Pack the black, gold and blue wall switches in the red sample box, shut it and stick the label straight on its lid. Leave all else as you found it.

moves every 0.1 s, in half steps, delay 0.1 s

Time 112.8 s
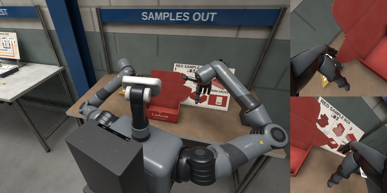C535 R581632436500600500552500585096t517487622i529606624m506607625r482607621e619618349 L489643488500600501447501415096t517513622i529394623m506393625r482393621e413653436

hold
R496476494
R492438488
R488412482e489446506
R487408481e488426492
R487408479e483420488
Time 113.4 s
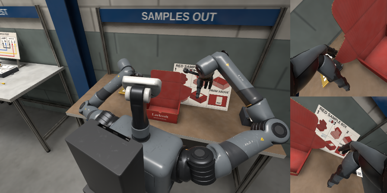C535 R579616433500600500552500585096t517487622i529606623m506607625r482607621e617608349 L489643488500600501447501415096t517513622i529394623m506393625r482393621e413653436

R489406480e481426489
R488408482e477432488
R488408482e472428483
R488408482e470432484
R487408479e468436488
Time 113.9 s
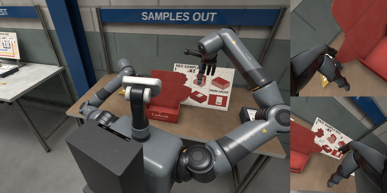C535 R575591427500600500552500585096t517487622i529606623m506607625r482607621e610588346 L489643488500600501447501415096t517513622i529394623m506393625r482393621e413653436

R491432485e476458494
R496470494
R500496500
hold
hold
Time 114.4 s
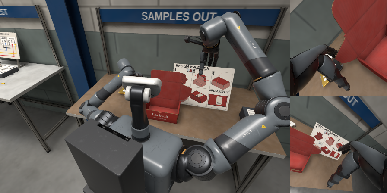C535 R574582425500600500552500585096t517487622i529606623m506607625r482607621e607583345 L489643488500600501447501415096t517513622i529394623m506393625r482393621e413653436

B500500502
B500500507
B500500516
B500500525
R497500501 L497500501 B500500532
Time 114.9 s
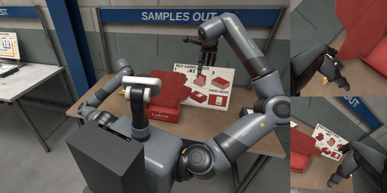C535 R571582429500600500549500587096t517487622i529606623m506607625r482607621e607583350 L483643487500600501451501413096t517513622i529394623m506393625r482393621e409653432

L496500500 B500500538
R497500501 B500500544
B500500550
B500500556
L498500499 B500500562
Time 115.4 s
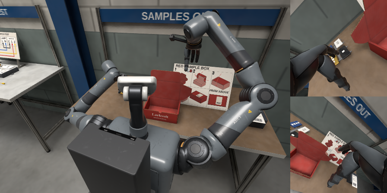C535 R553582441500600500533500594096t517487622i529606623m506607625r482607621e602583369 L456643483500600501466501406096t517513622i529394623m506393625r482393621e393653416

B500500567
B500500571
B500500576
B500500579
R498500499 B500500581
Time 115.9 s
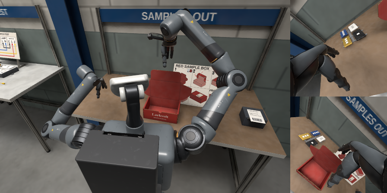C535 R526582453500600500510500600096t517487622i529606623m506607625r482607621e593583392 L422643470500600501490501400096t517513622i529394623m506393625r482393621e378653393

B500500583
B500500584
L499498497 B500500585
B500500585
B500500583
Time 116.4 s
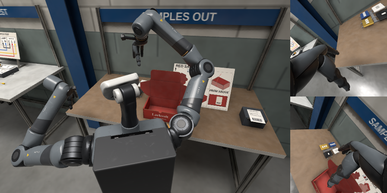C535 R488582457500600500478500598096t517487622i529606623m506607625r482607621e570583420 L383643442500600501521501402096t517513622i529394623m506393625r482393621e366653355

R500498500 B500500582
B500500580
B500500576
L500500500 B500500572
R503500499 L502500501 B500500568
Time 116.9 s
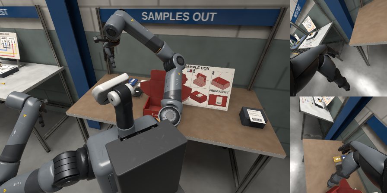C535 R449582449500600500448500586096t517487622i529606623m506607625r482607621e536583442 L355643401499600501551501414096t517513622i529394623m506393625r482393621e367653310

B500500564
B500500557
R502500501 B500500551
B500500545
L501500503 B500500539
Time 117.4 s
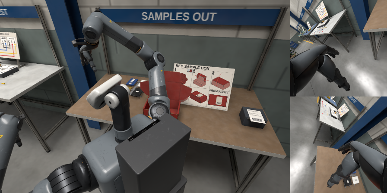C535 R428582439500600500433500574096t517487622i529606623m506607625r482607621e516583448 L345643373499600501567501426096t517513622i529394623m506393625r482393621e374653288

B500500531
R502500501 B500500524
L502498501 B500500516
R504500502 L503498503 B500500509
B503500503
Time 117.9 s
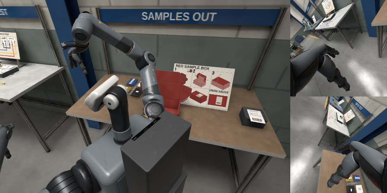C535 R418582432500600500426500567096t517487622i529606623m506607625r482607621e504583450 L342643359499600501574501433096t517513622i529394623m506393625r482393621e380653276

B514500500
B530500499
B544500499
R489506510498500499500 B551500500
B551500500
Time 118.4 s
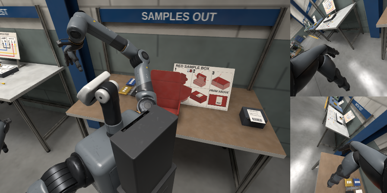C535 R408582442500600500426500567096t517487622i529606623m506607625r482607621e495583458 L332643369499600501574501433096t517513622i529394623m506393625r482393621e371653283

L501498498 B544500500
B531500500
B515500500
B503500497
B499500490
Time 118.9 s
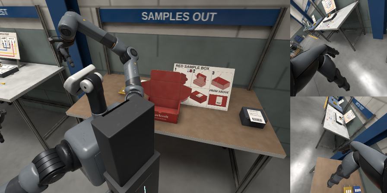C535 R394582454500600500426501567096t517487622i529606623m506607625r482607621e480583471 L318643381500600500574500433096t517513622i529394623m506393625r482393621e356653296

B499500480
L500502504 B500500471
L499502506 B500500463
R503500503 B500500456
B500500449
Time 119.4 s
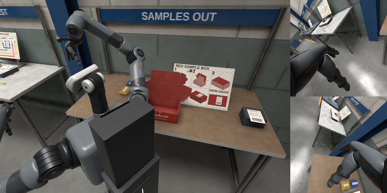C535 R405582460500600500432500574096t517487622i529606623m506607625r482607621e489583470 L322643395499600501567501426096t517513622i529394623m506393625r482393621e352653305

B500500443
L501500503 B500500437
B500500432
B500500427
R503500499 B500500423
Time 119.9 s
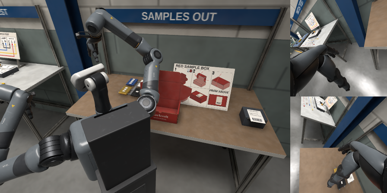C535 R431582472500600500451500587096t517487622i529606623m506607625r482607621e514583463 L335643428499600501549501413096t517513622i529394623m506393625r482393621e344653332

B500500420
B500500418
B500500417
B500500417
B500500417
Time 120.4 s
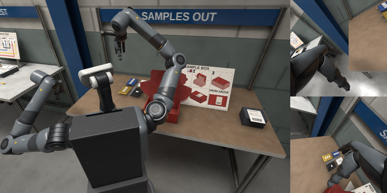C535 R467582478500600500479500598096t517487622i529606623m506607625r482607621e544583445 L362643465500600501520501402096t517513622i529394623m506393625r482393621e342653371

B500500419
B500500421
B500500425
B500500429
B500500435
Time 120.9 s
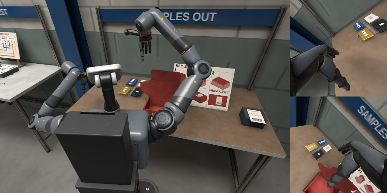C535 R506582473500600500512500599096t517487622i529606623m506607625r482607621e570583413 L402643493500600501488501401096t517513622i529394623m506393625r482393621e355652414

B500500440
B500500447
B500500453
B500500461
L498500499 B500500469
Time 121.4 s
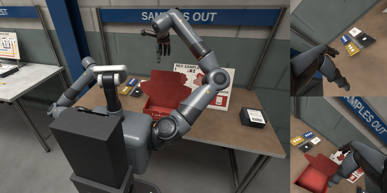C535 R526582464500600500529500596096t517487622i529606623m506607625r482607621e578583396 L428643503500600501470501405096t517513622i529394623m506393625r482393621e366652432

R497498501 B500500478
B500500486
R497500501 L496500500 B500500494
hold
hold
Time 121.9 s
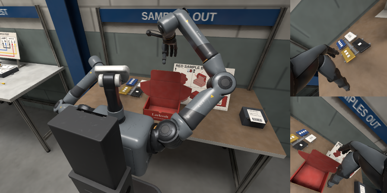C535 R533582460500600500535500594096t517487622i529606623m506607625r482607621e580583388 L437643505500600501464501407096t517513622i529394623m506393625r482393621e372653440

hold
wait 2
R498500499501500503500
R493502501502500505500
R487502505503500512500
R478504505505500522500
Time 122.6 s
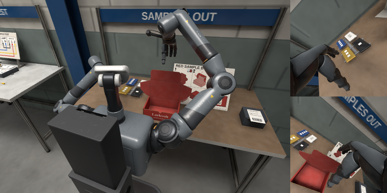C535 R532582460498600501535500594096t517487622i529606623m506607625r482607621e580583388 L436643505500600501465501407096t517513622i529394623m506393625r482393621e372653439

R471504507507500529500e511510494
R463502505505502537500e513512490
R455498504506504546500e515518491
R449494501505504557500e519524491
R445484500501506566500e521526487 L502500501
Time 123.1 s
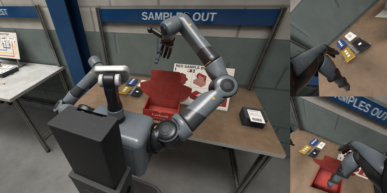C535 R522583462468595506535506593096t517487622i529606623m506607625r482607621e583587387 L436643505500600501464501407096t517513622i529394623m506393625r482393621e372653439

R445474495497510575500e522528486
R447460492491512584500e524532485
R451446487485514592500e525532483
R463432486477516601500e525534478
R481420489469518609500e525536474
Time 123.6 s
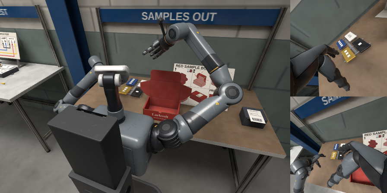C535 R504570460410543508527541587096t517487622i529606623m506607625r482607621e590596382 L436643505500600501465501407096t517513622i529394623m506393625r482393621e372653439

R502412495459518616500e523536473
R526406501450516622500e522536470 L498498499
R552410510442516625500e522536466
R581420521434514628500e520534465
R605438534428512632500e518534464
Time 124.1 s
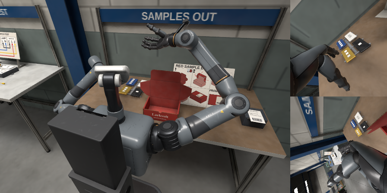C535 R508545460414455524477576561096t517487622i529606623m506607625r482607621e595603376 L436643505500600501464501407096t517513622i529394623m506393625r482393621e372653439

R625466543426510638500e515532461
R639496551424510641500
R647530554424510641500
R644558551426510642500
R631574541432510643500
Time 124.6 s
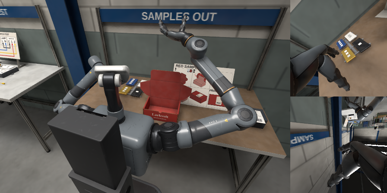C535 R548540476512444582403512523096t517487622i529606623m506607625r482607621e599611363 L436643505500600501464501407096t517513622i529394623m506393625r482393621e372653439

R608576524441510642500
R576566506448508637500e504516486
R548554491455506626500e503516497
R527548479459506616500e501512503
R521552472459510602500e501512503
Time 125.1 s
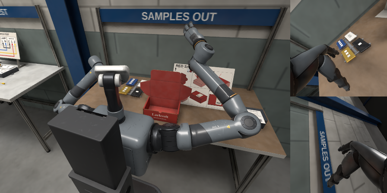C535 R572561480534532589451426545096t517487622i529606623m506607625r482607621e600614359 L436643505500600501465501407096t517513622i529394623m506393625r482393621e372653439

R526560466455516585500e502510496
R538568460451520566500e501506492
R550570452450522548500e501506487
R553570445450522533500e500502485
R549568439450518524500e499498482
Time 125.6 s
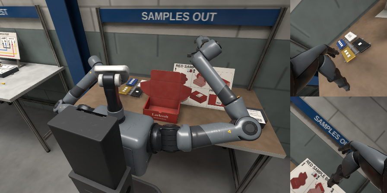C535 R581580469509580559510440579096t517487622i529606623m506607625r482607621e600617357 L436643505500600501465501407096t517513622i529394623m506393625r482393621e372653439

R540560435452514518500e499498482
R531552435456512515500e498496484
R521542437461508513500e498496484
R515534441465504511500e499496488
R511528446470502509500e499496488 L500500500
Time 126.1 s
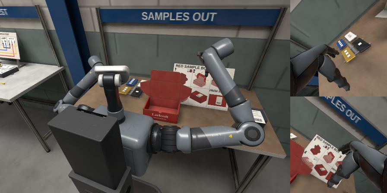C535 R589595452500597526526475593096t517487622i529606623m506607625r482607621e600617352 L436643505500600501464501407096t517513622i529394623m506393625r482393621e372653439

R508522453475500506500e499498493
R504516462478500505500
R501512472483500503500
R502506481490500502500
R502502490
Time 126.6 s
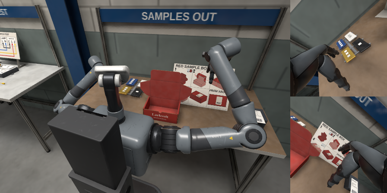C535 R591601439494600503527498596096t517487622i529606623m506607625r482607621e600616350 L436643505500600501464501407096t517513622i529394623m506393625r482393621e372653439

hold
R500500500
hold
hold
L506504511500516500500t500496501i500504501m500504500r500505500
L511510525500532500500t500495501i500503501m500502500
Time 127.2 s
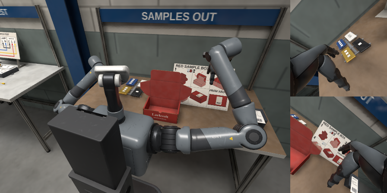C535 R591601438493600503527499596096t517487622i529606623m506607625r482607621e600616349 L437643506500600501460501408096t517512622i529395624m506394625r482394621e372653440

L513514530500538500500t500481504i499510503m500506501
L514514528500538500500t500499500i500501500m500502500
L515512526500538500500m500502500
L514512528500538500500
L513514530500538500500
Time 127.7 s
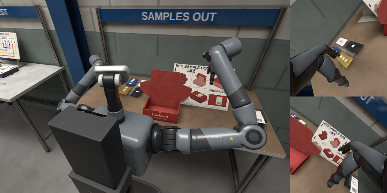C535 R591601439493600503527499596096t517487622i529606623m506607625r482607621e600616349 L440646513500600501433500426089t517506623i528402626m506398625r482398621e375653443

L512514527501538498500t500501500
L512512527501538498500
L512510527500538500500
L514512528500538500500
R500500500 L514514528500536500500
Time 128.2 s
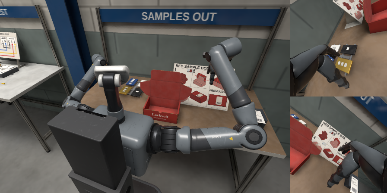C535 R591601439493600503527499596096t517487622i529606623m506607625r482607621e600616349 L443650521500600500411500455091t517508623i528402626m506398625r482398621e381652449

L514512528500536500500
L514512528500538500500
L511512529500538500500
L512512527500538500500
L514510528500538500500
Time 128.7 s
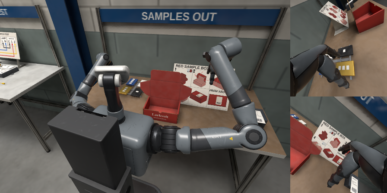C535 R591601439493600503527499596096t517487622i529606623m506607625r482607621e600616349 L447654529500600500401500489091t517508623i528402626m506398625r482398621e391648457

L513510530502538501500
L513512530502536501500
L513512530500536500500
L511510529500538500500
L512510527502536501500
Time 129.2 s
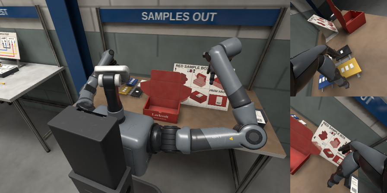C535 R591601439493600503527499596096t517487622i529606623m506607625r482607621e600616349 L450657537500600499403500524091t517508623i528402626m506398625r482398621e406640466

L508506517502522501500
hold
hold
hold
L503528488500498500500
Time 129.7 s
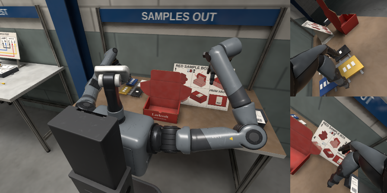C535 R591601438493600503527499596096t517487622i529606623m506607625r482607621e600616349 L452658540500600500407500537091t517508623i528402626m506398625r482398621e416632469

L511554476500496500500
L511566474500494500500
R498498499498500499500 L509564475
L507558479500498500500
L507550485500498500500
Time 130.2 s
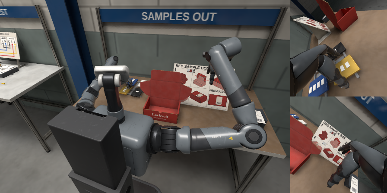C535 R591601438494600502527500596096t517487622i529606623m506607625r482607621e600615350 L454674534499600501406499534091t517508623i528402626m506398625r482398621e408647464

L506544492
L502538496t500495501i500498499m500502500r500503500
L500524500t500490501i500503499m500508500r501508500
L500510500t500487500i499507499m500512500r501512500
Lt500490499m500512500r501512500
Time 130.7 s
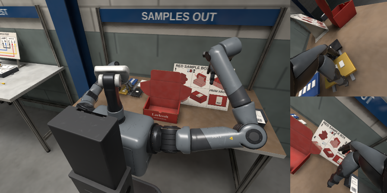C535 R591601438494600502527500596096t517487622i529606623m506607625r482607621e600615350 L455681533500600501406500534079t517499624i528406626m506402624r483405621e407651463

L495508502t500505499i499507499m500512500r500505500
L495508502t500494501i500500501m500501501r500501500
Lt501475500i500508501m500503501r500501500
Lt502456494i499520500m500511500r500506500
Lt503456492i498526498m500514499
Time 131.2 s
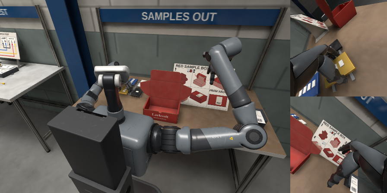C535 R591601438494600502527500596096t517487622i529606623m506607625r482607621e600616350 L455681533501600501406500533070t517494624i528408626m506407624r483408621e407651463

Lt503459492m500515499r501509500
L497504501
L497494501
L497464501
L499432497499500502500
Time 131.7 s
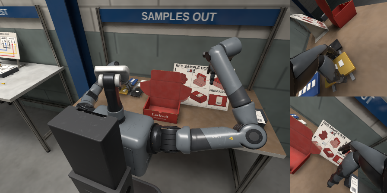C535 R591601439494600502527500596096t517487622i529606623m506607625r482607621e600616350 L455679533500600500406500534069t517495624i528409625m506409624r483409621e407650463

R501500498 L502418486e488466508
R502500496 L507424470497500501500e471462502
L510444443495498502500e448474490
L513464416490498502500e438496477
L513478401488498503500t505458492r500498500
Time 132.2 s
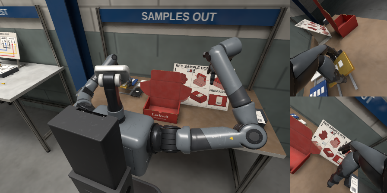C535 R591601438494600502527500596096t517487622i529606623m506607625r482607621e600615349 L457662524498600498406499533069t516495624i528409625m506408625r484415621e401644463

L515482397488498503500
R500500500 L518486396488498501500
L517486398488498501500r500501500
L515486397488498503500r500504500
R499500502 L515484397488498503500
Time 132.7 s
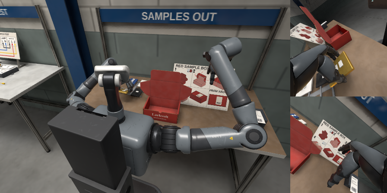C535 R591601438494600502527500596096t517487622i529606623m506607625r482607621e600615349 L461657493495599487405499531069t515494624i528409625m506408625r484414621e386648454

L517484398488498501500r500498500
L522486401488500501500
L539488408491500500500
L557490420496498500500t506459492r500501500e509498509
L581494442503498499500r500504500
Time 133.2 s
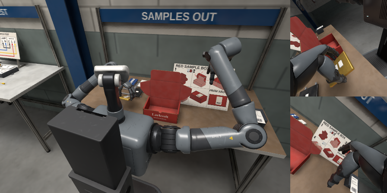C535 R591601439494600502527500596096t517487622i529606623m506607625r482607621e600615350 L471654467493598480405499530069t516494624i528409625m506408625r484413621e382649451

L595498464505498498500
R501500498 L603498476509498495500r500498500
L605500481511498494500
R500500500 L604500483513498495500
L604500483513498495500r500501500
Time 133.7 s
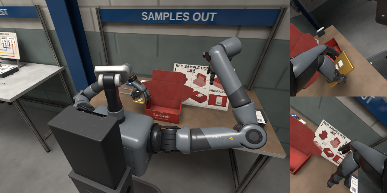C535 R591601438494600502527500596096t517487622i529606623m506607625r482607621e599616349 L495654461495599487404499529069t517494624i528409625m506408625r484413621e396649460

L605502485511498494500r500504500
L605502485511498494500
L606500484513498495500t505462493i498524499m500513499r500499500
L597500484513500495500t504465495i498522499m500512499r500497500
L561500490t504467495i498521499m500511499
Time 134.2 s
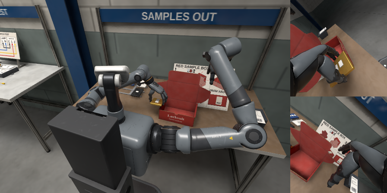C535 R591601439494600502527500596096t517487622i529606623m506607625r482607621e600616349 L526654457498600499404498527069t517494624i528408625m506408625r484414621e424645467

Lt503469496i498520500
R496498500 L501500503t503470496i498519500r500501500
Lt503466495i498522499m500512499r500503500
L500500500501498498500t504461494i498525499m500513499
Lt504460493r500499500
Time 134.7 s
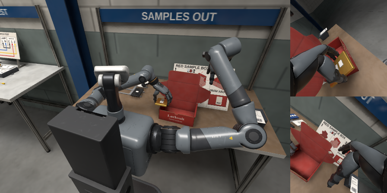C535 R591601439494600502527500596096t517487622i529606623m506607625r482607621e600616350 L528655456499600500404499527069t517494624i528408625m506408625r484415621e426645467

L516500498500502500500r500497500
L544502494500504500500m500514499
R503500499 L568504489500506500500r500499500
L574506487502508501500t504461493r500504500
R501500498 L571506488503508499500t504462494i498524499m500513499
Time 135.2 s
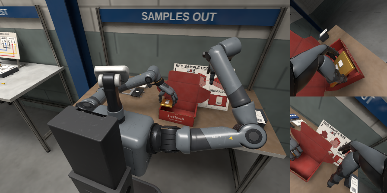C535 R591601438494600502527500596096t517487622i529606623m506607625r482607621e600616349 L541656455499600500405499531069t517494624i528408625m506408625r484413621e438643467

L570504490501506498500t503465495i498523500m500512499r500501500
L562514493501504498500t503467496i498522500r500497500
R499500502 L551530499501504498500t503462494i498524499m500513499
L534548502t504460492i498526498m500514498
L514562504t504459492r500502500
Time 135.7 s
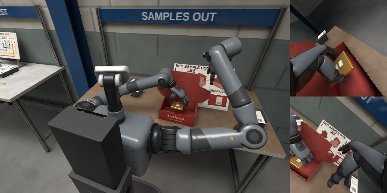C535 R591601439494600502527500596096t517487622i529606623m506607625r482607621e600616350 L556662453499600500406499535069t517494624i528408625m506408625r484413621e451642463

L503570503r500504500
R498498499 L499570502r500503500
L498562499t505460493i498525499r500498500
L498550499t504464494i498523499m500513499
L498534499t502481499i499512500m500506500r500498501
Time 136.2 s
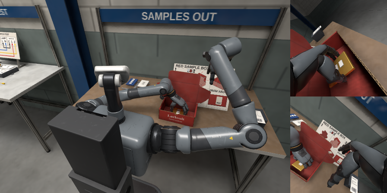C535 R591601438494600502527500596096t517487622i529606623m506607625r482607621e600615350 L557678454501600501406500535069t517494624i528408625m506408624r484416620e448651462

L499528502t499500500i500501500m500499500r500500501
Lt500502500i500498500r500500501
Lt500502500i500497500m500497500
R504502502 Lt500501500i500497500m500497500r500498501
Lt500502500i500497500m500496500r500496501
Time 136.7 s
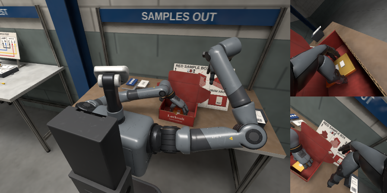C535 R591601438494600502527500596096t517487622i529606623m506607625r482607621e600616350 L557680454503600501406502535074t517497624i528406625m506406624r484415620e447652462

Lt500511499i500495500m500492500r499487500
R504502502 Lt500509499i501494500m500495500r499485500
L499512502t500505500i500497500m500498500r498483500
L503474499i500501500m500502500r499488500
L501424498r500498500
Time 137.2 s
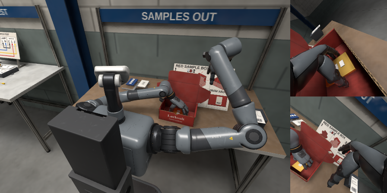C535 R591601439493600502527500596096t517487622i529606623m506607625r482607621e600616349 L557679454500600500406500535088t517506623i528401625m506401624r483399620e448651462

L497400497t500499500r500503501e515448511
R498498499 L493402497e510446511
R499500502 L477414503497500501500
L454432510494500504500
L424460519491500505500
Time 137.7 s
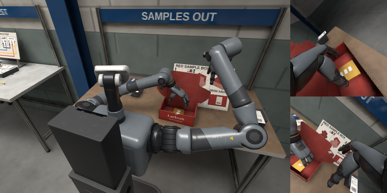C535 R591601438493600502527500596096t517487622i529606623m506607625r482607621e600615349 L553657453499600499406500535086t517505623i528402625m506402624r483401621e449641464

L403486522489500504500
L395500525487500505500
L394502527487500505500
L392502526489500506500
L392502526489500506500
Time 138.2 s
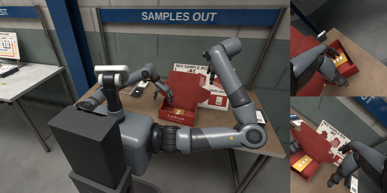C535 R591601439493600502527500596096t517487622i529606623m506607625r482607621e600615349 L524653460496599489406500535086t517505623i528402625m506402624r483402621e425646467

L394502527486500507500
L395502530488500508500t500502500i500498500m500498500r500498500
R501500498 L404504545491500505500t500504500i500496500m500496500r500497500
L415508563r500497500
L433510582500500500500
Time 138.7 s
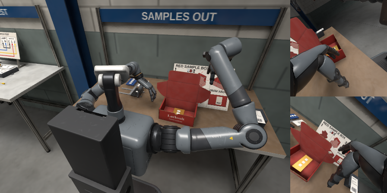C535 R591601438493600502527500596096t517487622i529606623m506607625r482607621e600615349 L497654470493598481406500535093t517508623i529398625m506399624r483399621e405648463

L455512596504500500500
L470512603509500500500
L475512605512500497500
L477512606512498497500
R497500501 L475512605512498497500
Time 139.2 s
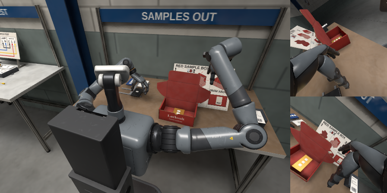C535 R591601438494600502527500596096t517487622i529606623m506607625r482607621e600615349 L488657495495599487406500534094t517509623i529398625m506398624r483398621e404646463

L475510605512500497500
L477512606512500497500
L477512606512500497500
L478510599512500497500
L486506566510498498500
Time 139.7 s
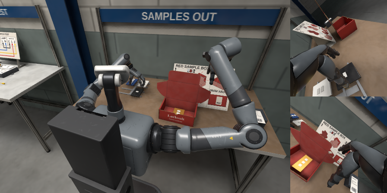C535 R591601439494600502527500596096t517487622i529606623m506607625r482607621e600615349 L481660524499600497406500534094t517509623i529398625m506398624r483398621e413640467

hold
L501500503
hold
L501504498
L503530488e479516493
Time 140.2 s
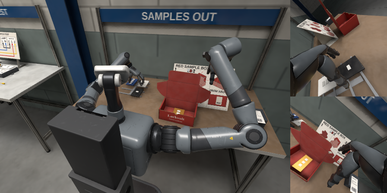C535 R591601439494600502527500596096t517487622i529606623m506607625r482607621e600615349 L480660529499600500406500533094t517509623i529398625m506398624r483398621e417638468

L506558476
L506570472
L506566476
L504558486
L501548494t500497500i500501500m500503500r500501500
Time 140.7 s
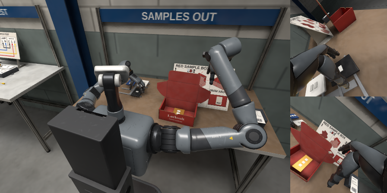C535 R591601439494600502527500596096t517487622i529606623m506607625r482607621e600615349 L482677524499600500406499533094t517509623i529398625m506398624r483398621e411647465

L501530498t500491500i499507500m500508500r501507500
L500514500t500487500i499511499m500513500r501511500
Lt500488500i499510499m500512500r501511500
Lt500495500i499508499m500505500r500504500
Lt500493500i500502500m500501500r500505500
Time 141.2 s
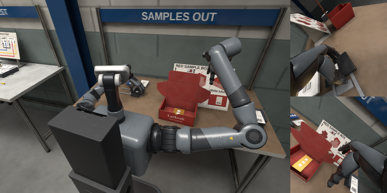C535 R591601439494600502527500596096t517487622i529606623m506607625r482607621e600615349 L482681524499600500406499533072t517499623i528409624m506409624r483409621e411649464

Lt501475499i499510501m500505500r500502500
Lt502459495i499518500m500510499r500504500
Lt503454492i498524499m500513499r500505500
Lt503455491i498526498m500515498
Lr500507500
Lt504457491i498525498
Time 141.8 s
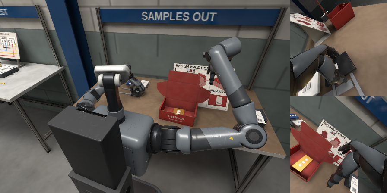C535 R591601439494600502527500596096t517487622i529606623m506607625r482607621e600615349 L482681524499600500406499533069t516495624i528409625m506409624r483409621e411649464

Lt503459493i498524499m500514499r500506500
L501498498t503463494i498522499m500513499
Lt502468496i499518500m500511499r500505500
Lt502474498i499514500m500509499r500504500
Lt502478499i499512501m500508500
L500484500t503469497i499517500m500511499r500505500
L500450500t503457492i498524499m500514499r500506500
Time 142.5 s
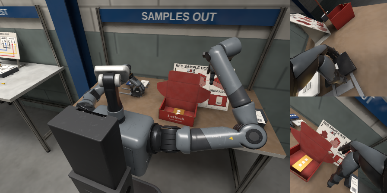C535 R591601439494600502527500596096t517487622i529606623m506607625r482607621e600615349 L482680524499600500406499533070t517496624i528409625m506409624r483409621e411649464

L500424496t503455491i498525498r500507500
L502418486m500515498
L508428462495500502500t504455491i498525498
L515448432492500503500
L520468410489500504500
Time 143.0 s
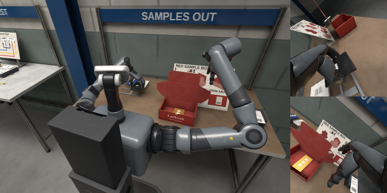C535 R591601439494600502527500596096t517487622i529606623m506607625r482607621e600615349 L484661515498600497406499533069t516496624i528410625m506409624r483409621e409644465

L522480401487500505500e474508490
L521484398487502505500
L522484396488502503500
L524486397488500503500
L524486397487500505500
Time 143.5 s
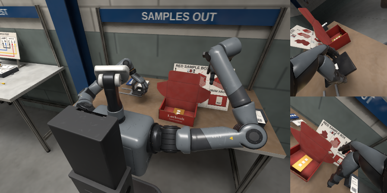C535 R591601439494600502527500596096t517487622i529606623m506607625r482607621e600615349 L490656487494599487406499534069t516495624i528410625m506409624r483409621e403647463

L531488400488500503500
L547488409490500502500
L565492422496502500500
L585494442503502499500
R503500499 L598498456508502497500
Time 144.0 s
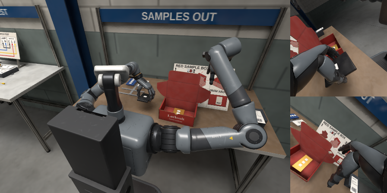C535 R591601439494600502527500596096t517487622i529606623m506607625r482607621e600615349 L502654466492598482406499535069t516495624i528410625m506409624r483409621e407648464

L602500467509500495500
L604502472511500494500
R497498501 L603502476512500492500
L603502476512500492500
L603502476511500494500
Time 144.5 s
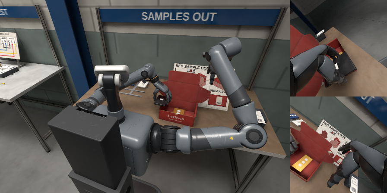C535 R591601439494600502527500596096t517487622i529606623m506607625r482607621e600615349 L533654457496600491406499535069t516496624i528410625m506409624r483409621e433644467

L605500475511500494500
L605500475514500493500
L585502481511502494500
L543500491
hold
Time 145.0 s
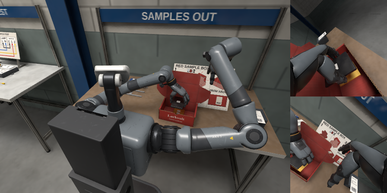C535 R591601438494600502527500596096t517487622i529606623m506607625r482607621e600615349 L556655452498600500407498536069t516495624i528410625m506409624r483409621e451639464

hold
L497500503501498498500
Le494494504
Lt505455491i498525498r500507500
hold
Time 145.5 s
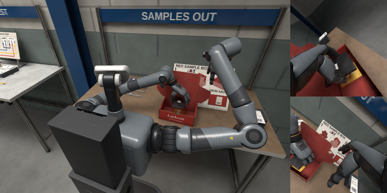C535 R591601439494600502527500596096t517487622i529606623m506607625r482607621e600615349 L556655452499600500406499535069t516496624i528410625m506409624r483409621e452639464

R501500498 L502510501
R501500498 L505536504
L506556507
L502562505
L501560503
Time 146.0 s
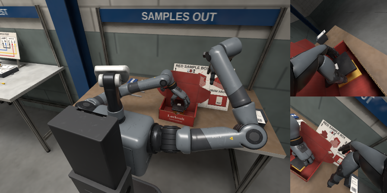C535 R591601438494600502527500596096t517487622i529606623m506607625r482607621e600615349 L557663453499600500406499535069t517496624i528410625m506409624r483409621e451642463

L500560500
R498498499 L500554500
L498540499
L498524499t502474498i499514500m500508499r500504500
L498512499t500498500i500501500m500501500r500501500
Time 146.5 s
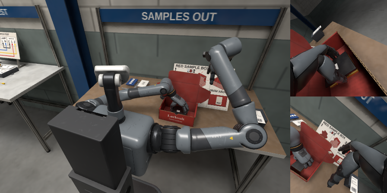C535 R591601438494600502527500596096t517487622i529606623m506607625r482607621e600615349 L557678454499600500406499535070t517496624i528410625m506409624r483409621e449650462

R500500500 L500506500t500501500i500499500m500499500r500499500
Lt500501500i500498500m500498500r500498500
Lt500501500i500498500m500498500r500497500
Lt500501500i500497500m500497500r500497500
Lt500507500i501494500m500494500r499494500
Lt500505500i500495500m500496500r500497500
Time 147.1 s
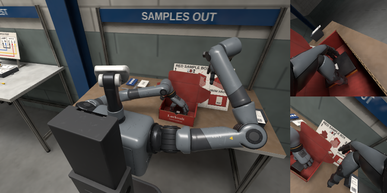C535 R591601439494600502527500596096t517487622i529606623m506607625r482607621e600615349 L557678454499600500406499535077t517500623i528406625m506406624r483406621e449650462

L500492500t500503500i500499500m500498500
L498456499
L497418497t500499500
L497402497
L490406498499498502500
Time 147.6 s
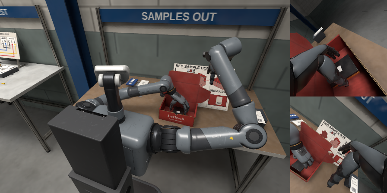C535 R591601439494600502527500596096t517487622i529606623m506607625r482607621e600615349 L557669453500600500406500535084t517504624i528404625m506403624r483403621e450646463

L459430508497490503500
L425456517492480503500
L402482524489472506500
L392496526488470508500e401512515
L390502525488470508500
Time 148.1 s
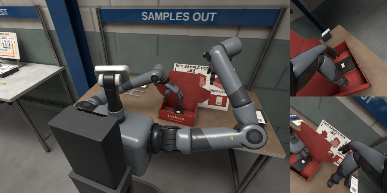C535 R591601439494600502527500596096t517487622i529606623m506607625r482607621e600615349 L539653457497600494402498520083t517503624i528404625m506403624r483403621e434643467

L392502526488470508500
L390502525488470508500
L392502526490470509500
L394502532490470509500
L398504542490470507500t500503500i500497500m500498500r500497500
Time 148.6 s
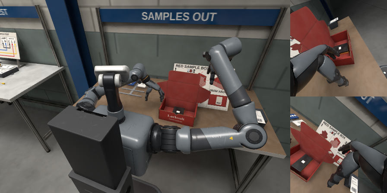C535 R591601439493600502527500596096t517487622i529606623m506607625r482607621e600615349 L513653462495599484400494495083t517503624i528404625m506403624r483403621e411646465

L409506562493468506500t500508499i501493499m500492500r499492500
L425508580496466505500t500509498i501491498m500490500
L444508596501468503500i501493499r499493500
L459510602505470502500t500503499
L466510605506470501500
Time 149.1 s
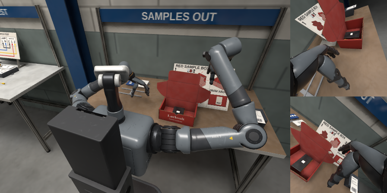C535 R591601439494600502527500596096t517487622i529606623m506607625r482607621e600615349 L491654480498598479407490466096t517512622i529395623m506394625r482395621e392645458

L466510605506470501500
L464508606508470501500
L465508607509470500500
L466508605509470500500
L467510604509470500500
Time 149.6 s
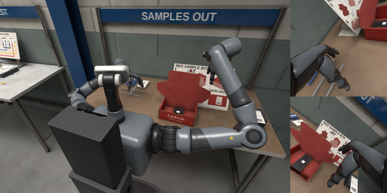C535 R591601439494600502527500596096t517487622i529606623m506607625r482607621e599615349 L481657509503599484420493440096t517513622i529394623m506393624r482393621e390643458

L469508604509470500500
L468508606508470501500
L468510606508470501500
L468508606509470500500
L469508604509470500500
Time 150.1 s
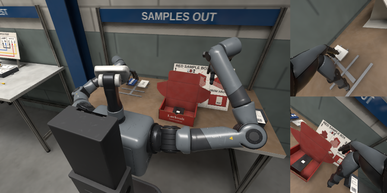C535 R591601439494600502527500596096t517487622i529606623m506607625r482607621e599615349 L471659538506599491440497420096t517513622i529394623m506393624r482393621e396642461

L469508604509470500500
L468508606509470500500
L471508599508472501500
L484504561508482501500
L496500520
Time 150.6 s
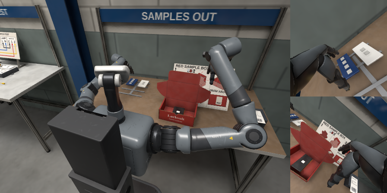C535 R591601439494600502527500596096t517487622i529606623m506607625r482607621e599615349 L462661566508600498464501407096t517513622i529394623m506393624r482393621e410638467

hold
hold
hold
hold
L502502501
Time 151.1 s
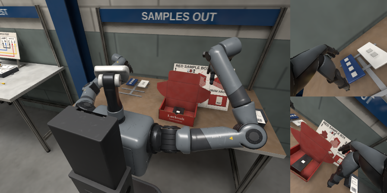C535 R591601439494600502527500596096t517487622i529606623m506607625r482607621e599615349 L462661569508600501466504406096t517513622i529394623m506393624r482393621e411637467

L504502502
hold
hold
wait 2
Lt500501500i500498499
Lt500508496i501491495m500494497r500497499
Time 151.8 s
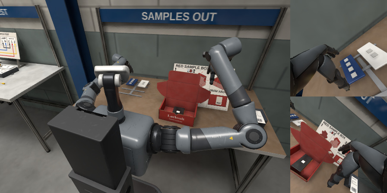C535 R591601439494600502527500596096t517487622i529606623m506607625r482607621e600615349 L462662569508600501466504406096t517513622i529394623m506393624r482393621e412637467

Lt500516491i502486491m500487492r499491495
Lt500519488i502480486m500481487r498484490
Lt500516488i502486489m500482486r498483487
Li501490491
Lm500494495r499492493
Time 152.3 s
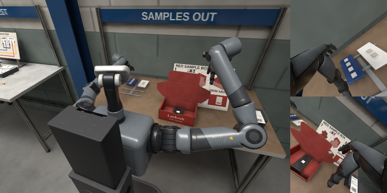C535 R591601439494600502527500596096t517487622i529606623m506607625r482607621e600615349 L462662569508600501466504406096t517534609i531373609m506373611r480377610e412637467

Lr499494495
Lt500499501i500500501m500501501r500500501
L513522501t500495503i499504504m500505504r500505504
L531552505r501505504
L539570506t500496504i499506505m500505504r501506504
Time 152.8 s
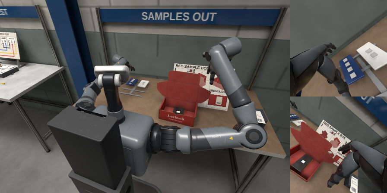C535 R591601438494600502527500596096t517487622i529606623m506607625r482607621e600615349 L465667570508600501466503406096t517533609i531374609m506373611r480375609e414639467

L537570506t500496505i499505504m500504504r500503503
L523560502500500500500t500495504i500503501m500501500
L509550500t500501500i500501500m500500501r500499500e505514498
L500532500t500499502m500501500r500501500
L497514501t500490505i500506504m500504502
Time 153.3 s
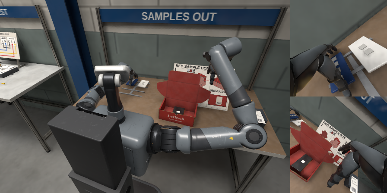C535 R591601438494600502527500596096t517487622i529606623m506607625r482607621e599615349 L470681570507600500466503406096t517529613i531378612m506375613r480377611e419644467

L500502500t499476510i499513506m500509503r500501500
Lt500503497i500498499m500499500
Lt500509495i500496499m500502503r501505504
Li501495497m500506506r501511508
Li500498499m500511508
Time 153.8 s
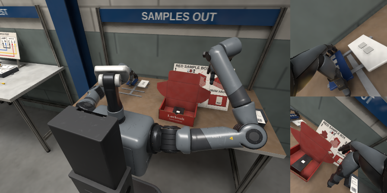C535 R591601438494600502527500596096t517487622i529606623m506607625r482607621e599615349 L470682570508600501466503406096t517527614i531379614m506380616r481381613e419644467

Lm500512507r501511506
Lt500491506i500506504m500500499r500500499
Lt500475511i499516507m500503498r500498499
Lt500460512i499523509m500507499
Lt500465508i499519506m500510501r500504502
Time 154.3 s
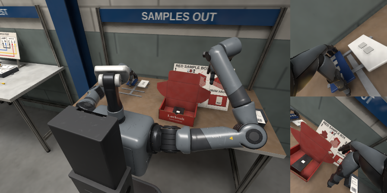C535 R591601439494600502527500596096t517487622i529606623m506607625r482607621e599615349 L470682570508600501466503406096t516518620i530387617m506388620r481387618e419644467

Lt501463505i498524508m500520505r501509503
Lt502463504i498525508r501510503
Li498524507
Li499523506
hold
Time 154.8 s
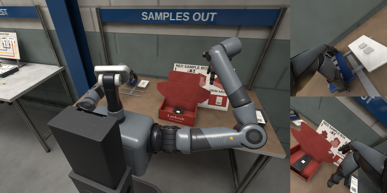C535 R591601438494600502527500596096t517487622i529606623m506607625r482607621e599615349 L470682570508600501466504406096t516516619i530389620m506390623r482391619e418644467

hold
R489492519500502500500t500503501i500497501m500496500r500496500 L500468500
R478484540500504500500t500509502i499491501m500490500r501491500 L501432498
R474478550502504501500t500511502i499489501m500488500r501488500 L502414490500502500500i499521505r500506502
R474482548502504501500t500510501i499488500m500488500r501488500 L503422473497508501500
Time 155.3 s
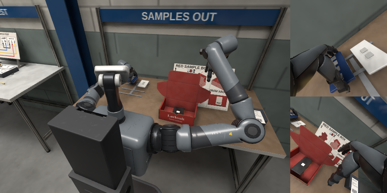C535 R587598446493600502529500596087t517495624i528597625m506598625r483599621e600613358 L470671570508600501466503406096t516516620i530389620m506390623r482391619e417640468

R474486548500506500500t500511500i499489500m500488500r501488500 L513442442496516500500
R474488550500506500500t500510500i499488500m500488500r501488500e492482551 L521462413494524499500i499521506r500508502
R474492550502506501500t500510500i499488500m500488500r501488500e491484544 L523480399492528499500i499522506r500508502
R473496547t500510500i499489500m500488500r501488500e490492546 L522486396492530499500e443510481
R474500550501504498500t500509500i499488500m500488500r501488500e489496550 L523490394492530499500i499523506m500520502r500509503
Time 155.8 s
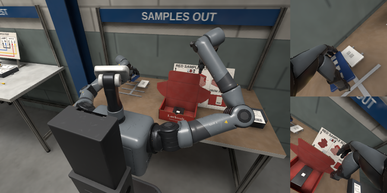C535 R581595458493600502534501594057t517508624i527581625m506582625r484582621e598611370 L475661550508600496449500414096t518515621i530387619m506388623r482389619e407641465

R477502547501506498500t500509500i499489500m500489500r501489500 L525490395492530499500t499465503i499524506r500509503
R485502528t500509500i499495500m500495500r500495500 L525490395492530499500i499523506r500509503
R494500508502502501500t500509500i500497500m500496500r500497500 L526490393492530499500i499523506r500510503
Rt500508498i499494499m500496499 L526490393492530499500i499523506r500511503
Rt500501500i500499500m500498500 L526488393492530499500i499523506r500511503
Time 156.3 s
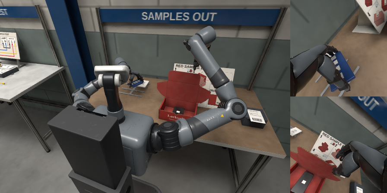C535 R576596465493600502537500593030t517523624i526569625m506569625r485570621e596610379 L482658519506599488426496433096t518515621i530387619m506388623r482389619e394645460

Rt500505499i500497500m500499500 L525490395491530500500t498465503i499523506r500511503
Rt499500500i500502500m500501500 L525490395491530500500i499523506r500511503
Rt500501500m500501500 L523490394492530499500i499523506
L523490394492530499500t498466503i499523506
L525488395492530499500i499523506
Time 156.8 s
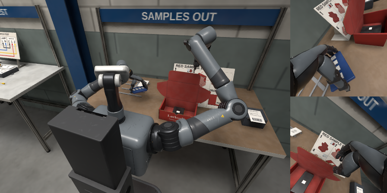C535 R577596465493600503537500593027t517525623i525568624m506569624r485570621e596610379 L488656493502598482412493454096t517515621i530387619m506388623r482389619e392646458

L529490397492530499500i499523506
L541492402495530498500i499523506
R500500500 L558492410497532497500i499523506
L577494425500532496500i500523506
L591498444502532495500i500523506m500521502r501512503
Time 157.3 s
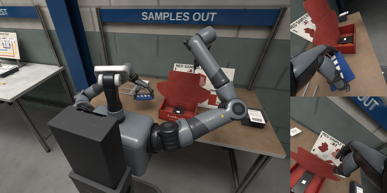C535 R576595465493600503537500593028t517525623i526569624m506569624r485570621e596610379 L500654467498598478402494481096t517515621i530387619m506388623r482389619e397648460

L598500456507530494500i500523506
L602500462508530492500i500523506
L603500465508530492500t498467503i500523506
L602500467508528492500i500523506
L604500468509528491500i500523506
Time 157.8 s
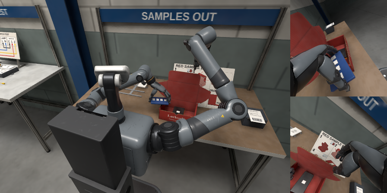C535 R577596465493600503537500593028t517525623i526569624m506569624r485570621e596610379 L530654455497599485401499512096t517515621i530387619m506388623r482389619e428646467

L604502468509528491500t497467503i500523506
L602502467508528492500i500523506
L594500470508526492500i500522506
L559500480507516494500i500522506
L520500494i500522506
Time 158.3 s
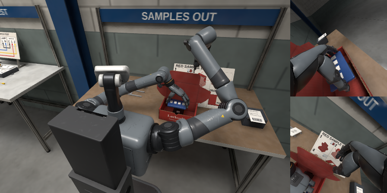C535 R577596465493600503537500593028t517525623i526569624m506569624r485570621e596610379 L554655448499600492406502535096t516515621i530387619m506388623r482389619e448642464

L501498503i500522506m500522503
L498498504499500497500t498468503i500522506r500513504
Li500522506r500513504
L500500500i500522506r500513504
Li500522506r501514504
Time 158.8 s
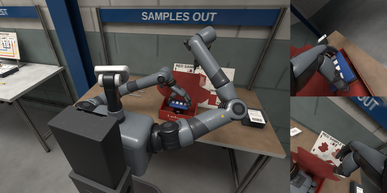C535 R577596465493600503537500593028t517525623i526569624m506569624r485570621e596610379 L555655448500600492407503535096t516515621i530387619m506388623r482389619e451642463

Li500522506r501514504
L498498499i500522506r501515504
L496498498i500522506r501515504
Li500522506r501515504
Li500522506r501515504
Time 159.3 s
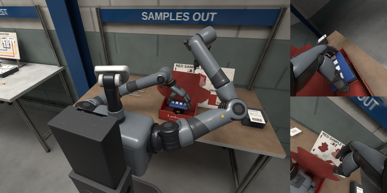C535 R577596465493600503537500593028t517525623i526569624m506569624r485570621e596610379 L554654448500600492407503535096t516515621i530387619m506388623r482389619e450642464

Lt498469503i500522506r501515504
L500498500i500522506r500515504
L499498502i500522506r500515504
R501500503 L498498504i500522506r500515504 B499500499
R501500507 L499498506i500522506r500515504 B497500498
R500498509 L503498508i500522506r500515504 B496500497
R500498511500498500500 L504498511i500522506r500515504 B494500496
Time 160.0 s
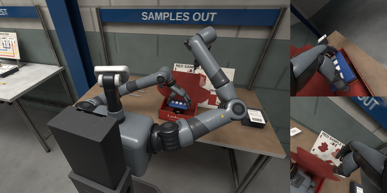C535 R577596466493600502537500593028t517525623i526569624m506569624r485570621e596610379 L554654448500600492407503536096t516515621i530387619m506388623r482389620e450642463

R502500516 L502500516500498500500i500522506r500515504 B493500495
R502500521 L502500521i500522506r500516504 B491500495
R500498524 L502498525500498500500i500522506r500516504 B490500494
R501500527500498500500 L502498525i500522506r500516504 B489500494
R500500530 L501498527500498500500i500522506r500516504 B488500493
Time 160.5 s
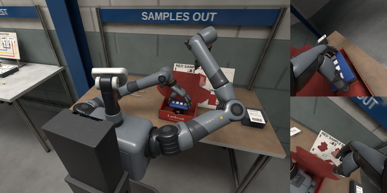C535 R578596465493600502538501593028t517525623i526569624m506569624r485570621e593610377 L555654448500600492407503536096t516515621i530387619m506388623r482389620e451641460

R501500533500498500500 L501498531i500522506r500516504 B486500493
R500500535500496500500 L502498534501496498500t499470504i500521506r500516504 B485500492
R501498538 L502498536i500521506m500523503r500516504 B485500491
R500498539503498499500 L503498538502496501500i500521506r500516504 B484500491
R501502542503496499500 L502500540t498470503i500521505m500522502r500515504 B484500491
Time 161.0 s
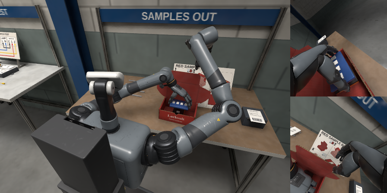C535 R578595464493600502538501593028t517525623i526569624m506569624r485570621e587609374 L556654447501600492407503537096t517516620i530387620m506389623r482390620e451640453

R499500541500496500500 L500500539500496500500i500520505r500515504 B484500491
R498500543500496500500 L502498540t498469504i500520505r500515504 B484500491
R498500545 L501498542501496498500i500520505r500515504 B483500491
R498500543501498498500 L500498539i500520505r500516504 B483500491
R497500540501496498500 L501498538500496500500i500520505r500516504 B484500491
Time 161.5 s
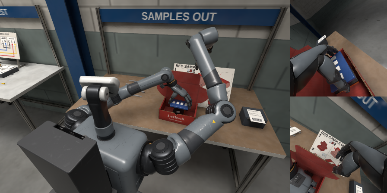C535 R579596464493600502538501593028t517525623i526569624m506569624r485570621e578606370 L556654447501600492407503537096t516516620i530388620m506390624r482391620e452637444

R497498540 L501498538500496500500i501520505r500516504 B485500491
R499502541502498501500 L501500538502496501500i501519505r500516504 B485500492
R498500539500496500500 L499500537i501519505r500516504 B486500492
R495500535500496500500 L497498531500496500500t498469504i501519505r500516504e501484503 B487500493
R494498532 L497498531i501519505r500516504 B488500493
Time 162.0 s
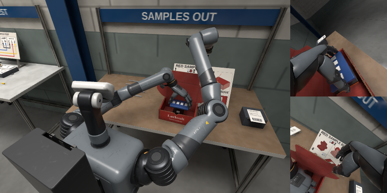C535 R579596464493600502537501593028t517525623i526569624m506569624r485570621e568603368 L556654446500600492407503537096t517516620i530388620m506390624r482391620e454634437

R495500531503498499500 L498500530i501519505r500516504 B490500495
R497500527501496498500 L498500523500498500500i501519505r500516504 B491500495
R498502525 L499498522500496500500i501519505r500516504 B492500496
R496498520 L498498519i501519505r500516504 B493500496
R496498514502500501500 L496498514i501519505r500516504 B495500497
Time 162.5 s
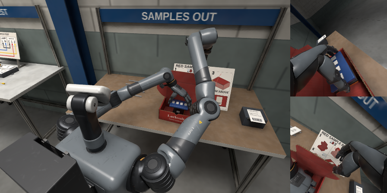C535 R578596465493600502537501593028t517525623i526569624m506569624r485570621e561600368 L555654447500600492407503536096t517516620i530388620m506390624r482391621e454632433

R495500511502498501500 L495500511503498499500i501519505r500516504 B497500498
R496500509500498500500 L497500507i501519505r500516504
R495500506 L496500505i501519505r500516504
R494500504 Li501519505r500516504
R497500501 L497498503i501519505r500516504
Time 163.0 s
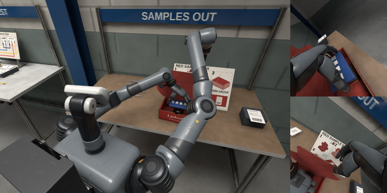C535 R577596465493600502537500593028t517525623i526569624m506569624r485570621e557599368 L554654448501600493407503536096t517516620i530388620m506390624r482391621e453632432

Li501519505r500516504
R500498500 Lt498470504i501519505r500516504
Li501519505r500516504
Li501519505r500516504
R501500498 L501498498i501519505r500516504
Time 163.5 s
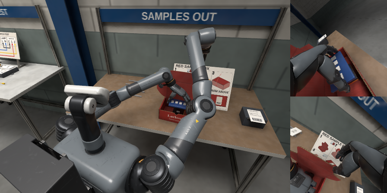C535 R576596466493600502537500593028t517525623i526569624m506569624r485570621e557599369 L554654448501600493407503536096t517516620i530388620m506390624r482391621e453632432

Li501519505r500516503
R500500500 Li501519505r500516503
R491512505 L502518505i501519505r499516504
R477532512 L506548511i501519505r499515504
R476548514 L506570511i501519505r499515504
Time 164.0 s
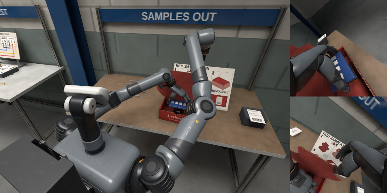C535 R575597466493600503537500593028t517525623i526569624m506569624r485570621e558600369 L554657449501600493407503535096t517516620i530388620m506390624r482391620e453633432

R482550512 L505576509i501519505r499516504
R489546506 L502564505i501519505r499516504
R493542501r500499500 L500550500t498471504i501518505m500519502r499511503
R498530499t500505500i500496500m500495500r500495500 L499532497t499487503i501508503m500510502r500507502
R501516498500500500500 L500514500t500501500i500499500m500500501r500501500
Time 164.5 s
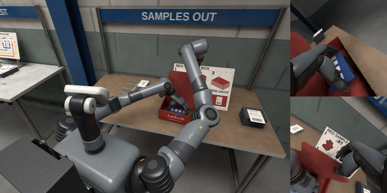C535 R572610469493600502537500593028t517525623i526569624m506569624r485569621e563609367 L555674451500600493407503535096t517516620i530388620m506390624r482390621e453641431

Ri500496500r500495500 L500502500t500501499i500499499m500499499r500499500
Rt500504500i500496500m500495500r500495500 Lt499501499i500499499m500499499r500499499
Rt500503500i500496500m500495500r500495500 Lt500500499i500498498m500498498r500498499
Rt500504500i500496500m500495500r500495500 Lt500503498i500497498m500497498r500497498
Rt500504500i500496500m500495500r500494500 Lt500507497i501494496m500493495r499493495
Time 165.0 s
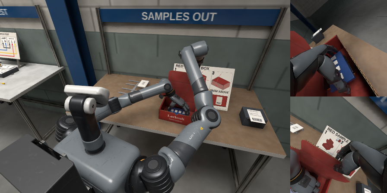C535 R572611468493600502537500593013t517532623i525562624m506560624r486560621e564611367 L555675451501600493407503535096t517520618i530385617m506386622r481387619e453642430

Rt500504500i500496500m500495500r500494500 Lt500505498i500496498m500495496
Rt500504500i500496500m500495500r501494500 Li500499500r500496497
Rt500504500i500495500m500495500r500495500 Li500502502r500499499
Rt500504500i500495500m500495500 Lt500499500m500501500
Rt500499500i500495500r500499499 Li500502501
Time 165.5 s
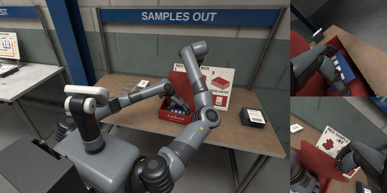C535 R572611468493600502537500593002t517536624i524555625m506554625r487553622e564610367 L555675451501600493407503535096t517524616i530382617m506382618r481382615e453642430

Rt500508497i500496498m500498498r500497499 L498474499
Rt503524490i499489495m500494496r500496498 L499434497t500499500i500502501r500502501
Rt505537481i499483490m500491494r500495498 L495406496498498499500t500494503i499507504m500506504r501507504
Rt506538479i499481490m500489494r500494497 L488402497498494499500t500489506i499512507m500511507r501513506e490458513
L472424503495486496500t500489506i499512506m500512506r501512505
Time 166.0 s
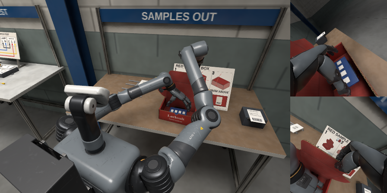C535 R572612468493600502536500593000t517539623i524552623m506553624r487553621e564611367 L555661450501600493406504534096t517521618i530387619m506385620r481386617e453637431

Rt506536480 L456456511493474490500t500494503i499512504m500512503r501511503
L443484516490466487500t500494502i499512502m500512501r501510501
L439494514490466487500t500490502i499510500m500512500r501513500
R497500497508500497500 L440496513490466489500t500488501i499507499m500512500r501512500
R497500492522500490500 L442496513490466489500i499507499m500512500r501512500
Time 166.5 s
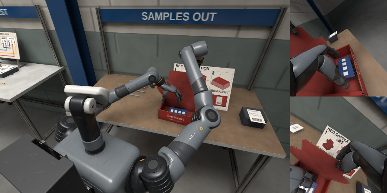C535 R572611469493600503536499593000t516539623i524552624m506553624r487552621e564611367 L542651453514598488401515508084t517506624i528407626m506404625r483405621e436641438

R498500486530502487500 L443494514490464489500t500490500i499509500m500512500r501512500
R496502485532502488500e546538446 L443494514490464489500t500488500i499510500m500512500r501512500
R493504486532500488500 L446490518490466487500t500487500i499511500m500512500r501512500
R493506486533500486500 L452486520490466487500t500489500i499510500m500512500r501512500
R494508484533500486500 L457482523490466489500t500489500i499512500m500507500r500505500
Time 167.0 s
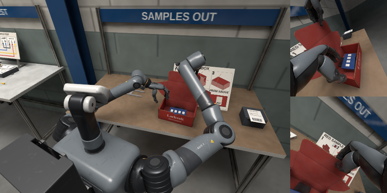C535 R571612466506594534534466588000t516540622i524553624m506553624r487553621e576623351 L526649458531594487408526470047t517488624i526423625m506425625r485425621e411651437

R494510484532500488500 L464474528490466489500t500490500i499506500m500505500r500505500
R492512483532500488500 L470470533490466489500t500494500m500501500
R493516482532500488500t507534481i498479489m500487493 L476466535490466489500t500491498i499508498m500506499
R493520482532500488500 L477462536490466487500t499499500i500502500m500502500
R492526483532502488500e508548458 L478460534492464488500t500497500i500503500
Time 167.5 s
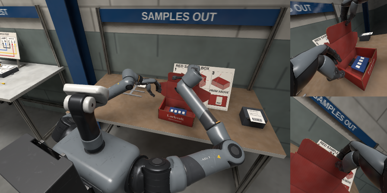C535 R569612461515580558529440575000t517541622i524554624m506553625r487554621e581632341 L519641465544589490424531443028t517476623i525433624m506431624r485430621e404652436

R492532483532502488500e503556458 L479460537491464490500t501484497i499507498m500504499
R494540484532500488500 L483462538490466489500t500499500i500499500m500499500
R494548489527500488500t506532482i498477488r501491496 L488464541490466487500m500499500
R496556494523500493500t506533481i498479489m500487493r501493497 L495470541492464488500
R499560497518500495500 L504476545491464490500
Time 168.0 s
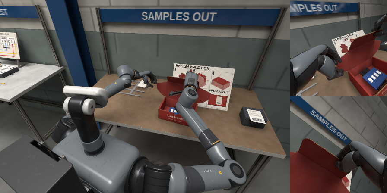C535 R566616455524556579520418553000t517541622i524554624m506554625r487554621e581647329 L514629475557582499451533419025t517473623i525433625m506432624r485430621e404653436

R498556499516500494500t505532483i498480490m500488494 L515480546490466489500i500499500
R498546499511502496500t502517493i499491496m500494497r500498499 L521484547490466487500
R498538499504502502500t500501499i500501500m500500501r500501500 L525484548492464488500e541488507
R499530502498500504500t500501499i500502500m500501500r500502500 L519490535495474491500
R501530503491500505500t501501499i500503501m500502500r500503500 L510496517497488497500
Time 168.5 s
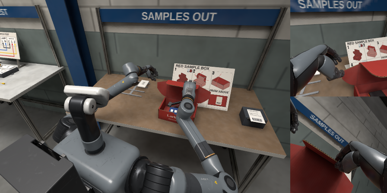C535 R565626453526546585517411543002t516537623i524555624m506555625r487554621e576662324 L519624488564576512484528405028t517475623i526431625m506431624r485430621e414650438

R503528503489500506500t501501499i500503500m500502499r500503500
R503528503486500507500t501500499i500503500m500501499r500504500
R502532505484500506500t501492500i501509500m500508499r499506500
R504536506484502506500t501485500i502516500m500512499r499512500
R504540506483502508500t501480500i502521499m500515498r499516500e507484499
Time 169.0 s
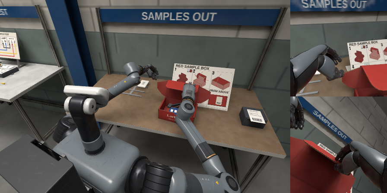C535 R565631453524555580519416551016t517532623i525562624m506565625r486561621e577660323 L519624489564576513486528405028t517475623i526431625m506431624r485430621e415650438

R506538507483500508500t500487500i501511500m500514498r499514499
R507536510486500507500t500495500i500503500m500509498r499513499
R507534510489500506500t499501501r499508499
R507526510491500505500i500498500m500499500r500504500
Ri500496500m500497501r500496501
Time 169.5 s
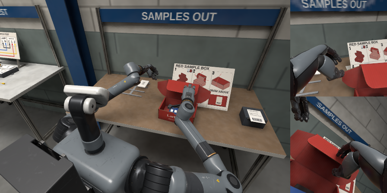C535 R566640454521565573523424560046t517517624i526578624m506582623r484582620e578658323 L519624489564576513486528405028t517475623i526431625m506431624r485430621e415650438

R504506486497502501500t500501500m500496501r501494501 L500500500
R505502460i500499501m500498502r500498501
R518494451498500505500t500505500i500496500m500496501r500497500
R535486456493498515500t500504500i500495500m500491501r500495500e517458446
R552480477489498524500t500504500m500489500e521442459
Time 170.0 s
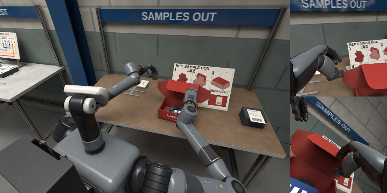C535 R568639446518566573526425562040t517520624i526573625m506580624r485577621e580656316 L519624489564576513486528405028t517475623i526431625m506431624r485430621e415650438

R563476502487496529500t500501500i500499500m500501500r501494500e519436482
R569474518488494532500t501513497i499493498m500500499e516434503
R572472521487496534500t502526492i499485496m500497498
R572474521487496534500t504536485i498479493m500489497
R570474520487496534500t504528488m500490498
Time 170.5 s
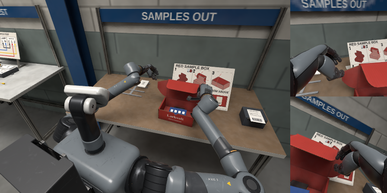C535 R584633448495576564541443571011t518539620i525560622m506572623r485570621e584639312 L519624489564576513486528405028t517475623i526431625m506431624r485430621e415650438

R571472518488496532500t499480506i501512504m500499502
R569472518490496533500m500503503
R568472519489496535500t499477507i501511503
R567474521487494534500
R545482516491496525500
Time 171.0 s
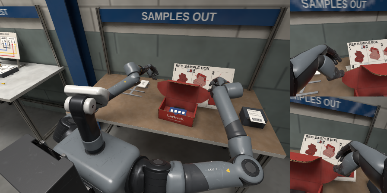C535 R603626453468577555552466578026t517526623i525568625m506569625r485569621e585629322 L519624489564576513486528405028t517475623i526431625m506431624r485430621e415650438

R516492507
hold
hold
R498504499500500500500t500501500m500499500r500499500 L502504501
R486524507497502501500t500506500i500495500m500495500r500495500 L517524505500504500500
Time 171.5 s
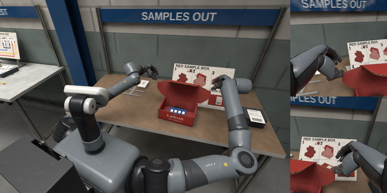C535 R606624454461576552553472580028t517524624i526569625m506569625r485569621e584627329 L519624489564576513486528405028t517475623i526431625m506431624r485430621e415650438

R472540514497506501500 L532542508497508501500t500498500i500503500m500502500r500503500
R471542516i500495500m500494500r500495500 L533544504t500496500i500505500m500505500r500505500
R475534511t500504500i500495500m500494500r500495500 L526538496t500496500
R478528505t500504500i500495500m500494500r500495500 L522532490500500500500t500496500i500505500m500505500r500505500
R481528504t500504500i500495500m500494500r500495500 L518528488t500497500i500505500m500505500r500505500
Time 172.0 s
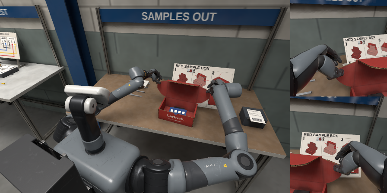C535 R599634457462576552556474579012t517532624i525562625m506560625r486562621e584631328 L527635489564577509482527405019t517472623i525436625m506436624r486435621e418654437

R489518504t500504500i499495500m500494500r500495500 L512518492t500497500i500505500m500505500r500505500
R495506502t500504500i499495500m500494500r500495500 Lt500497500i499505500m500505500r500505500
Rt500504500i499494500m500494500r500494500 Lt500496500i499506500m500505500r500505500
R499498497498504499500t500505500i499494500r501494500 L498500499500498500500t500496500i499506500m500505500r500505500
R495498491497516501500t501507498i500496498m500497498r501493500 L498500490499486502500t500496500i499506500m500505500r500505500
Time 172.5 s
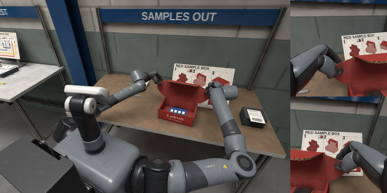C535 R598636458462576552556474579002t517536624i524555625m506553626r487555621e584632328 L528637488564576510482527405007t517467623i524443625m506443625r486442621e419655436

R491500485497530501500t503522491i499489495m500494496r500496498 L496500481497472501500t500496500m500505500r500505500
R486500483497536501500t505535481i499483490m500490493r501493497e503494477 L495496476497464501500t500496500
R484498482497536501500t506538478i499481490m500489493r501492496 L497496477497462501500t500495498i500506498m500502499r500502499
R483498484498536504500t506537479i498480490m500487493r501492496 L502498477496464500500t502479492i499514494m500505497r500504498
R482498487498538505500 L502500475494464499500t505466483i498520490m500509494r501507497
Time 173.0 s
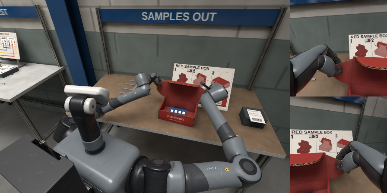C535 R595636453479578559578477558000t516539623i524552624m506553624r487553622e585632322 L527637483558577526512523403000t516464623i524449625m506447625r487445622e427656435

R479496488498536505500 L502498475492464499500t506463480i498521489m500511494e545486496
R477496488497536507500i498479489r500494497 L505496474492462499500t507463480i498522489m500511494r501507497
R476496489495536511500 L509496475490464498500i498523488m500511494r501507497
R473498492494534513500 L511498474487466494500
R469498495493532515500 L513498475485466493500
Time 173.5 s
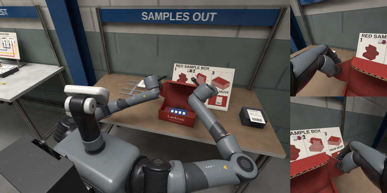C535 R591636450493579561595486529000t517539623i524553624m506552624r487551620e584633328 L528637477549579536544514411000t516462623i524449625m506448624r487448621e440653433

R469496497493528516500t505528486i499484492m500491495r500498499 L515496476485470493500t505473487i499518491m500508496r500504498
R480498500495516511500t501510497i500494498m500497499r500501500 L511496485491482496500t501490497i499506498m500502499r500501500
R491498500t499500500i500500499m500501500r500502501 L503498493496496498500t499500500i500500499m500499501r500497501
R498496499497496501500t499499500i500501500m500502501r500503501 L499496497500504500500t499501500i500499500m500498501r500496501
R500490496498492499500t499499499i500501500m500503500r500503501e503490488 L495490498500506500500t500501499i500499499m500497500r500496501
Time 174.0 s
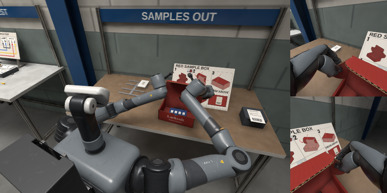C535 R588636449495581559598494517000t517537623i524555625m506553625r487551620e583633333 L530637474547580537555507417000t516463623i524446625m506447625r487447621e447652430

R504476486502490496500t500498500i500501500m500503500r500504500e506482476 L485476495502508501500t500502499i500499499m500497499r500496500
R508464477502488495500t500494500i500505500m500507500r499508500 L475466491505512502500t500506500i501494499m500493499r499492500
R513462475501484492500t500489501i501511500m500513500r499514500 L470462493509516504500t501512501i501486500m500488500r499492499
R518466480503482488500t500485500i501516500m500515500r498521500 L470466500512518508500t501516501i502483500m500484501r499487500
R528476491505478485500t500483500i502518500m500518500r498520500 L476476514514522508500t501518501i502482501m500484501r499486500e452494520
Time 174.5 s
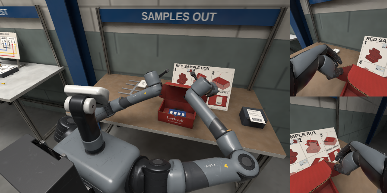C535 R590628445493580560595488527017t516530623i525563625m506563625r486563621e585629327 L524629473549579537546512412017t516471623i525437624m506437624r486438621e443651433

R536486503506472481500t500482500i502518500m500517500r499513500 L481486527518528508500t500518500i502482500m500483500r499484501
R537492510507470479500t500481500i502518500m500518500r499515500 L483492534521530507500t500518500i502482500m500482500r498482500
R535494509509470480500t500483500i502516500m500516500r499515500 L483494534521530507500t500516500i502484500m500483500r499484501
R535496509509472480500t500490500r499512500 L484496532521528507500t500510500m500488500r499486499
R533498510510472478500 L484498532523528508500t500504500
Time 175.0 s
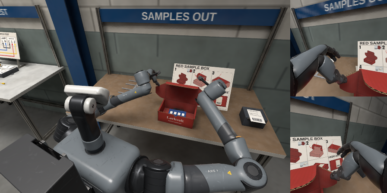C535 R600625447491577563579467551073t516502624i528591625m506591625r483591621e585628317 L519626481552576538518534408074t517499624i528409625m506409625r484411622e425652437

R530504511510470478500 L486504531522528510500
R527510512509470480500 L490510528520530509500
R524518511509472480500 L493516525521530507500
R519524511509472480500 L495524522521530507500
R514530513507470479500 L497530521521528507500
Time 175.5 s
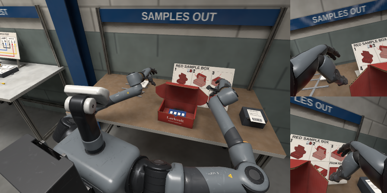C535 R607628450489573567554448566075t516501624i528593625m506592625r483593621e585629315 L516629489556573539489553416076t517500624i528407625m506407625r483407621e410654436

R514532513507470479500 L500532520521528507500e453504492
R512530512507472479500 L501532518519528506500
R513528510508476482500 L500530515517526505500
R508520506506482487500 L500522511514518504500
hold
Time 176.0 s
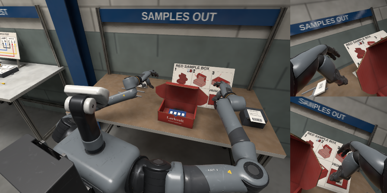C535 R610635453486571569530437571075t516501624i528593625m506592625r483593621e585627316 L517636493560571538468564430076t517500624i528407625m506407625r483407621e401655435

R500500500501498498500
R498498499
hold
R486500502502496496500 L508500488504502502500
R463498503504488491500 L520500470507502503500
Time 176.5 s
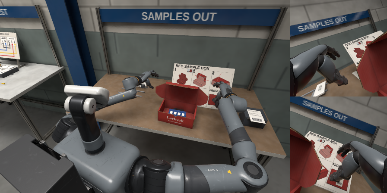C535 R609636453485571569527435572075t516501624i528593625m506592625r483593621e585628317 L517637493560570538467565432076t517500624i528407625m506407625r483407621e400655434

R451496502507484490500 L528498456510504502500
R446498502507484490500 L532498453512504503500
R448500503504486491500 L532502457509504504500
R453502503501488494500 L533502466505506504500e517494505
R455502502498490495500t501500500 L533504471504508506500t501500500e519490506
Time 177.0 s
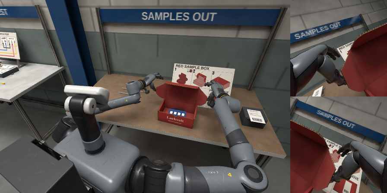C535 R596635454483569570511430571075t516501624i528593625m506592625r483593621e585630316 L525637482559569542462569439076t516500624i528407625m506407625r483407621e405658434

R460502502498494495500 L532502473502506505500e524494506
R462502501498494495500e501486498 L532504473502506505500
R464502502498494495500t502500500 L530502476502506505500t502500500
R464502502498496495500 L528502477502504505500
R463502503500496496500t503500500 L528502477500504504500
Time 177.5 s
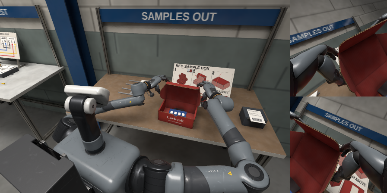C535 R586636454482571568503431573076t515500623i528593625m506592625r483593621e585628315 L533638475558571540455568443077t516501623i528407625m506407625r483407621e410656436

R470506493506496496500 L518506475506504501500t503499500
R481512478514498493500t504500500 L500510470516502494500
R483518470521500492500 L489516466525500489500t503498501
R483522469527500493500 L487522466527500488500
R490528469527500493500t503501501 L488528468527500488500
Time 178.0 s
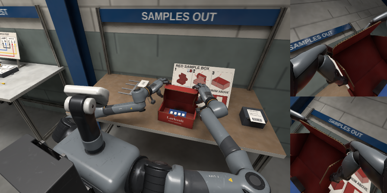C535 R579639449486562577496422562076t517500623i528593625m506593625r483593621e584638308 L534640467561562550457579456076t517499624i528406625m506407625r483407621e410663432

R495530472526500492500 L488532473525500489500t502501500i500500499m500499500r500499500
R497528472518500495500t502499501i500502500m500503500r500502500 L485532474517500492500t502502500i500500499m500498500r500498500e478538471
R500526471509500500500t501498500 L482528477t502503500i500501500
R500522470501502503500m500502500 L479526478498500499500m500499500
R500520470493502506500 L477524479491498500500t501502500
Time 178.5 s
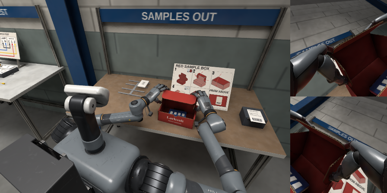C535 R579646441488552585493415552080t518498624i528595625m506595625r483595621e579652300 L530647460564552556461586466080t518501624i528403624m506405625r483405621e405672425

R502512477489502506500t500499500 L474510489482494505500t501507499i500497501m500495500r500495500
R504504486487502505500 L471490507475490513500t500505499i500498501m500501500r500499501
R505498494487500505500t499500500 L470478517472486518500t499494500i500503501m500505500r501506500e501454533
R504498495489500506500t499500500i500501500m500501500r500502500 L473472516471486520500t498488500i500501500m500509500
R503500493488500508500t499499500i500502500m500502500 L479466508471486520500t499489501i500505501m500502500r500505500
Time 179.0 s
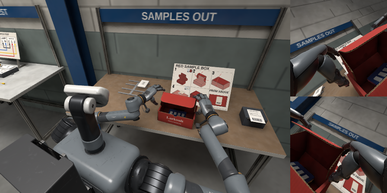C535 R579647437486560579498420561081t518498624i528595625m506595625r483595621e581645296 L522646461553570548457571444077t517500624i528404625m506408625r483409621e404665430

R503500493486500507500i500502500r500502500 L487460499471486520500t500475500i499516501m500506500r500503500
R503498493489502504500 L492456492471486522500t500498500i500505500m500503500r500503500
L495456491471486522500
L499456488473484521500i500499499r500502500
L504456486473484521500
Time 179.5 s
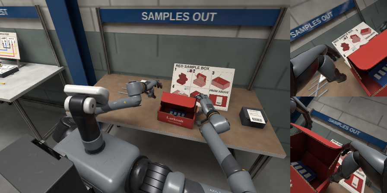C535 R580647436484565574501425566085t517496624i528598624m506597625r483597621e582639295 L519635459532589532455544422064t517492624i527410625m506413625r484412621e418654437

L517460481471486520500e578442513
Ri500498501 L536466474472486518500
L560476463477488518500
L582490453480490515500
Ri500497500 L594498450484490512500
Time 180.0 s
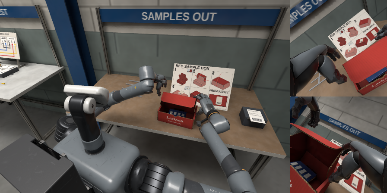C535 R580647436484565574501425566085t517496624i528598625m506597625r483597621e582639295 L529628451516598512460518410064t517494624i527413625m506413625r484413621e437642438

L596500451484490511500
R500502500 L572500462489494506500
L531500483
hold
hold
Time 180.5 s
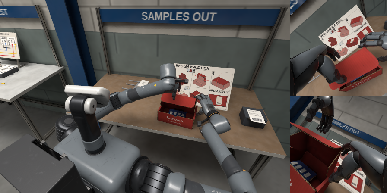C535 R580648436484565574501425566084t517496624i528596625m506597625r483597621e582639295 L546628442508600503464506407064t517494624i527413625m506413625r484413621e458632429

L497500501500500500500
hold
L502506501
L509530504495502502500
Ri500499501 L515552507492504503500e496518500
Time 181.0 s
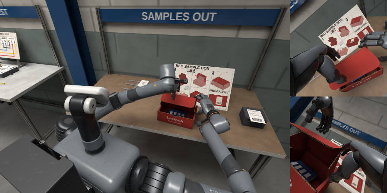C535 R580647436484565574501425566084t517496624i528596625m506597625r483597621e582639295 L546630442508600502464505407064t517494624i527413625m506413625r484413621e458633429

L513554506500504500500
R504498500t500497500i500503501m500503500r500503500 L505546504511502494500
R519490496i500503500 L501542503517500492500t500499500
R540480489t500504500i500498500m500497500r500496500 L501542503518500493500m500501500
R558480482497502501500t500511500i499491499m500489500r501489500 L502540505513500495500
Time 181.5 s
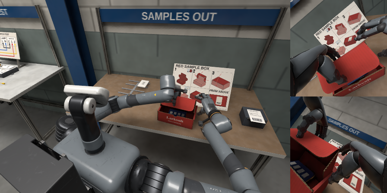C535 R582646435484565574501425566089t517494624i528599626m506599625r483599621e582635295 L549642444511599509462512408066t517495624i527413625m506412625r484413621e455639430

R574482476497506501500t500511500m500489500r501488500 L502538510506500496500t500498500m500502500
R587490473495508502500t500510500m500488500r501488500 L505534513500500500500t500497500
R594498472494510504500t500510500i500496499m500488500r501488500 L505532513i500501500
R598500471494512504500t500510500i499490500m500488500r501488500 L505520509497500501500
R597500473493512501500t500509500i499488500m500488500r501488500 L501510503t500496500m500502500
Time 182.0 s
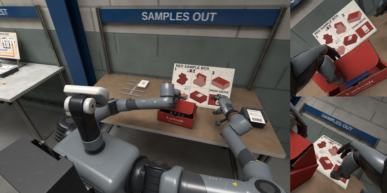C535 R607643428488568572508428569055t517512624i527586625m506579625r485579621e581615295 L550650446513598513462517409066t517495623i527413625m506412624r484413621e452644430

R595498472493512501500t500509500i499489500m500493500r500495500 Li500502500
R595502472496514500500t500509500i499488500m500494500r500495500 Lt500495500
R596504471499514497500t500499500i500499500m500499500r500497500 Lm500503500
R596504471500516496500t500510498i500494499m500494499
R594506472501518492500t500502500i500496500m500498500r500498500
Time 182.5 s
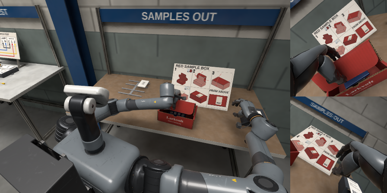C535 R631643421497571571515431570037t517519624i526574625m506571625r485571621e582616297 L550650446513598513462517409065t516494623i527413625m506412624r484413621e452645430

R594508472502518490500t500509498i500494499m500497499
R594508472503518488500t502522494i499487497m500494498 Lt501495500m500504501
R594508472503518488500t500504499i500497499m500499499
R592508471503518488500t499495502i500502501m500502501
R584508474503518488500t499487503 Li500503500m500504500
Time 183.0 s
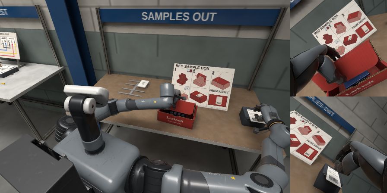C535 R657645413515568571519427566013t518535621i525564623m506566623r485569621e584621301 L550650446513598513462517409064t517494623i527413625m506412625r484413621e452645430

R550504485501512492500
R517500497
Lt500495500m500504500
R499500502
R499506502 L499508502
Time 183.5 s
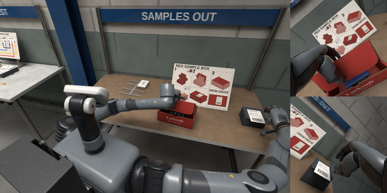C535 R666646410523567571520426564028t517524623i525569625m506569625r485569621e584625305 L550650446513598513462517409064t517493623i527413625m506413625r484413621e452645430

R497528501 L499520502503500499500i500502500
R493550501500498500500 L499530502508500497500t500496501m500504500
R493560501e502520501 L498530499508500497500
R494558504e501520503 L497524497505500498500
R496556509e501524512 L497520497503500499500e492506503
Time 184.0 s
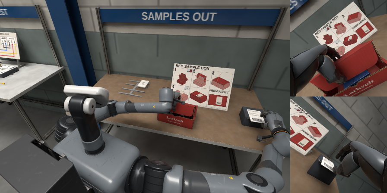C535 R665658410522567571520425564028t517524623i525569625m506569625r485569621e584629305 L550654446516597520463524411063t517494624i527415625m506413624r484413621e450648431

R500548515 L497518497501498498500i500499500
R505532524 L497518497
R509514530 L496518494497500501500t501496500
R511504534 L496512494495500502500t501496499
R510502531t500503500i500497500m500496500r500496500 L496510494489500504500t501501500i500495500m500500501r500496500
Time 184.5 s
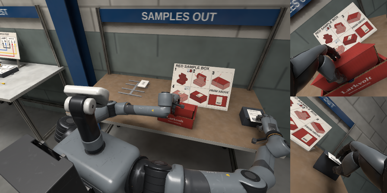C535 R666665416522567571520425564028t517524623i525569625m506569625r485569621e585634311 L549657444516596522463526411064t517493624i527414625m506412624r484413621e448649431

R505500518t500505500i500495500m500495500r500495500 L496504494478500510500t500507500i501490500m500495501r499491500
R502496505m500495500r500495500 L496500494470500513500t500508500m500494501
Rt500504500i500495500m500494500r500495500 L493502490475498511500t500507500m500494500
R499498502t500503500i500495500m500495500r500495500 L493510486484498506500i500499500m500496500
R499498502t500503500i500495500m500494500r500495500 L493516486
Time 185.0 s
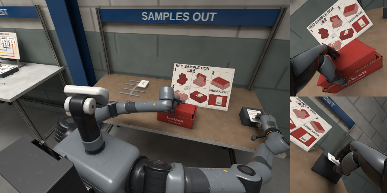C535 R667665419522567571520425564016t517530623i525563625m506562625r486563621e585636316 L548657441509599505462508408082t517502624i528404625m506402625r483404621e451648430

R500496500t500503500i500495500m500494500r500495500 L494520489
Rt500504500i500495500m500494500r500495500 L495520491m500505500
R500498500500498500500i499495500m500494500r500495500 L496520494m500507500
Rt500504501i499494500m500495500r500494500 L499520497m500508501
Rt500504500m500499499 L500518500m500509501
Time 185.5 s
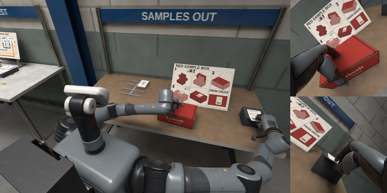C535 R667664419522567571519426564005t517533624i524555625m506554626r487554621e585635317 L547662439509600503462507408084t517503624i528404625m506400624r483404621e450651429

R499500502t500506500 Lm500508501
Rt501511497i500494498m500495498r500495500 Lm500508501
Rt503524490i499486493m500491496 L500510500m500509501
Rt505536481i498477488m500487494
R500500504t506538479i498478488m500486493r501492496 L500504500m500510501
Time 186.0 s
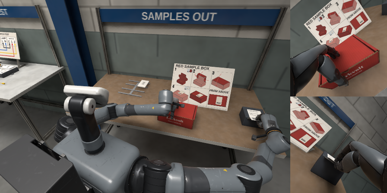C535 R667663419522566572519425563000t517537624i524552625m506553625r487550622e585635316 L547662439509599504462507408084t517503624i528404625m506401624r483404621e450652429

R502486510i498477488m500485493r501491495 L500476500
R504468515t506534481 L498448504497504503500t500498500i500504500m500506500r500504500e508470508
R507454518m500487493 L493440515498516504500t500492500i499509500m500503500r501509500e495464515
R507448518r500494497 L486450527498526504500t500489500i499512500m500507500r501512500
R506448520r500499500 L483470534499532502500t500490500i499512500m500512500r501512500
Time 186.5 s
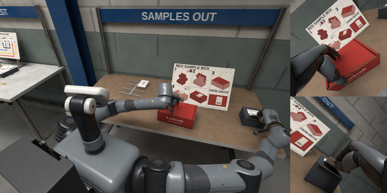C535 R668654423522567571519426564000t517541622i524551624m506551625r488542618e585631321 L545651442507600502452505412068t517496624i527412625m506412625r484412621e449646432

R505450518 L482484536501534503500t500490500i499512500m500512500r501512500
R506450516 L483490534500534504500t500490500i499512500m500512500r501512500
R501450518500502500500 L483490534500534504500t500491500i499512500m500513500r501512500
R480458520 L484492537500534504500t500491500i499507500m500506500r501507500
R453468521 L484492537498534504500t500490500i499505500m500506500r500505500
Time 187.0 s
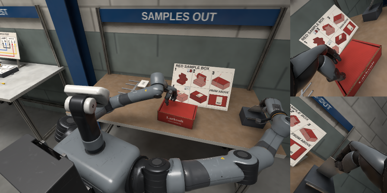C535 R669642427522567571520426564000t517541622i524551624m506551625r488543619e585627325 L541648451504600501429504430038t517484624i526429625m506429625r485428621e442645435

R424480519503502499500 L483492534498534504500t500500499i500501500m500502500r500503500
R401490520 L481492533501534503500t500490498i499508499m500506499
R390494521503502499500 L483492534501534503500t500497500i500502500m500501500
R386496524 L486492531501532503500t500491499i500504499m500503499
R387496522503502499500 L491496520499518502500t502480495i499510497m500505498
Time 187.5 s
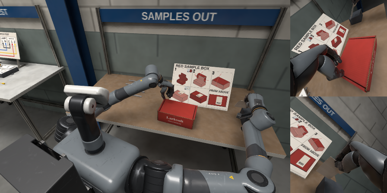C535 R642638433524566571521425562000t517541622i524551624m506551625r488543619e584631305 L536646461500600500409501459022t517474623i525435624m506434625r486432621e436642438

R391494519 Lt499500500i500498500m500499500
R396492517503502499500 L500500500500500500500t499505501
R393492520503502497500e488556501
R392496522503502499500e488552508 Lt500505501
R393496520504502500500e486552516 Lm500499500
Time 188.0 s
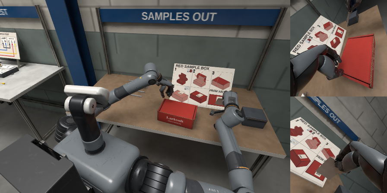C535 R613637438527564572522423560000t517541622i524551624m506551625r488543619e581649303 L535646462500600500408500461023t517473623i525433624m506434625r486432621e436642438

R393494520e486550522
R393496520503502499500e487544529
R393496520503502499500t506532482i498477487m500486491r500499500
R393496520503502499500
R393496520503502499500
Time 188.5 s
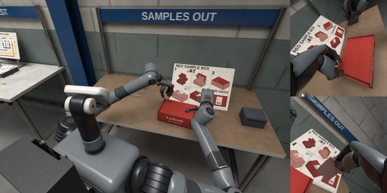C535 R584635443529561573522421557000t517541622i524551624m506551625r488542619e577662312 L536646462500600500408500461024t517474623i525433624m506433625r486432621e436642438

R393496520
R393496520502502501500e483522558
R402496518503502499500e484516556
R440496511
R481500503
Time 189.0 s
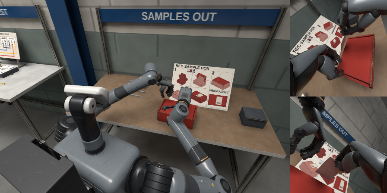C535 R559634447531560574523420555000t517541622i524551624m506551625r488542619e572668325 L535646462500600500408500461024t517474623i525433624m506433625r486432621e436642438

hold
hold
hold
R497502501 L498500499
R496518500499502497500
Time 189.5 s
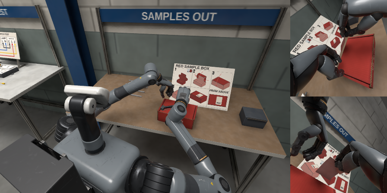C535 R558634447531560574523420555000t517541622i524551624m506551625r488542619e572668325 L536646462500600500408500461024t517474623i525433624m506433625r486432621e436642438

R494534499t507531483
R493540497500502496500
R490538493500502496500 L504502500500502500500
R489534484 L533514495500508500500
R488530477 L565526487500514500500
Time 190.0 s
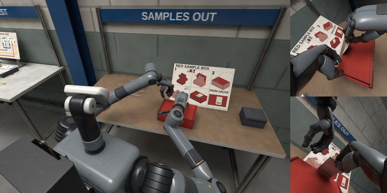C535 R556643446534559573521420555000t517541622i524551624m506551625r488542619e570672323 L537646461500600500407500462024t517474623i525433624m506433625r486432621e436642438

R492530474 L580532483502516501500
R491532476 L579532485502516501500
R491532481e493508471 L569532487500514500500
R491532485 L558534488501512498500
R496530489 L538532493501508498500
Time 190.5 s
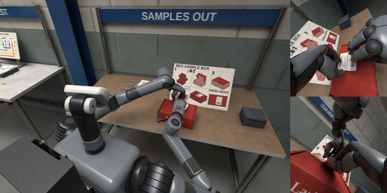C535 R554652440534559573522419555000t517541622i524551624m506551625r488542619e567676315 L556655458499600500403499476024t517474623i525433624m506433625r486432621e451639432

R496524494t505524489i499482491m500489494 L517528497
R498512499t502509497i499494497m500496498 L504524500
R499504502t500499500i500501500m500501500 L499524502
R503498503t500499500i500501500r500501500 L500516500
R504496506t500498500i500502500m500502500r500502500
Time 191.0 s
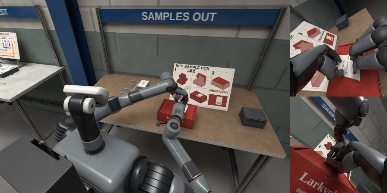C535 R553655439534559573521420555000t517539623i524552625m506552625r488543619e566678312 L560660457500600500402500478023t517473623i525433624m506433625r486432621e454640430

R504496506t500498500i500502500m500503500r500503500
R503496503t499495500i501507500m500507500r500504499 L499514502
R501496503t499488500i501512500m500513500r498520502 Li500500501
R501496503t499487500i501511500r499516502 Lt501500501
R502498501t500488500m500507500r499511501
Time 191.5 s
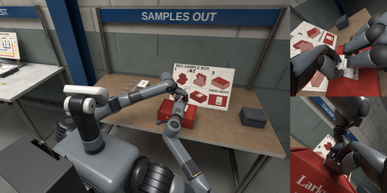C535 R554654440534559573521419555015t517530623i525561624m506562625r487555620e566678313 L560661457500600500402500478024t516474623i525434624m506433624r486432621e454641430

Rt500492500r499507501
Li500499500
R501502498
Rt499500500r500502500 Li500498500
Rt499502500
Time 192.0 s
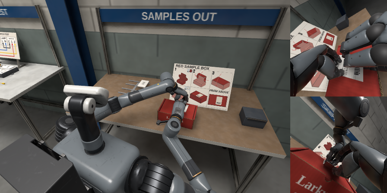C535 R554654440534559573522420555030t518519623i525566624m506566625r486566621e566678313 L560661457501600500402501478023t517473624i525434625m506433624r486432621e454641430

Rt499504500
Rt498504500 Lt501500500
R501500498t498504500
Rt499504500
R501500498t499504500
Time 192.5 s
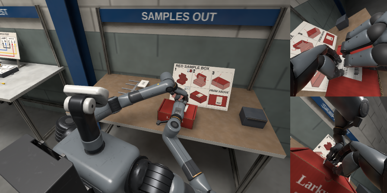C535 R554654440534559573522420555026t517523624i525566624m506566625r486566621e566678313 L560661457500600500402500478023t517473624i525434625m506433624r486432621e454641430

hold
Rt499503500 Lm500500501
R500500500 Li500498501
hold
R500502500
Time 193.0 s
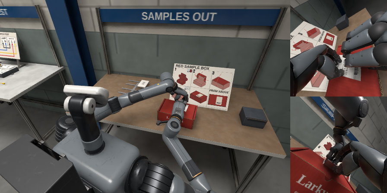C535 R554654439534559573522420555023t517526624i525566624m506566625r486566621e566678313 L560661457501600501402501478023t517474624i525434625m506433624r486432621e454641430

R501502498 L499514502499500502500t501500499
Rt500500499 Li500497500
R500500500
R500500500
R499500497 Lt499500501i500496501m500498501
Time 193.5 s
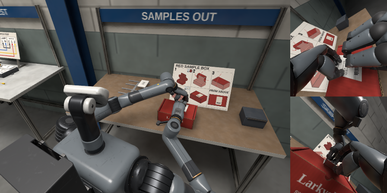C535 R554655439534559573522420555024t517526623i525566624m506566625r486566621e566678313 L560661457501600501402501478023t518473623i525434624m506434624r486432621e454641430

Li500498501m500499501
R500500496t500501500 Lt500495499i500502500m500501500
R501500494 Lt500489497i500506498m500503499
R501500494 Lt500491498i500504499m500502499
R501500494 Lt499504501i500498501m500498501
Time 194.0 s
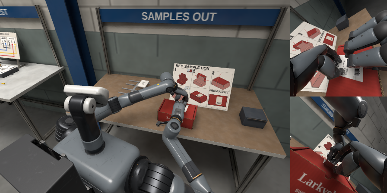C535 R553655438534559573521419555024t517526623i525566624m506566625r486566621e566678311 L560661457501600501402501478012t517465621i525437623m506436623r486432621e454641430

R501502494t500501500 Li500495502m500496502
R501502494t500502500 Li501494502
R503502493 Li501494502
R504502491t500501500 Lt500503500i501494501m500497501
Li501493501m500496501
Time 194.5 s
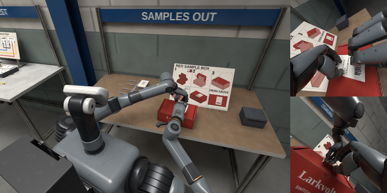C535 R553655435534559573521419555022t517528623i525566624m506566625r486566621e566678309 L560661457501600501402501478020t517472623i525436624m506434624r486432621e454641430

hold
Lt500502501i501493502m500496502
hold
Li501493502
Li501493501
R504504502 Lt501501500i501493501
R505504504 Li501493501
R505504504
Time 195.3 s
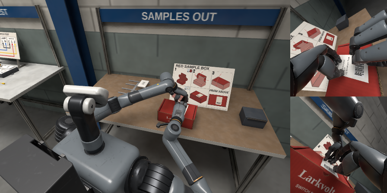C535 R554655435534559573521420555022t517528623i525566624m506566625r486566621e566678309 L560661457501600501402501478024t517474624i525433625m506433624r486432621e454641430

hold
hold
R512500483 Lt500499500
R525496468e512480453
R546488457
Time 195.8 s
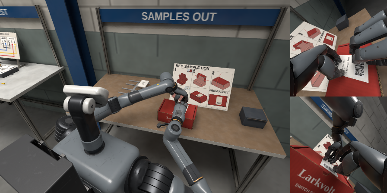C535 R555655433534559573521420555022t517528623i525566624m506566625r486566621e567676304 L560661457501600501402501478025t517474624i525433625m506433624r486432621e454641430

R563478456498498499500t500497500i500503500m500503500r500503500
R582474464495490502500t500491500i501509500m500509500r499509500
R596474477491484505500t500486500i501514500m500514500r499512500e529416434 L501512503
R603476485490480507500t500484500i502516500m500516500r499516500e531400446 L501500503t500499500m500496502
R605476490490478507500e528390456 L501490498
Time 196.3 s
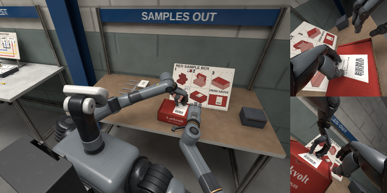C535 R573649424528562573518422560037t517520623i526574625m506574625r485574621e572662289 L560661457501600501402501478025t517474624i525432625m506433625r486432621e454641430

R607476491489476506500 L501490472i500498500m500497501
R596474490490478507500 L499496449i500504499m500500499
R559480491496488505500 L497510462i500505499m500503499e490512502
L498520486m500503499
R502502501 L498516499i500502500
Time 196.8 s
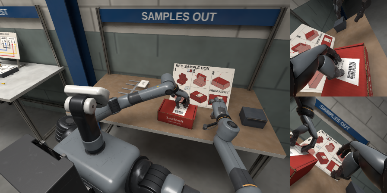C535 R597643421510569571510428568059t517509623i527585624m506585625r484585621e577634282 L560661449500600501402500478025t517473624i525431625m506431625r486432621e453643431

L499508502
L499496502i500501500m500501500
L497486497i500501500
L490488478m500501500
L483500460
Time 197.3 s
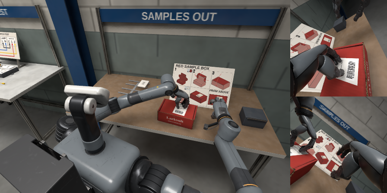C535 R597644421511569571511428569059t517509623i527585624m506585625r484585621e577635282 L560659449500600500402500478024t517473624i525433625m506433625r486432621e452643431

L485514469
L494520489
L500516500
L500508500m500499500
L500496500
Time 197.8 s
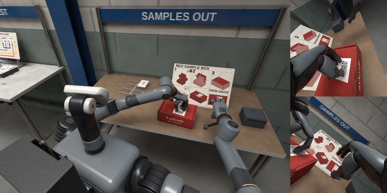C535 R597643421511569571510428568059t517509623i527585624m506585625r484585621e577635283 L557661444501600501402501478023t517473624i525434625m506434624r486432621e450646431

L499486497i500499500
L491488481
L483498464
L488512473
L496520489
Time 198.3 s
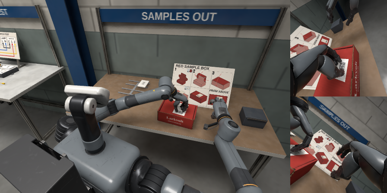C535 R597643421511569571511428568059t517509623i527585624m506585625r484585621e577635282 L556660439500600500402500478024t517473624i525433625m506433624r486432621e449646431

L501516498
L500504500
L497468503499498502500
L489430506499496502500t500503500i500497501m500497501r500498500
L462420516500490500500t500509500i501492500m500491500r499492500
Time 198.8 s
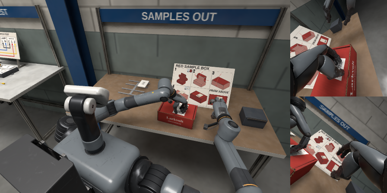C535 R597643421511569571511428568059t517509623i527585624m506585625r484585621e577635282 L555659438500600500403500477024t517473624i525433625m506433624r486432621e449647432

L438436527500484500500t500514500i501487500m500486500r499488500
L423450536500478500500t500516500i501485500m500485500r499485500e447488525
L418458538500476500500r499489500
L416462537499478502500
L416462537499478502500
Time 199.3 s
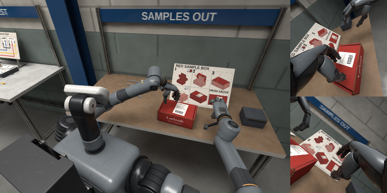C535 R597643421511569571510428568059t517509623i527585624m506585625r484585621e577635282 L536641446501600501408501460058t517491624i527416625m506416625r484416621e436642438

L415460539500476500500
L420464537499478502500
L451478522499486502500
L483494508
hold
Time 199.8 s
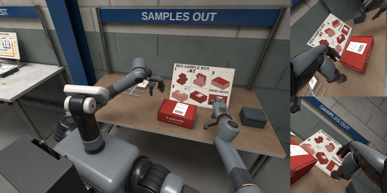C535 R597643421511569571510428568059t517509623i527585624m506585625r484585621e577635283 L518633454501600500416501445060t517492624i527415625m506415625r484415621e426641440

L502500501
hold
hold
R498498499
R496496498
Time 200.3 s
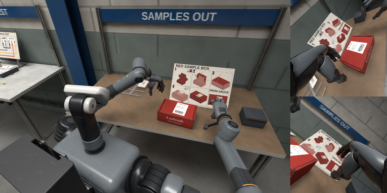C535 R597643421511569571511428568059t517509623i527585624m506585625r484585621e577635282 L518633454500600500416500446060t517492624i527415625m506415625r484415621e427641440

hold
hold
hold
hold
hold
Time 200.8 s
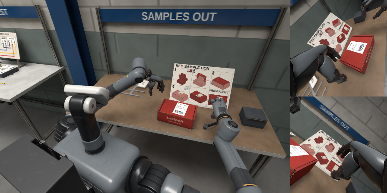C535 R597643421511569571511428568059t517509623i527585624m506585625r484585621e577634282 L519633454500600500416500446060t517492624i527415625m506415625r484415621e427641440

hold
hold
hold
hold
hold
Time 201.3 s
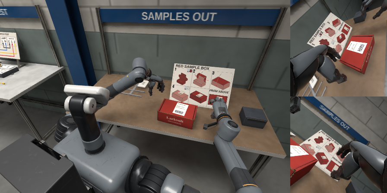C535 R597643421511569571511428568059t517509623i527585624m506585625r484585621e577634282 L518633454500600500416500446060t517492624i527415625m506415625r484415621e427641440

done
